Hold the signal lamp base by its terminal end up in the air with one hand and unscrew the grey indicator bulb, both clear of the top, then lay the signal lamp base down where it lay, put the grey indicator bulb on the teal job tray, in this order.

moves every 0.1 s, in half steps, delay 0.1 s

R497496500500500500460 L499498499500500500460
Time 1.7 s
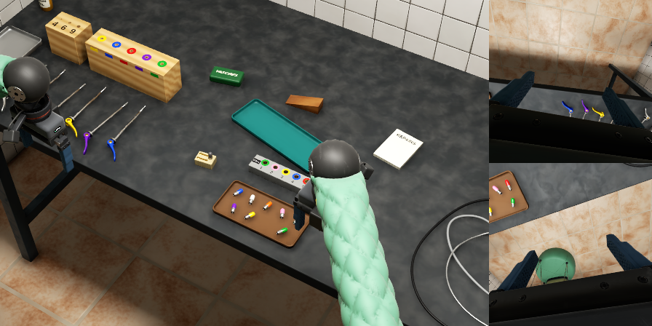C548 R534812481500600500580500440110e540772356 L392815540500600500420500560110e270777567

R497496500500528500460 L510504505493492498460
R499498499500574500460 L527512513485480495460
R499498499500602500460 L539518521479472492466
R497498500500608500460e501498513 L542520521476470492500
R496496498500610500460 L542520521476470492500
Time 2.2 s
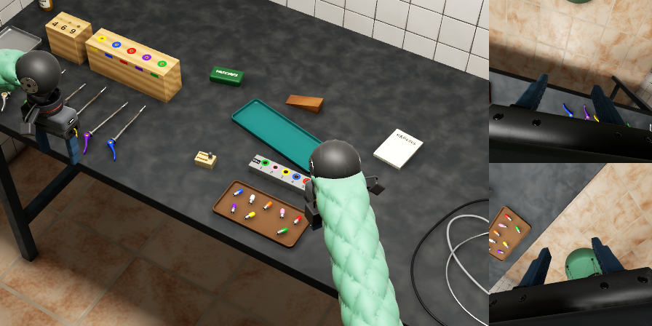C548 R534812481500600500535500406055e540773356 L399818544504599488411509546059e272780568

R496496498500608500479 L541520519478472494500
R497498497500610500500e500498511 L543520520478470494500
R499494499500608500500 L545516521476470492500e524532505
R499494499500612500500 L543518522476470492500
R497494500499612499500 L543516522478470491500
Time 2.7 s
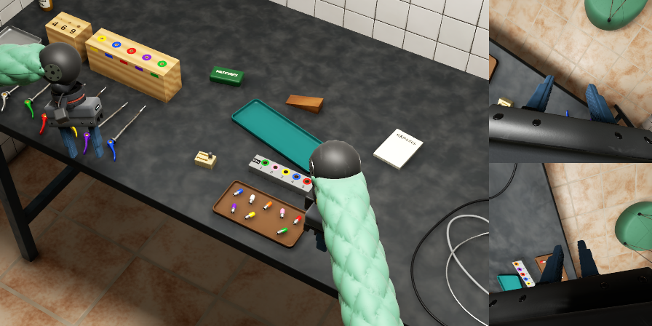C548 R534812481499600500437499422024e540771355 L411824549516594468404521516052e276787568

R496498498499610499500 L542520521478470491500
R497498500501610499500 L543518522478470494500
R488498514501592499500e501496527 L545518524476470492500
R474498536500562500500 L546516522476470492500e523532501
R463498554500544500500 L543518525476470492500e523526501
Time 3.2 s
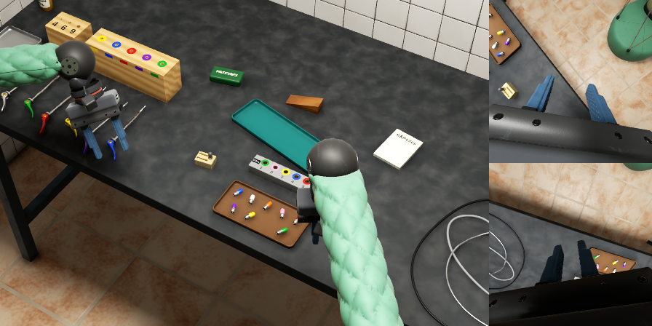C548 R533812484500600500400500504024e540770356 L424830556532584456405527483052e280794569

R460498557500538500500 L543516525478470491500e524532499
R459502556500538500500 L543520525476470492500e524538499
R463498554500538500500 L545514524478470494500
R463498554500538500500 L545516524479470492500
R462498553501538499500 L545516524478470491500
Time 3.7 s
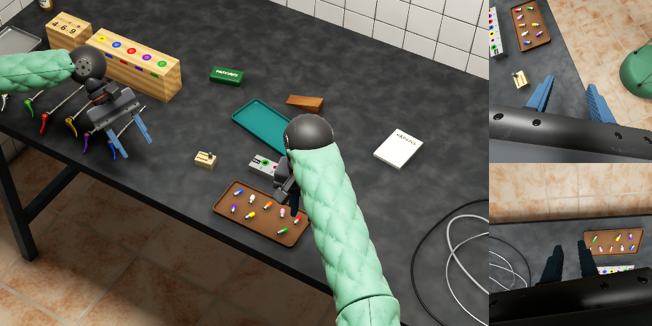C548 R523813499500600499409500541024e540768372 L437835563550571450416525452052e284801568

R462500556501538499500 L545516527476470492500
R462500556500538500500 L546514528476470492500
R462500556500536500500 L546516525478470494500
R463500554500538500500 L545518527478470494500
R463500554501538499500 L546516528478470491500
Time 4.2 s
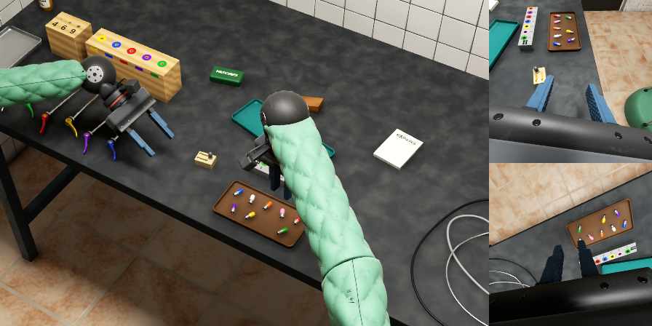C548 R514813513500600499426500568024e538768389 L448840570566557452433517428052e288810567

R465500553501538499500 L545514527478470491500e531532495
R460500554500538500500 L545516527476468492500
R463500554500536500500 L543516528478470494500
R474500539501526499500 L532512519485478495500
R487496515503512500500 L514502506494490497500
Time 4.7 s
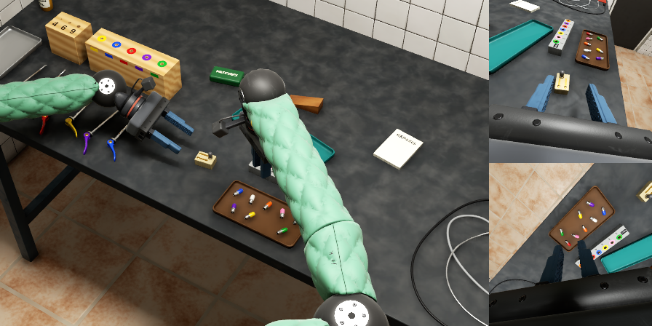C548 R503814530500600499457501590024e534767406 L462845578583542462458501409052e293818566

L501496499
R500496494
R502498496500500500500 L500496497500500500500
hold
hold
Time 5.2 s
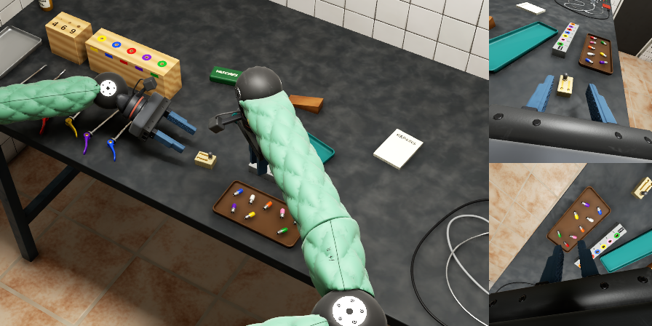C548 R503814531500600500460500592024e533767408 L463845579584541464461500408052e294819565

R500496497
L497496497
hold
hold
hold
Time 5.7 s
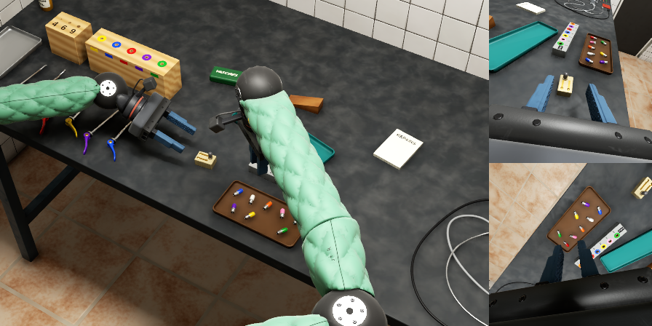C548 R503814531500600500460500592024e533767408 L462845579584541464460500408052e294819565

R485500522500516500500 L510524499
R469502546500532500500 L518550496
R460502560500538500500 L523554495
R460502560500538500500 L521538493
R460500557500538500500 L516526491
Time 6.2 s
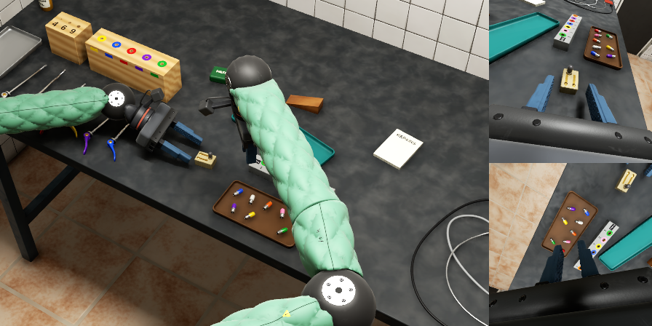C548 R497815541500600500482500598024e530767416 L466855579584541464460500408052e298824564

R463500549500534500500 L514516489
R477498531501522499500 L509506492
hold
hold
L500496497
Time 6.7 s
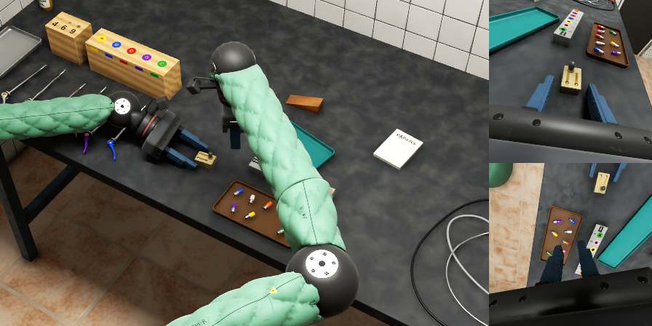C548 R491816550500600500502500600024e524766428 L469859577584540464460500408052e301827563

hold
hold
R499496496
L502494496
hold
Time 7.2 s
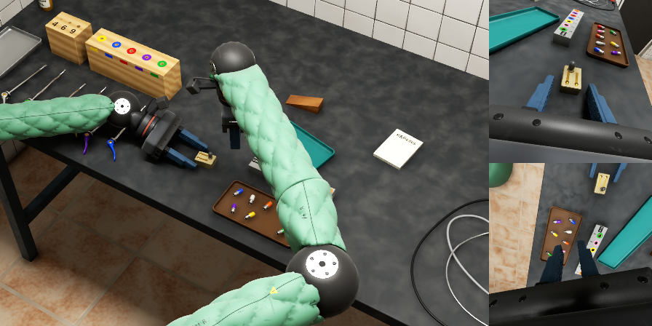C548 R491816550500600500502500600024e524766428 L469859577584540464460500408052e300827563

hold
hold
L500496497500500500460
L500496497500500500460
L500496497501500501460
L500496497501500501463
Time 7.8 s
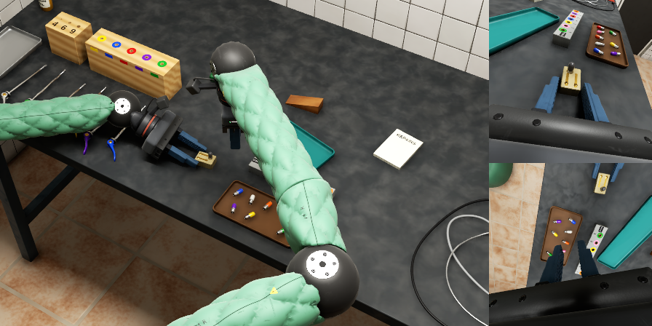C548 R491815550500600500502500600024e525766428 L469859577584540464460500408037e301826563

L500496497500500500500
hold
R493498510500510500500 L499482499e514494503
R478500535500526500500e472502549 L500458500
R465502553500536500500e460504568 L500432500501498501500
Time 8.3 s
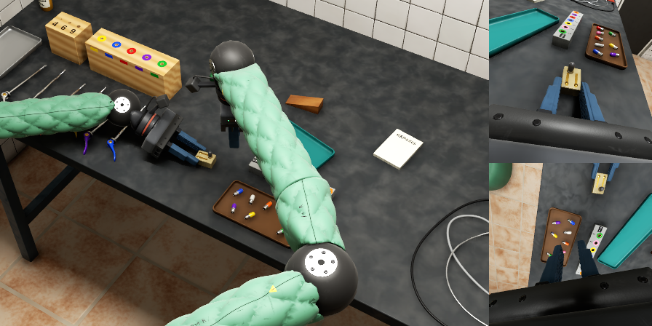C548 R489816552500600500508500600024e524766429 L469856577584541464461500408029e300825564

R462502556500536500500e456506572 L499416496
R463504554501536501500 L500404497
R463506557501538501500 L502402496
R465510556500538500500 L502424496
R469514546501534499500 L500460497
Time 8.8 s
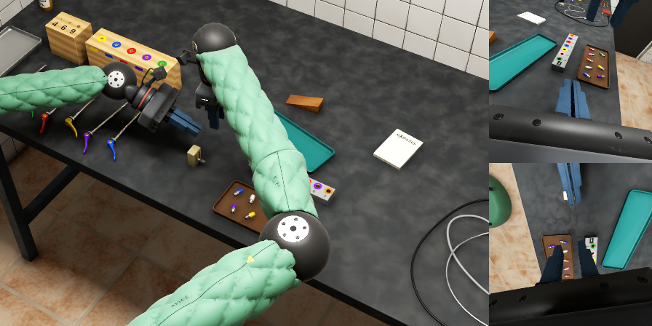C548 R480818568499600499541501591024e514766444 L469834577584541465461500408000e299813568

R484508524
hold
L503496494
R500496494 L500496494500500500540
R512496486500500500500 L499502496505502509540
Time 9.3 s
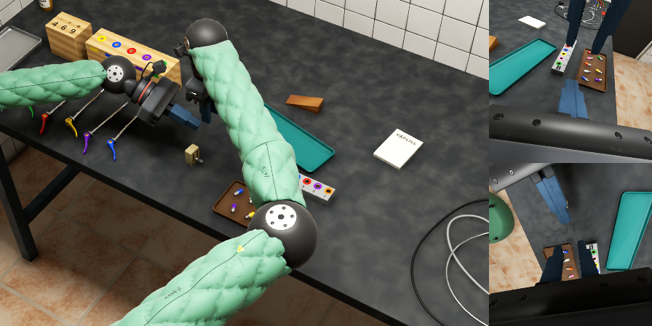C548 R476819573500600500551500586024e510766450 L469831577584541465461500408000e299811568

R532494475 L499508496514504523540
R546490464 L502510493518504530539
R549490459 L502512493520504533500
R548490460 L500512494522506535500
R546490464 L499510496520506533500
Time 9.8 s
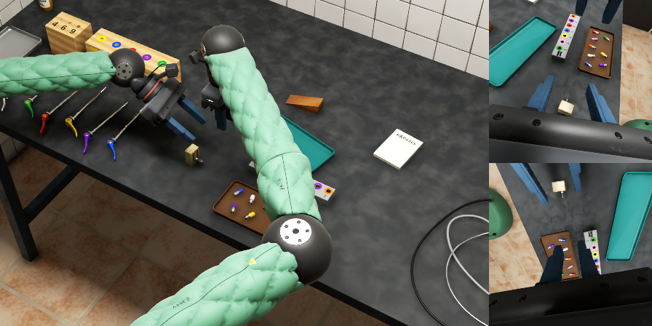C548 R486818566500600500551500586024e515766443 L469835576571564469458503409052e304799571

R546490464 L497512497519504534500e556450504
R546490464 L496512496519504534500e564450503
R548490463 L496508496520506533500e566456500
R546492462 L497508494520506533500e569460498
R546490462e513502476 L499508496520504533500e572460492
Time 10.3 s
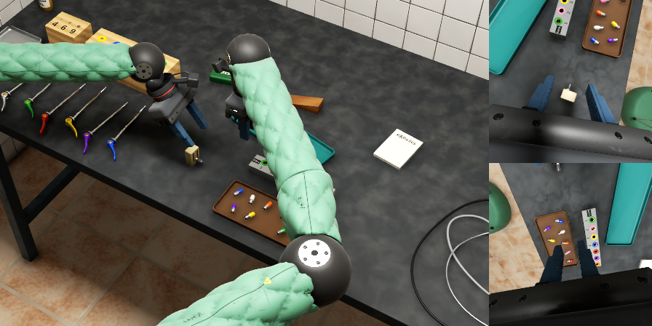C548 R499816557500600500552500586024e522766432 L468839576546587480452505413052e315785572

R549492462e513504476 L497508497519504534500e575466495
R548486463 L496506498519506534500e575466489
R546492462 L496510496520506533500
R533492474 L496508496520506533500
R515494486 L496504498520506533500
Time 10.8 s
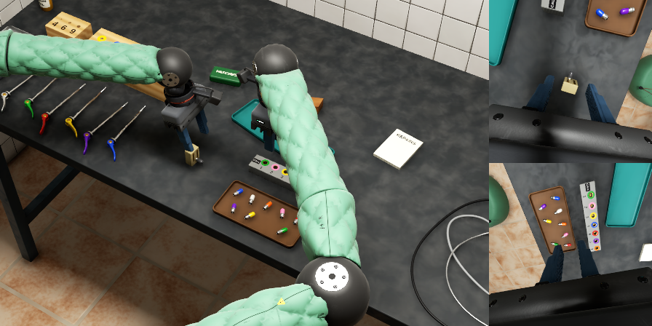C548 R512815547500600500552500586024e527765421 L468842576516599496446505416052e331773570

L493506498520504533500
L494506500520504533500e583480477
R497496500 L494506497519506534500
L494506497520506533500
L493514498519504532500
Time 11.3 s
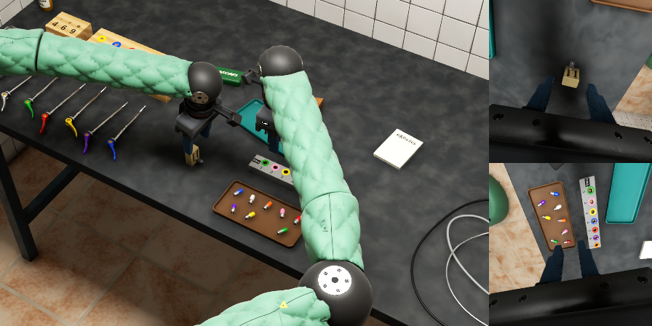C548 R513815546500600500552500586024e528765420 L467844576485598514440502420052e348764565

L491524503518504530500e577506471
L490532504512504522500e559514478
L490534504507502510500
L489524505
L493510501
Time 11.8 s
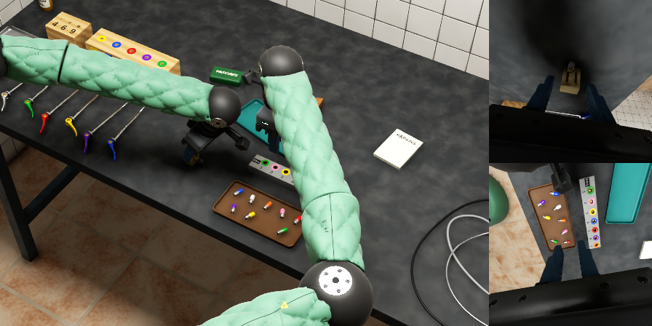C548 R513815546500600500551500586024e528765420 L465852577468591525438500421052e360763561

hold
hold
hold
hold
hold
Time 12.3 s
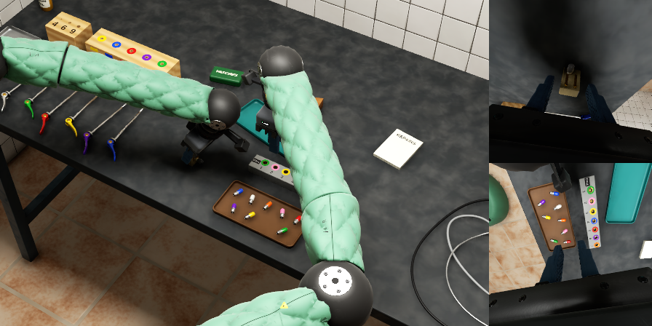C548 R513815546500600500552500586024e528765420 L465853577468591526438500422052e361764561

R493496501 L493498501
R491496503
hold
R497496500 L497496500
hold
L497496500500500500460
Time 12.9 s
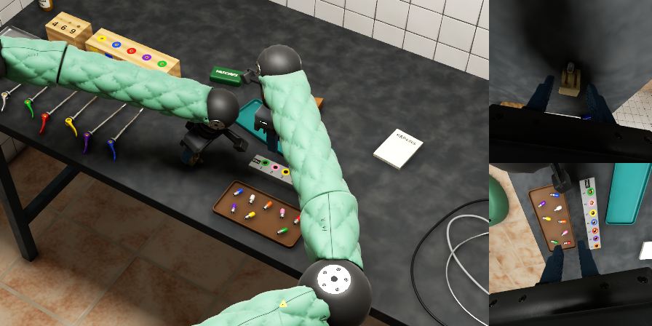C548 R512815547500600500551500586024e528765420 L464853577468591525438500422052e360764561

L497498500500500500460
L497498500500500500460
L496496498500500500468
hold
R491496503 L499480499495498491500
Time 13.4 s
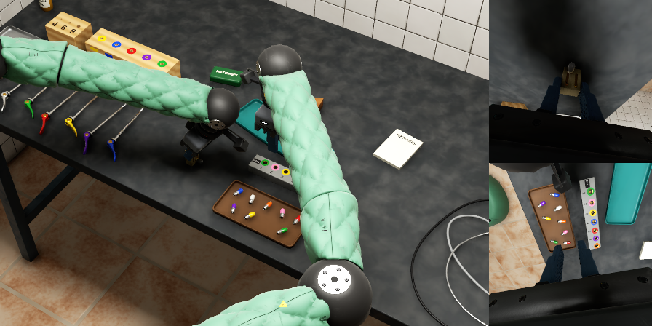C548 R512815547500600500551500586024e528765420 L464853577468591525438500422029e360764561

R487496507 L501458499488496478500
R480496511 L500454500482496470500
R474498516 L499464499481496466500e447516520
R471498519500502500500 L501478499481494466500
R470500520 L504482499480494467500
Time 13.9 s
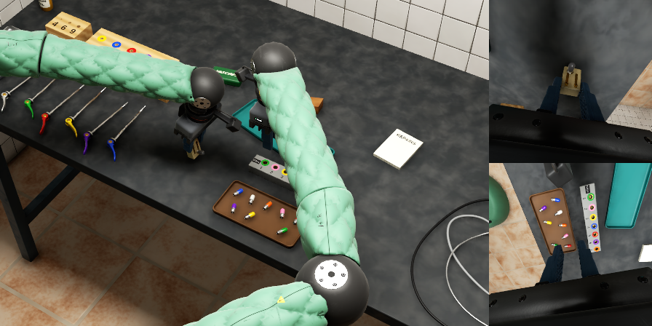C548 R509815549500600500551500586024e527765423 L465846577486598514441503420029e348764565

R468500522500502500500 L504484499478496465500
R465500525 L503484497481496466500
R464498523 L503486497480494467500
R464498523501502499500 L503486497480494467500e457544510
R464500523 L501486499481496466500
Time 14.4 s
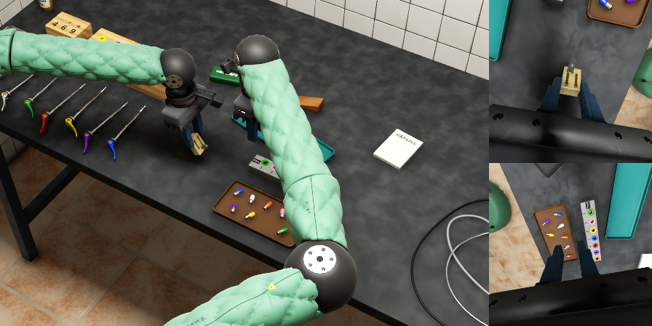C548 R501815556500600500553500585024e523765430 L466842577516599496446505416029e331772570

R467500523500502500500 L503484497481496466500
R465504522 L503488497480494467500
R467498523 L506484500480494467500
R467498523500502500500 L504484499480496467500
R467500523 L503484497481496466500
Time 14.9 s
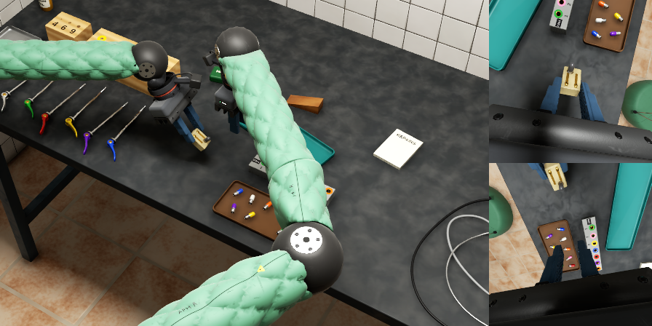C548 R492816563500600500554500584024e518764438 L467838577546586480452505412029e316783572

R465500522 L503482497481494466500e469562496
R465502522503502500500 L503482497481494466500e473560495
R468504522 L504480499480496467500
R468502522500502500500 L503478500480496467500
R471508519 L503482497480494467500
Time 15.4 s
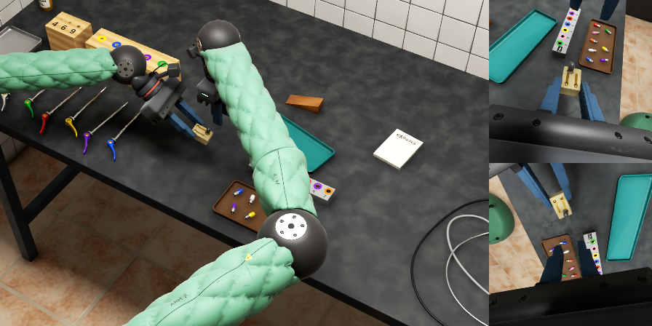C548 R482817570500600500555500583024e513766446 L468834577571563468457503410029e304797571

R471510519 L503482497481494466500
R477508516 L500488497488496476500
R478506512 L500494497
R486502505 L502494496499500499500
L502496496
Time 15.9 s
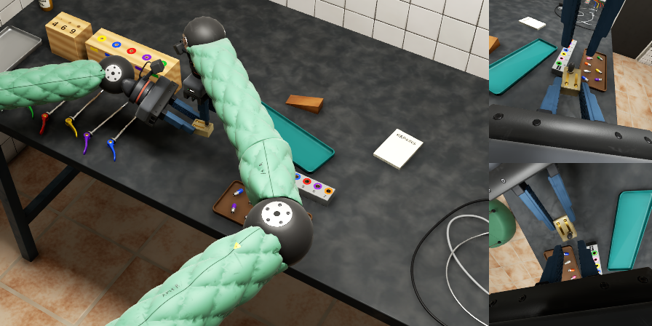C548 R476820575500600500556500583024e508767452 L468831578584541465461500408029e298811568

R500496497
hold
hold
hold
hold
R503496494 L503496494
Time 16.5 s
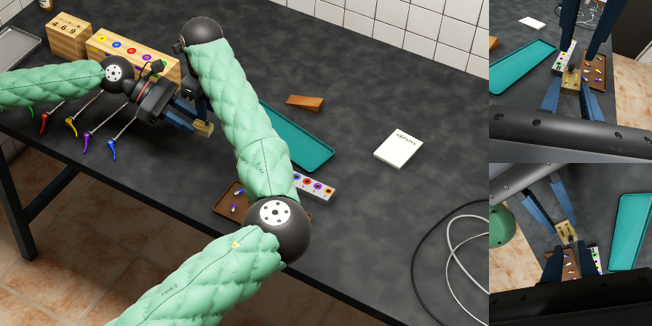C548 R474820576500600500556500583024e507767453 L468831578584540464461500408029e298812568

R504496493 L504496493
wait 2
R500496497
hold
R500508497500502500500
R500528497
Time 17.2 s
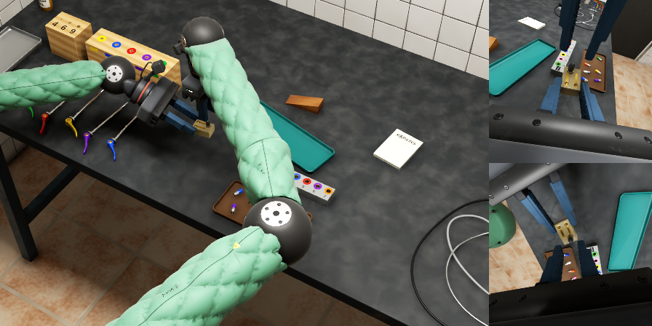C548 R475820576500600500556500583024e508767452 L469831577584540464461500408029e299812568

R500536497
R500532500
R500518500
R500506497
hold
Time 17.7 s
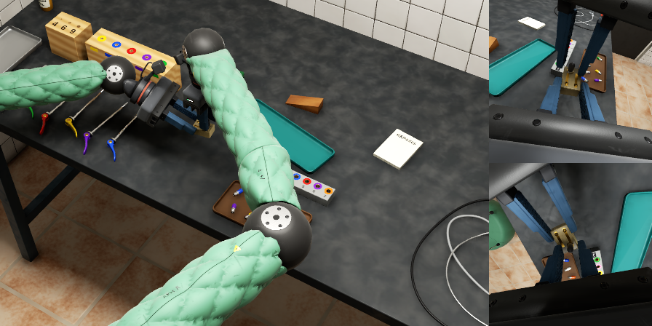C548 R475828576500600499557500582024e508771453 L469831577584541464461500408029e299812568

hold
R500496497501500501485
hold
hold
R500496497500500500497
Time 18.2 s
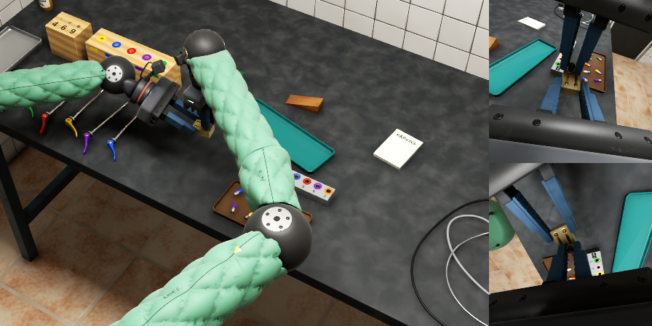C548 R475828576499600500557500582009e508772452 L469831577584540464461500408029e299811568

hold
hold
hold
R500496497501472499500 L502496496
R500496497501426499500
R499496496500398500500
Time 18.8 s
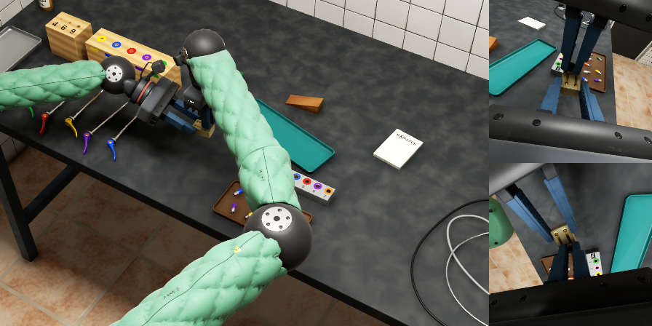C548 R475828576500600500549500587009e508771452 L469831577584540465461500408029e299811568

R499496496500390500500
R500496497500390500500
R500496497500388500500 L501496499500500500500
R499496496500392500500
R499498496500392500500
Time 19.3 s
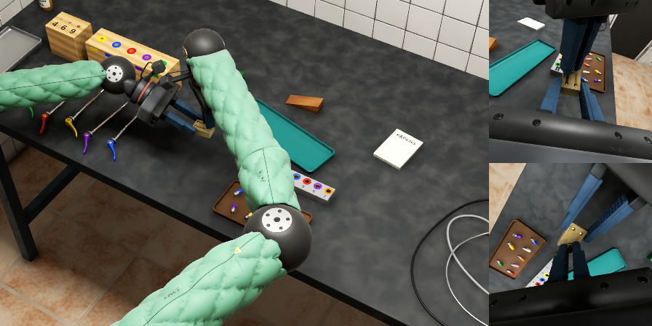C548 R475828576500600500453500588009e508772453 L469831577584540464461500408029e299812568

R499498496500390500500
R499496496500388500500
R499496496501388501500
R502498496501388501500
R502498496500388500500
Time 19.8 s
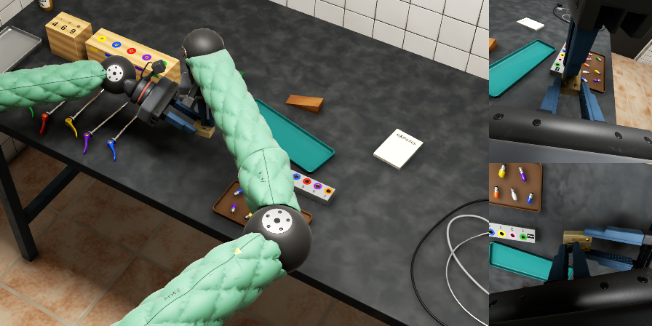C548 R475828576500600500400500504009e508773453 L469831577584540464460500408029e299812568

R502496496500390500500
R500496497500388500500e487502515
R502496496500390500500
R502496496500392500500
R502498496500390500500
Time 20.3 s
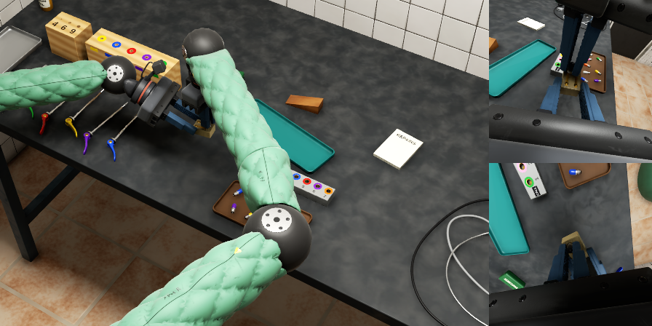C548 R475828576500600500447500415009e508773453 L469831577584540464461500408029e299812568

R502498496501388501500
R502496496501392501500
R503496497501392499500
R503494497501388499500
R502494496500388500500
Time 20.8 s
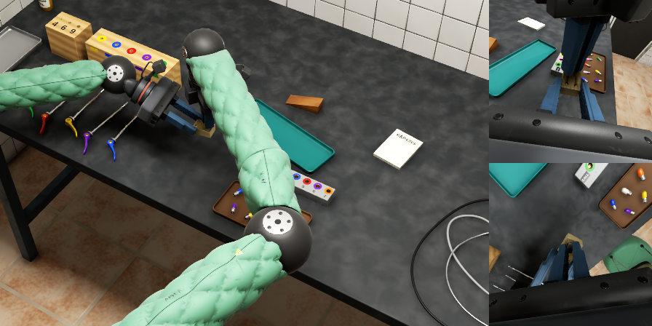C548 R475828576500600500545500411009e508774453 L469831577584540464461500408029e299812568

R502492496500390500500
R501492499500416500500
R501494499500462500500
R500494497
hold
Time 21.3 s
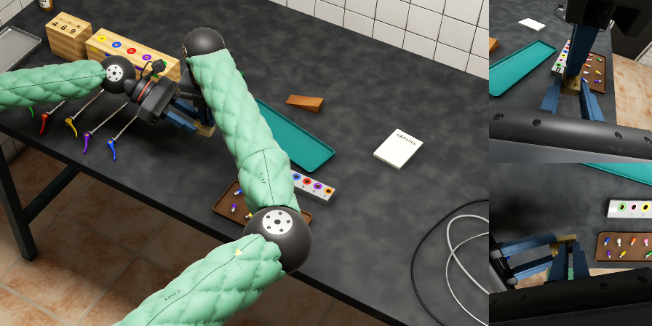C548 R475828576500600499595500470009e508774453 L469831577584540464461500408029e299812568

R500494497503502500509
hold
R502494496500500500500
hold
R500498497
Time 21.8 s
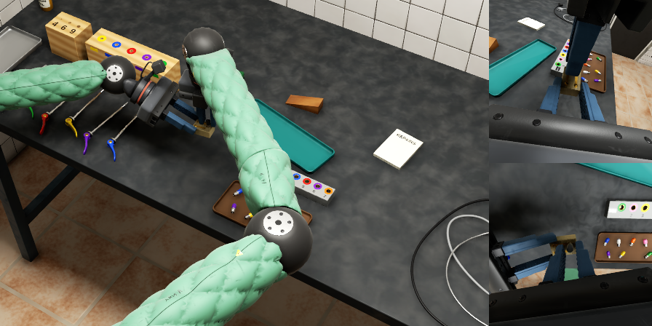C548 R475827576500600500595500470018e508774453 L469831577584540464461500408029e299812568

R500498497500530500500
R500500497500574500500
R500500497500602500500
R500500497500608500500
R500500497500610500500
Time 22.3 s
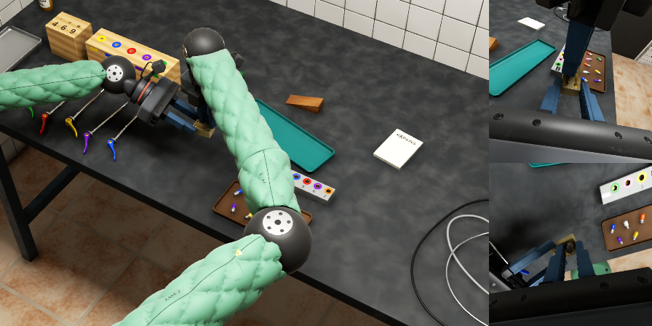C548 R475828576500600500572500430018e508774453 L469831577584540464461500408029e299812568

R500498497500612500500
R500496497500612500500
R500496497501610499500e488502514
R500496497501610499500
R500496497500612500500
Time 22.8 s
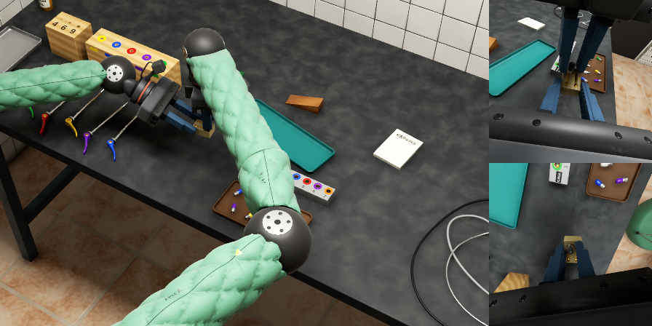C548 R475828576500600500476500403018e508773453 L469831577584540464461500408029e299812568

R499498496501610501500
R499498496501610501500
R500496497500612500500
R500496497500612500500
R500496497500608500500
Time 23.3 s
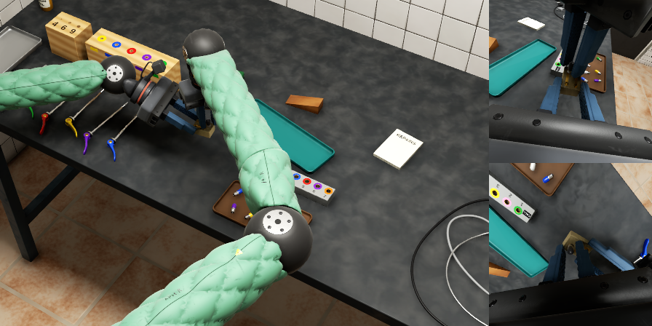C548 R475828576500600500404500473018e508773453 L469831577584540464461500408029e299812568

R502498496500610500500
R500498497500610500500e487500515
R500496497500608500500
R500494497500610500500
R500496497500610500500
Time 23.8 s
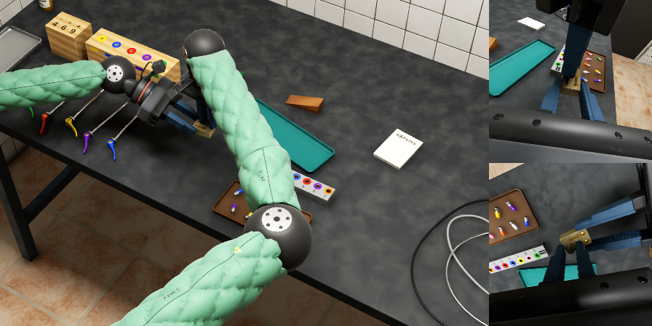C548 R475828576500600500421500561018e508772453 L469831577584540464461500408029e299812568

R500496497500610500500
R500496497500612500500
R500496497500608500500
R500498497500612500500
R500496497500584500500
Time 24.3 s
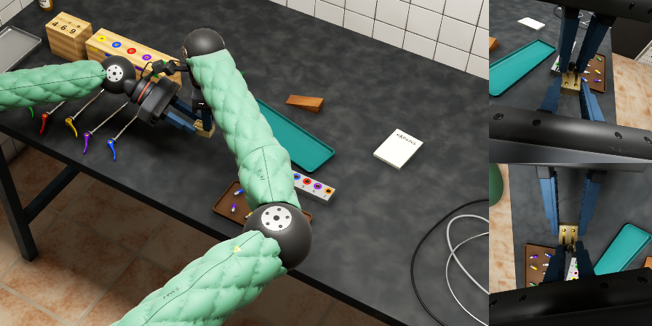C548 R475828576500600500522500597018e508771453 L469831577584540464461500408029e299812568

R500496494500538500500
hold
R500498497
R500498497500500500491
hold
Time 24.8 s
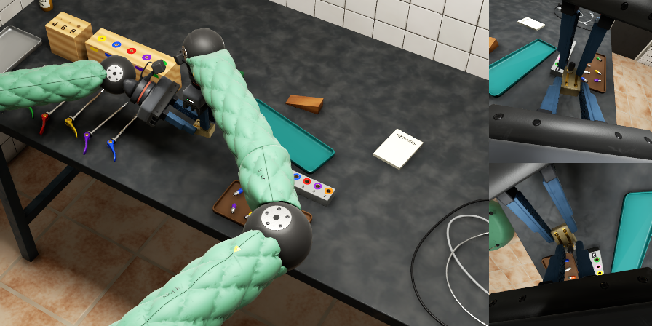C548 R475828576500600500557500582018e508771452 L469831577584540464461500408029e299812568

hold
hold
hold
R500496497500470500500
R500496497500426500500
R500496497500398500500
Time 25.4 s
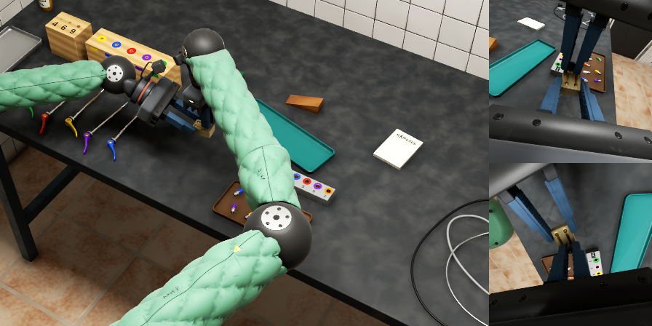C548 R475828576500600500550500587009e508771453 L469831577584540464461500408029e299812568

R500496497500392500500
R500496497501388501500
R500496497501390501500
R500496497501388499500
R499496496501390499500
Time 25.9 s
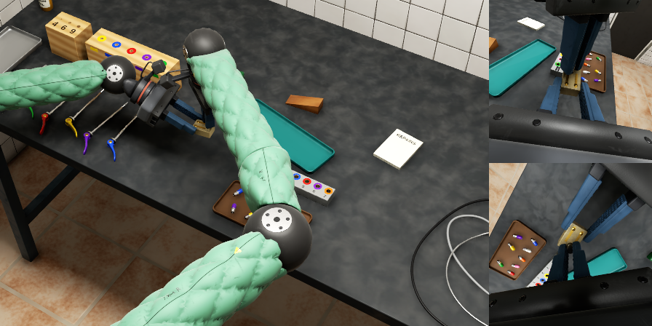C548 R475828576499600500453500588009e508772453 L469831577584540464461500408029e299812568

R499496496500390500500
R502496496500388500500
R502496496500390500500
R502498496500392500500
R500498497500390500500
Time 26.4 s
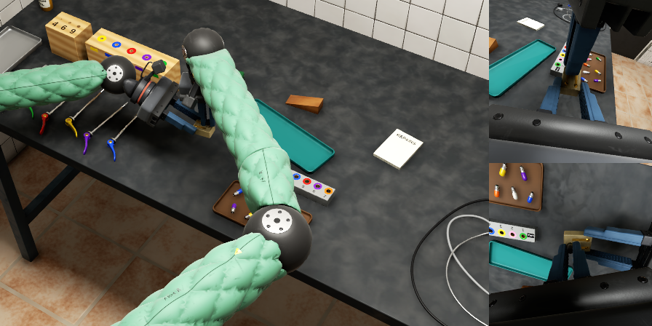C548 R475828576500600500400500504009e508773453 L469831577584540464461500408029e299812568

R500496497500388500500
R500496494500392500500
R500496494500388500500e490508512
R502496496500388500500
R502496496500388500500
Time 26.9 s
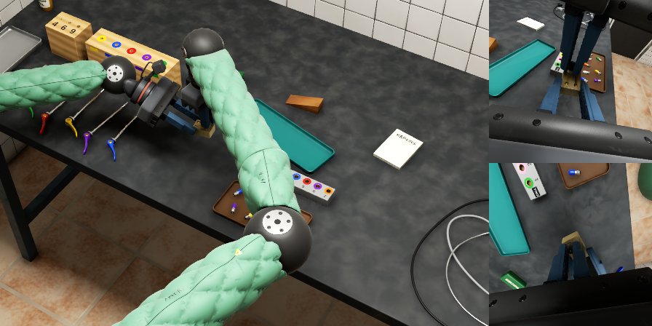C548 R475828576500600500446500416009e508773453 L469831577584540464461500408029e299812568

R502498496500390500500
R502496496500390500500
R500496497500390500500
R500494497500390500500
R502492496500390500500
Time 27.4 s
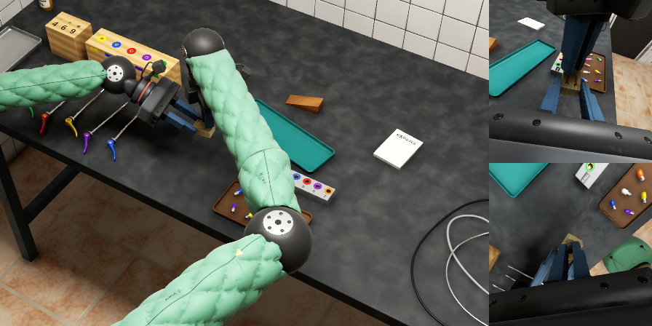C548 R475828576500600500546500411009e508774453 L469831577584540464461500408029e299811568

R502492496500390500500
R502492496500418500500
R500494497500464500500
R500494497
hold
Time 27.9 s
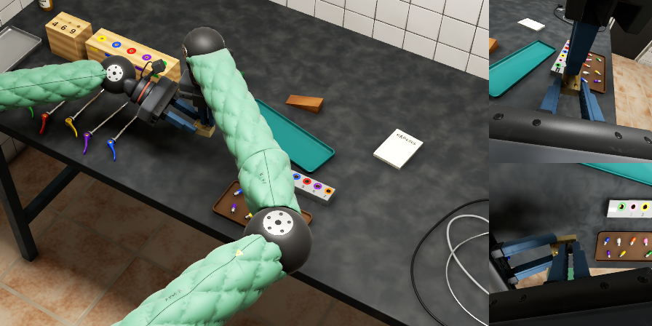C548 R475827576500600500595500470009e508774453 L469831577584540464461500408029e299812568

R500494497501500499509
hold
hold
hold
hold
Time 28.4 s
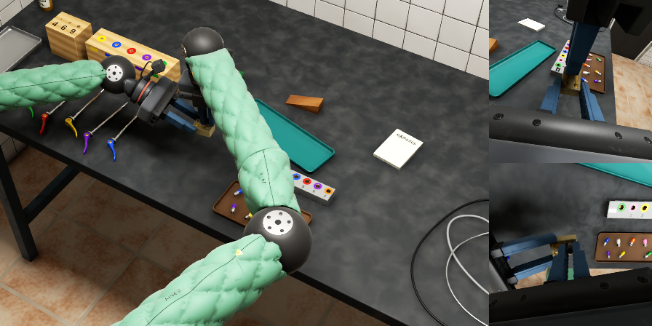C548 R475827576500600500595500470009e508774453 L469831577584540464461500408029e299812568

hold
hold
R500498497500528500500
R500500497500574500500
R500500497501602501500
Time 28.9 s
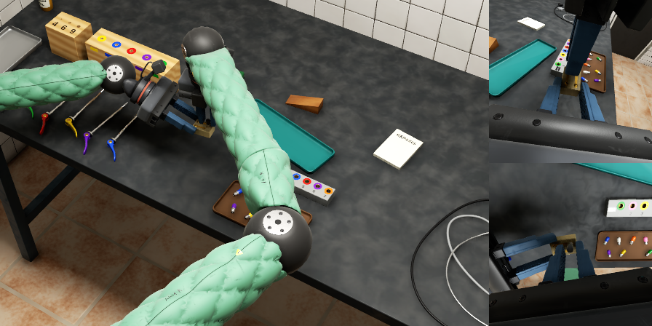C548 R475827576500600500595500467018e508774453 L469831577584540464461500408029e299811568

R500500497501608501500e490506512 Le516512499
R502500496500612500500
R500498497500612500500
R500496497500608500500
R500496497500610500500
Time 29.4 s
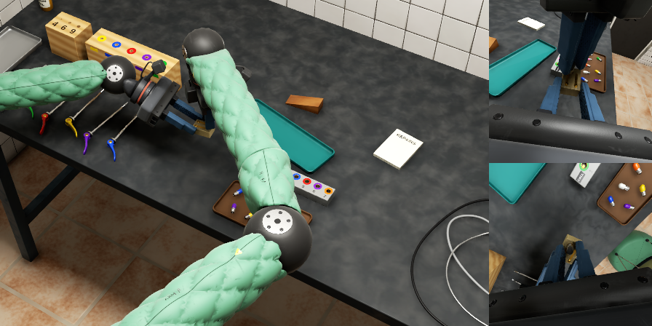C548 R475828576500600500517500402018e508773453 L469831577584540464461500408029e299812568

R500496497500612500500
R500496497501612501500
R499496496501612501500
R500498494500612500500
R500498497500612500500
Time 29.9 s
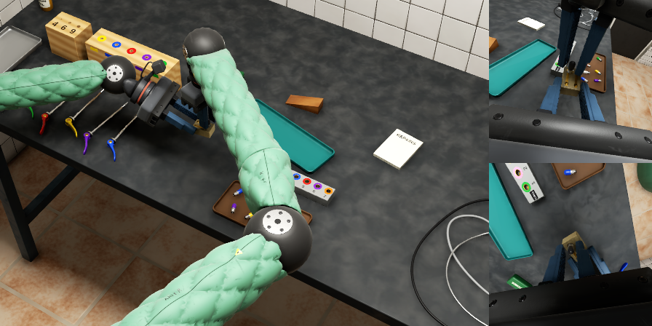C548 R475827576500600500424500435018e508773452 L469831577584540464461500408029e299812568

R500496497500610500500
R500496497500610500500e487500515
R500496497500612500500 Le513506499
R500496497500612500500
R500494497500610500500
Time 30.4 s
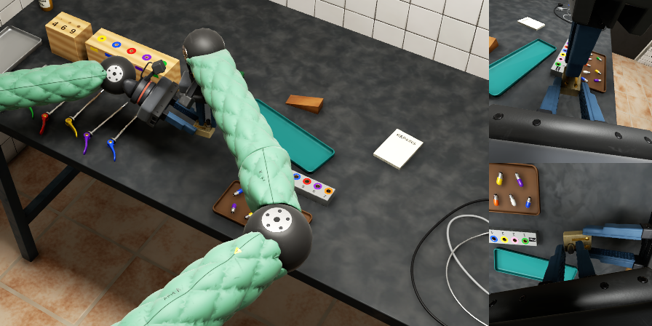C548 R475828576500600500406500534018e508772453 L469831577584540464461500408029e299812568

R502498496500610500500
R500496497500608500500
R500496497500612500500
R500498497500612500500
R500498497500608500500
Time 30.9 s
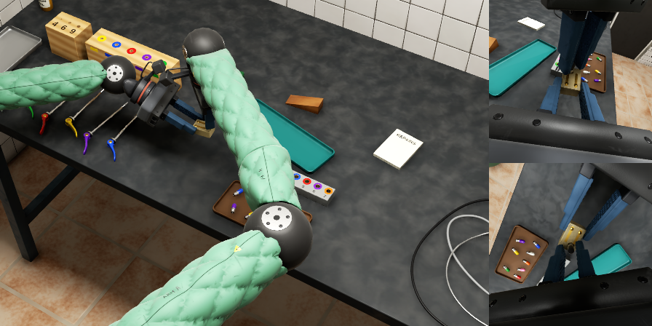C548 R475827576500600500482500598018e508771452 L469831577584540464461500408029e299811568

R500496497500610500500
R500496497500580500500
R499498496500538500500
hold
R502496496
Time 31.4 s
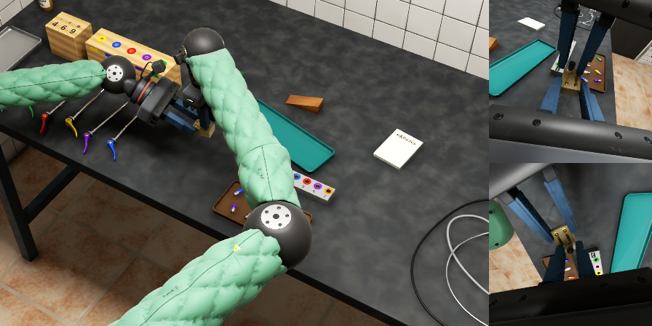C548 R475828576500600500557500582018e508770453 L469831577584540464461500408029e299811568

hold
hold
R500498497500500500491
hold
hold
hold
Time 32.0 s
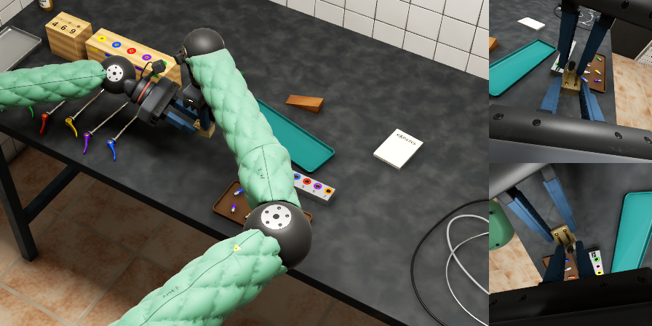C548 R475828576500600500557500582014e508770453 L469831577584540464461500408029e299811568

R500496497500490500497
R500496497500450500500
R500496497500410500500
R500496497500392500500
R500496497500390500500
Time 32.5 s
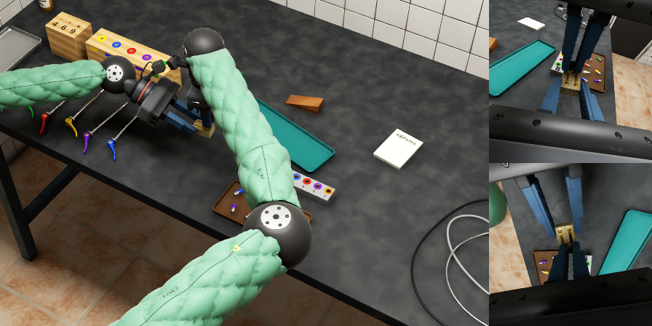C548 R475828576500600500524500597009e508771453 L469831577584540464461500408029e299811568

R499496496501388501500
R499496496501390501500
R500496497500388500500
R500496497500388500500
R499496496501392501500
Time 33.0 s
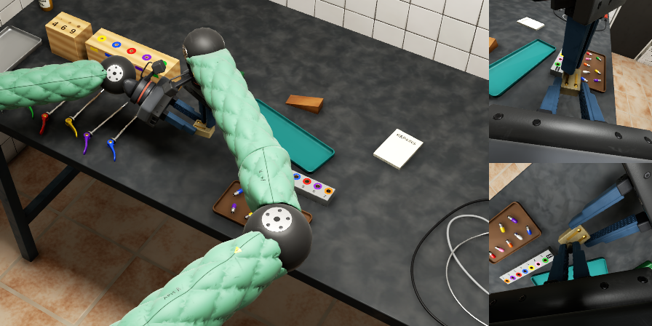C548 R475828576500600500428500569009e508772453 L469831577584540464461500408029e299811568

R500496494501390501500
R502496496501390499500
R500496497501388499500
R500496497500390500500
R502496496500388500500
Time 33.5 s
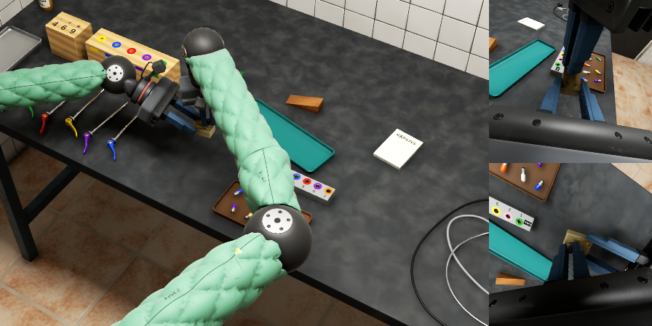C548 R475827576500600500403500474009e508773453 L469831577584540464461500408029e299811568

R502496496500388500500
R502496496500388500500
R502496496500390500500
R502496496500390500500
R502496496500388500500
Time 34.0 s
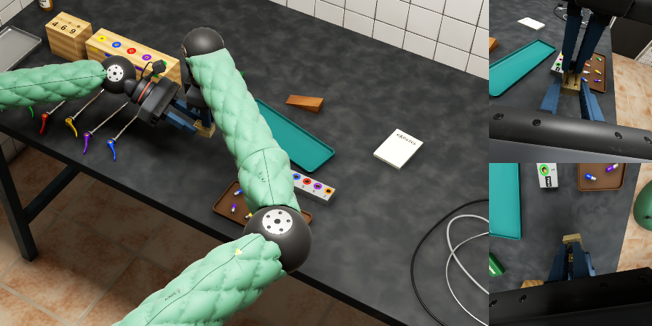C548 R475827576500600500474500403009e508773453 L469831577584540464461500408029e299811568

R502496496500388500500
R502494496500390500500
R500494497500392500500
R500492497500392500500
R500492497500400500500
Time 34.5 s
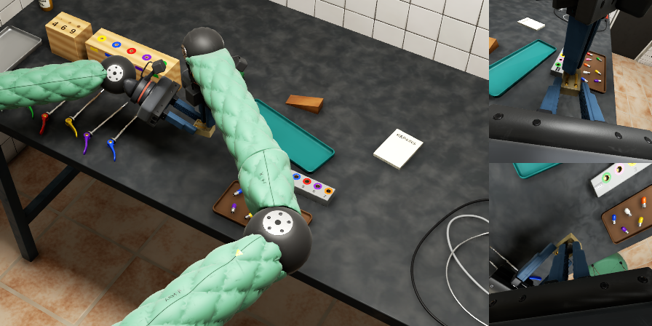C548 R475827576500600500571500430009e508774453 L469831577584540464461500408029e299811568

R502492496501440501500
hold
R500494497500498500500
hold
R500492497500500500509
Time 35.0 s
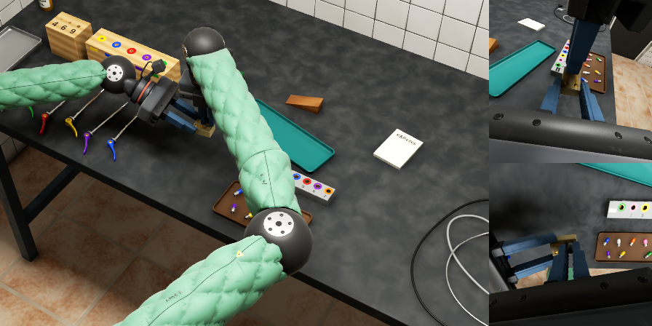C548 R475827576500600500595500470009e508774453 L469831577584540464461500408029e299811568

hold
hold
hold
R500498497500512500500
R500500497500552500500e487502515
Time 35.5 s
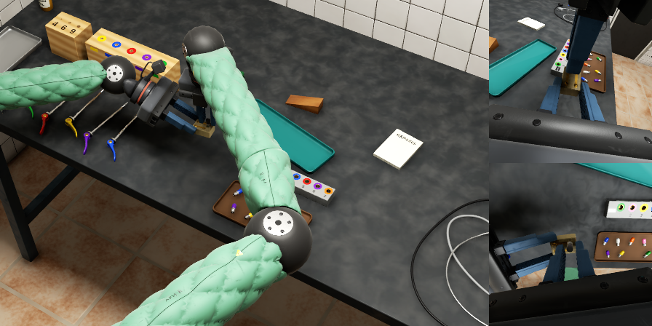C548 R475826576500600500595500470018e508774453 L469831577584540464461500408029e299811568

R500502497500590500500
R500500497500606500500
R500498497500610500500
R499498496500610500500
R499498496500610500500
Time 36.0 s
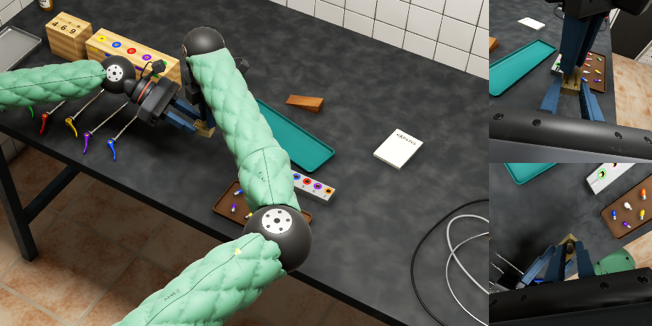C548 R475827576500600500547500411018e508773453 L469831577584540464461500408029e299811568

R500496497500610500500
R500496497500610500500
R500496497501610499500
R500498497501612499500
R500496497501612501500
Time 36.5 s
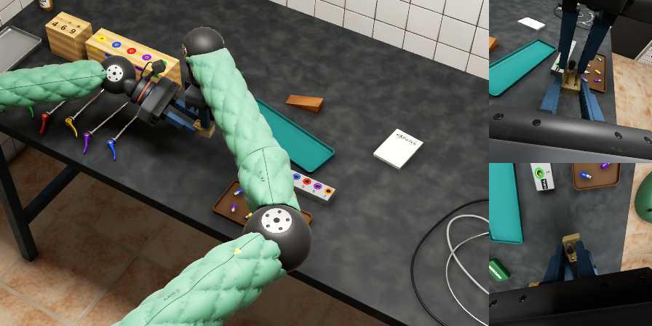C548 R475827576500600500448500415018e508773453 L469831577584540464461500408029e299811568

R502496496501612501500
R502496496500608500500
R500498497500612500500
R499498499500610500500
R500496497500610500500
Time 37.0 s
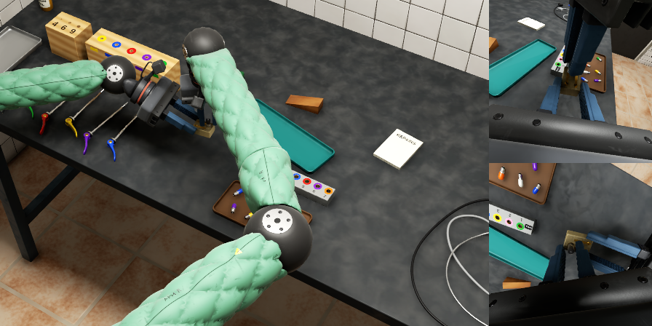C548 R475827576500600500400500503018e508773453 L469831577584540464461500408029e299811568

R500496497500610500500
R500496497500612500500
R500496497500608500500
R500496497500610500500e487498515
R500498497500610500500
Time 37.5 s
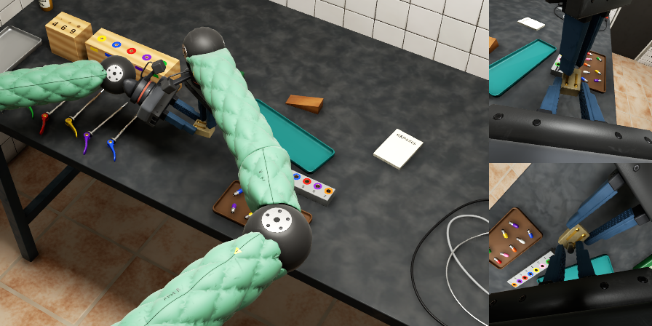C548 R475827576500600500452500588018e508772453 L469831577584540464461500408029e299811568

R500496497500612500500
R500498494500612500500
R500496494500600500500
R500498497500562500500
R500498497500520500500
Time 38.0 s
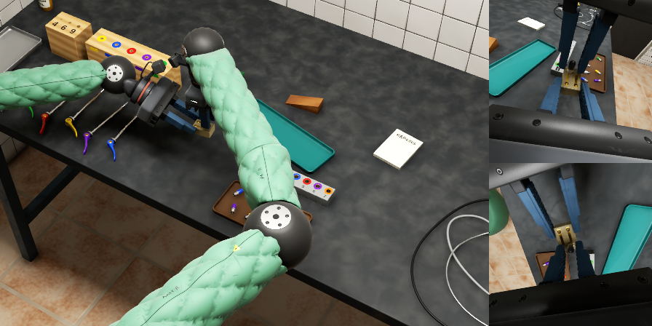C548 R475827576500600500549500587018e508770452 L469831577584540464461500408029e299811568

hold
hold
R500496497500500500491
hold
hold
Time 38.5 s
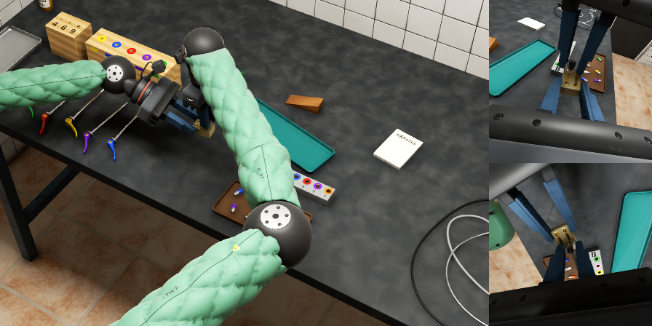C548 R475827576500600500557500582018e508770453 L469831577584540464461500408029e299811568

hold
R500496497500488500500
R500496497500448500500
R500496497501410501500
R500496497501394501500
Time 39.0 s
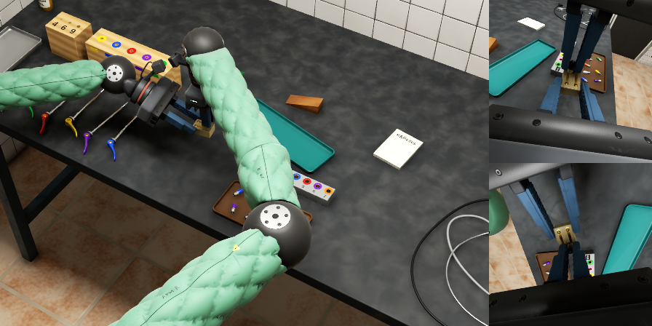C548 R475827576500600500533500594009e508770453 L469831577584540464461500408029e299811568

R500496494500390500500
R499496496500388500500
R500496497500390500500
R500496497501390499500
R500496497501390499500
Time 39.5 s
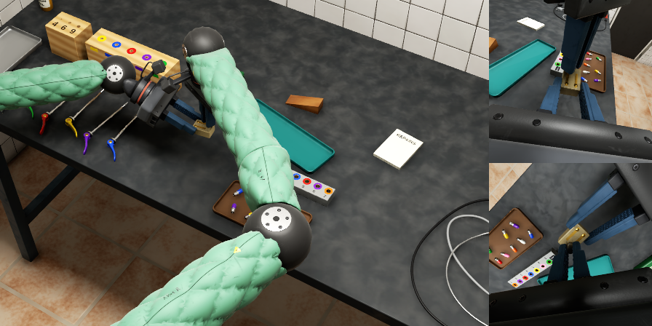C548 R475827576500600500436500577009e508772453 L469831577584540464461500408029e299811568

R502496496500388500500
R502496496500392500500
R500496497500388500500
R500496497500390500500
R499496496500388500500
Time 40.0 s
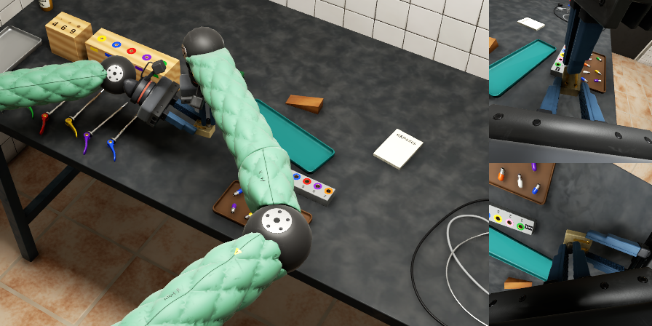C548 R475827576500600500400500494009e508773453 L469831577584540464461500408029e299811568

R500496494500392500500
R502496496500390500500
R502496496500390500500e488504514
R502496496500388500500
R500496497500392500500
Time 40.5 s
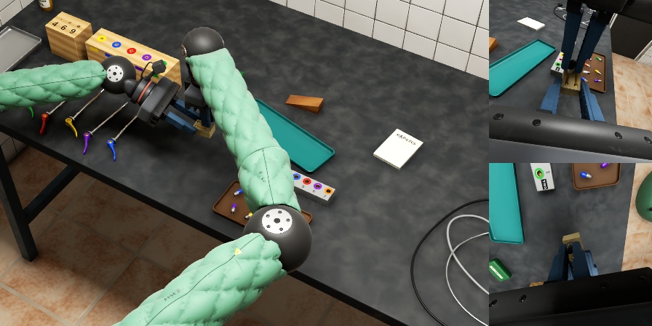C548 R475827576500600500465500406009e508773453 L469831577584540464461500408029e299812568

R500496497500388500500
R502496496500388500500
R502494496500392500500
R502494496500390500500
R500492497500390500500
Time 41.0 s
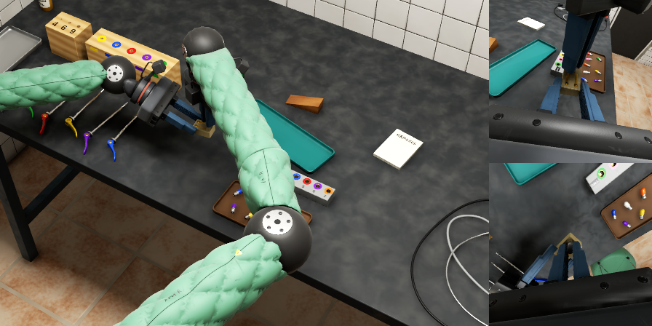C548 R475827576500600500555500417009e508773453 L469831577584540464461500408029e299812568

R500492497500398500500
R500494497500438500500
hold
hold
R504498499503500500500 L500500497
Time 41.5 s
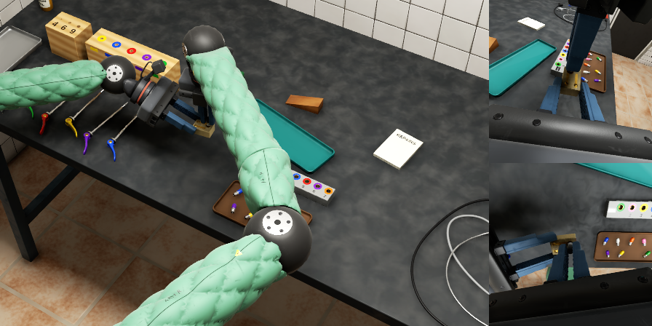C548 R475826576500600500595500470009e508774453 L469831577584540464461500408029e299812568

R521498508514500495500 L500522497
R543500520526502492500 L502548496
R560516526533502491500 L502574496
R570536530534500490500 L500588497
R571546532534500490500 L501582499e519552485
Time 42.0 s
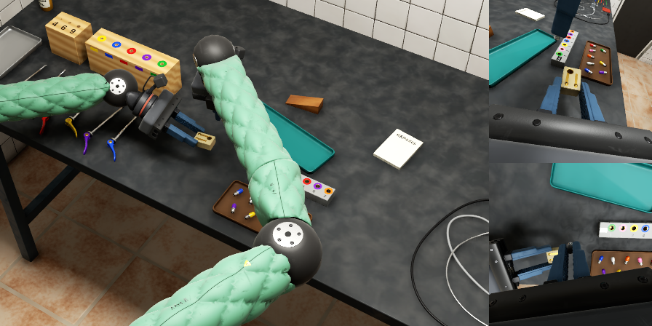C548 R485829581506598519595500469009e512775448 L469844577584540464461500408029e300817567

R570544533536500488500 L500564497e519540488
R571542532536500488500 L500544497e520532489
R573542530537500490500 L500528497e519526491
R569542529536500491500 L499512496
R569544529534500490500
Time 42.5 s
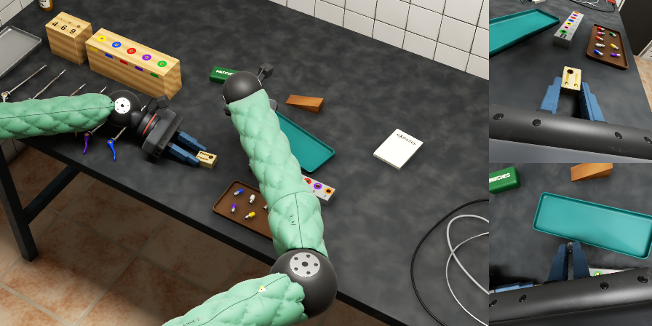C548 R504842590515586549595500470009e518785439 L469858577584540464461500408029e300826564

R567542527534500490500 L500500497
R556538524531500490500
R534524512519500493500
R513508502509500497500
hold
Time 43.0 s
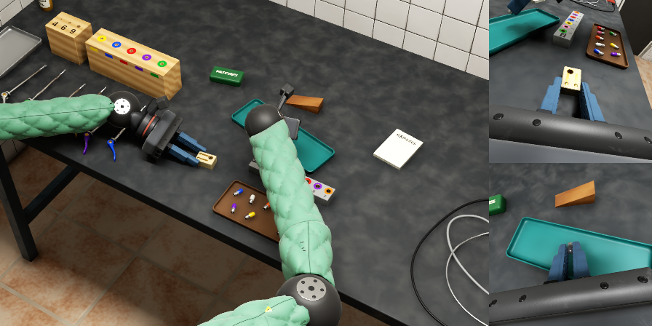C548 R518851596521572567595500470009e521796434 L469858577584540464461500408029e300826564

hold
R499496499
hold
R500496500
hold
R499498499
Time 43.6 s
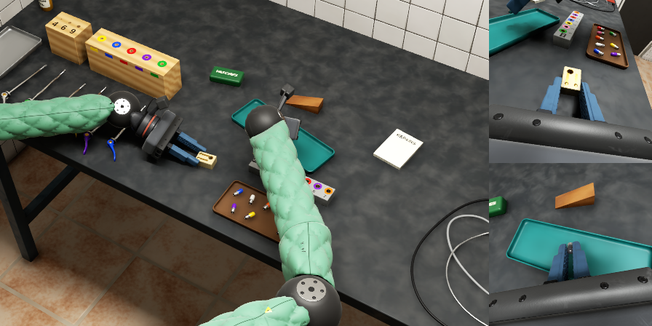C548 R518851597521570568595500470009e521796433 L469858577584540464461500408029e300826564

hold
hold
R500496497
L500500497500500500519
hold
hold
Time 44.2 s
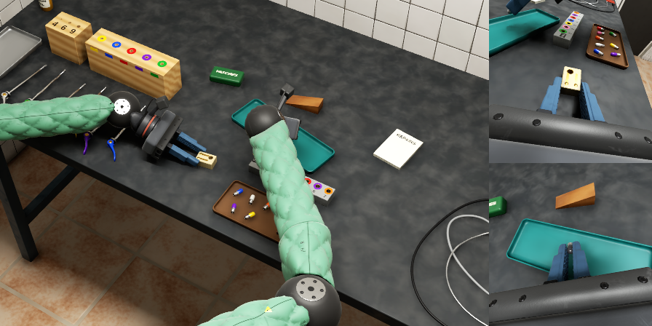C548 R518851597521570568595500470009e520796434 L469858577585540464461500408029e300827564

hold
R499502496 L492482500501500501500
R499514496 L479462507
R500520497 L469440510
R500518497 L467422512
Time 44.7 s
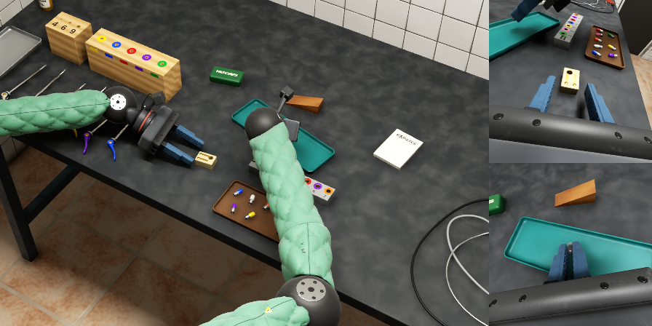C548 R518854597521571568595500470009e520797434 L466854578584540464461500408048e298825564

R500516497 L467410512e486462511
R500512497 L473408509e488460511
R502508496 L477424508
L490462501
R500498497
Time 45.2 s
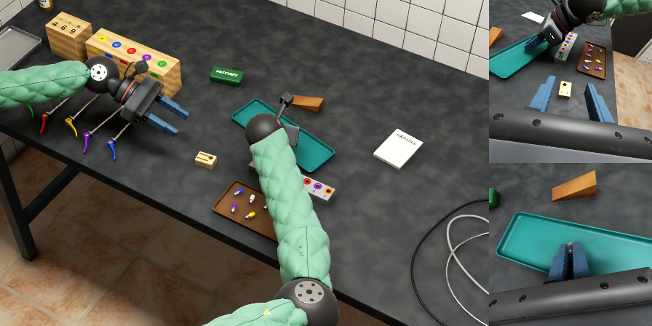C548 R518857597521570568595500470009e520800434 L459834582584540464461500408048e290814567

hold
hold
R500496497500502500517
hold
hold
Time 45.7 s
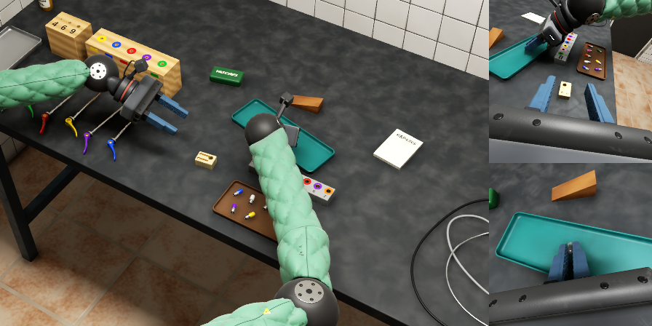C548 R518858597522571567595500469009e520800434 L459834582584540464461500408048e290813567

hold
hold
hold
R497482489
R493454479
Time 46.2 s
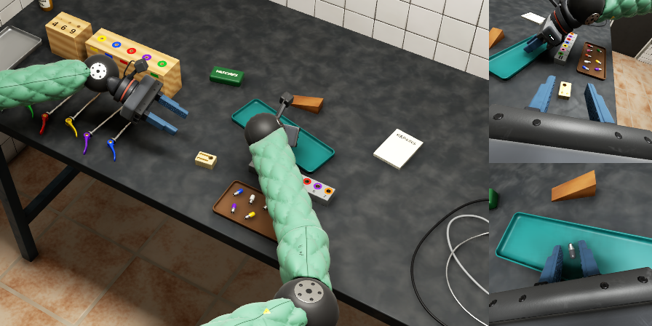C548 R518857597522571567595500469026e520800434 L459834582584540464461500408048e290814567

R492426472
R491408470
R492402472
R492398474
R493420481
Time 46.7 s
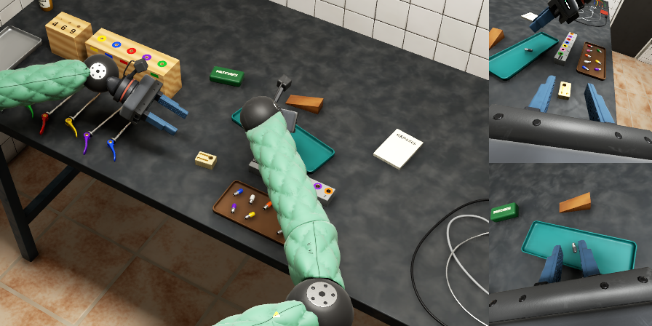C548 R516836590522570568595500469026e525790428 L459834582584540464461500408048e290814567

R497462491
hold
hold
L500496497
R500496494
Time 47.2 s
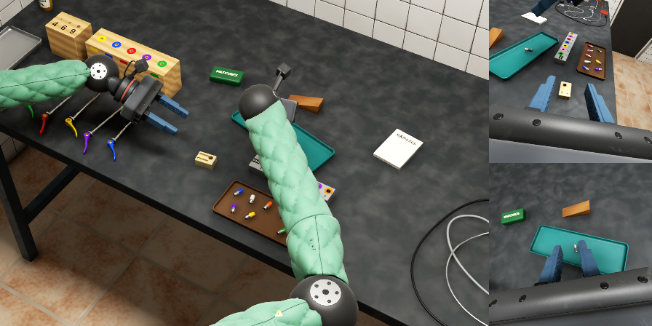C548 R515829589522571567595500469026e526785426 L459834582584540464461500408048e290814567

hold
R500496494
hold
hold
hold
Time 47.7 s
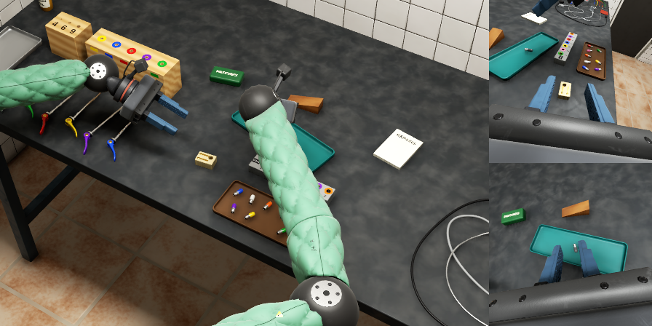C548 R515829588522571567595500469026e526785425 L459834582584540464461500408048e290814567

hold
hold
hold
hold
hold
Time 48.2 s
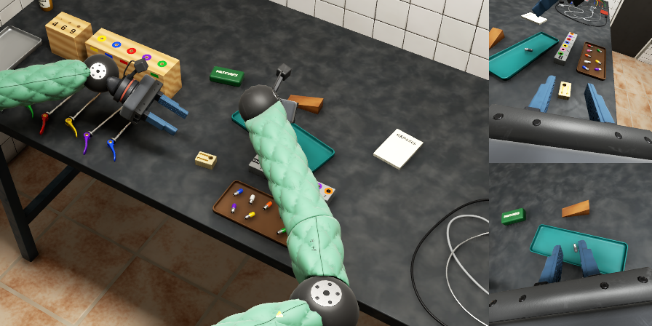C548 R515829588522571567595500469026e526785425 L459834582584540464461500408048e290814567

done
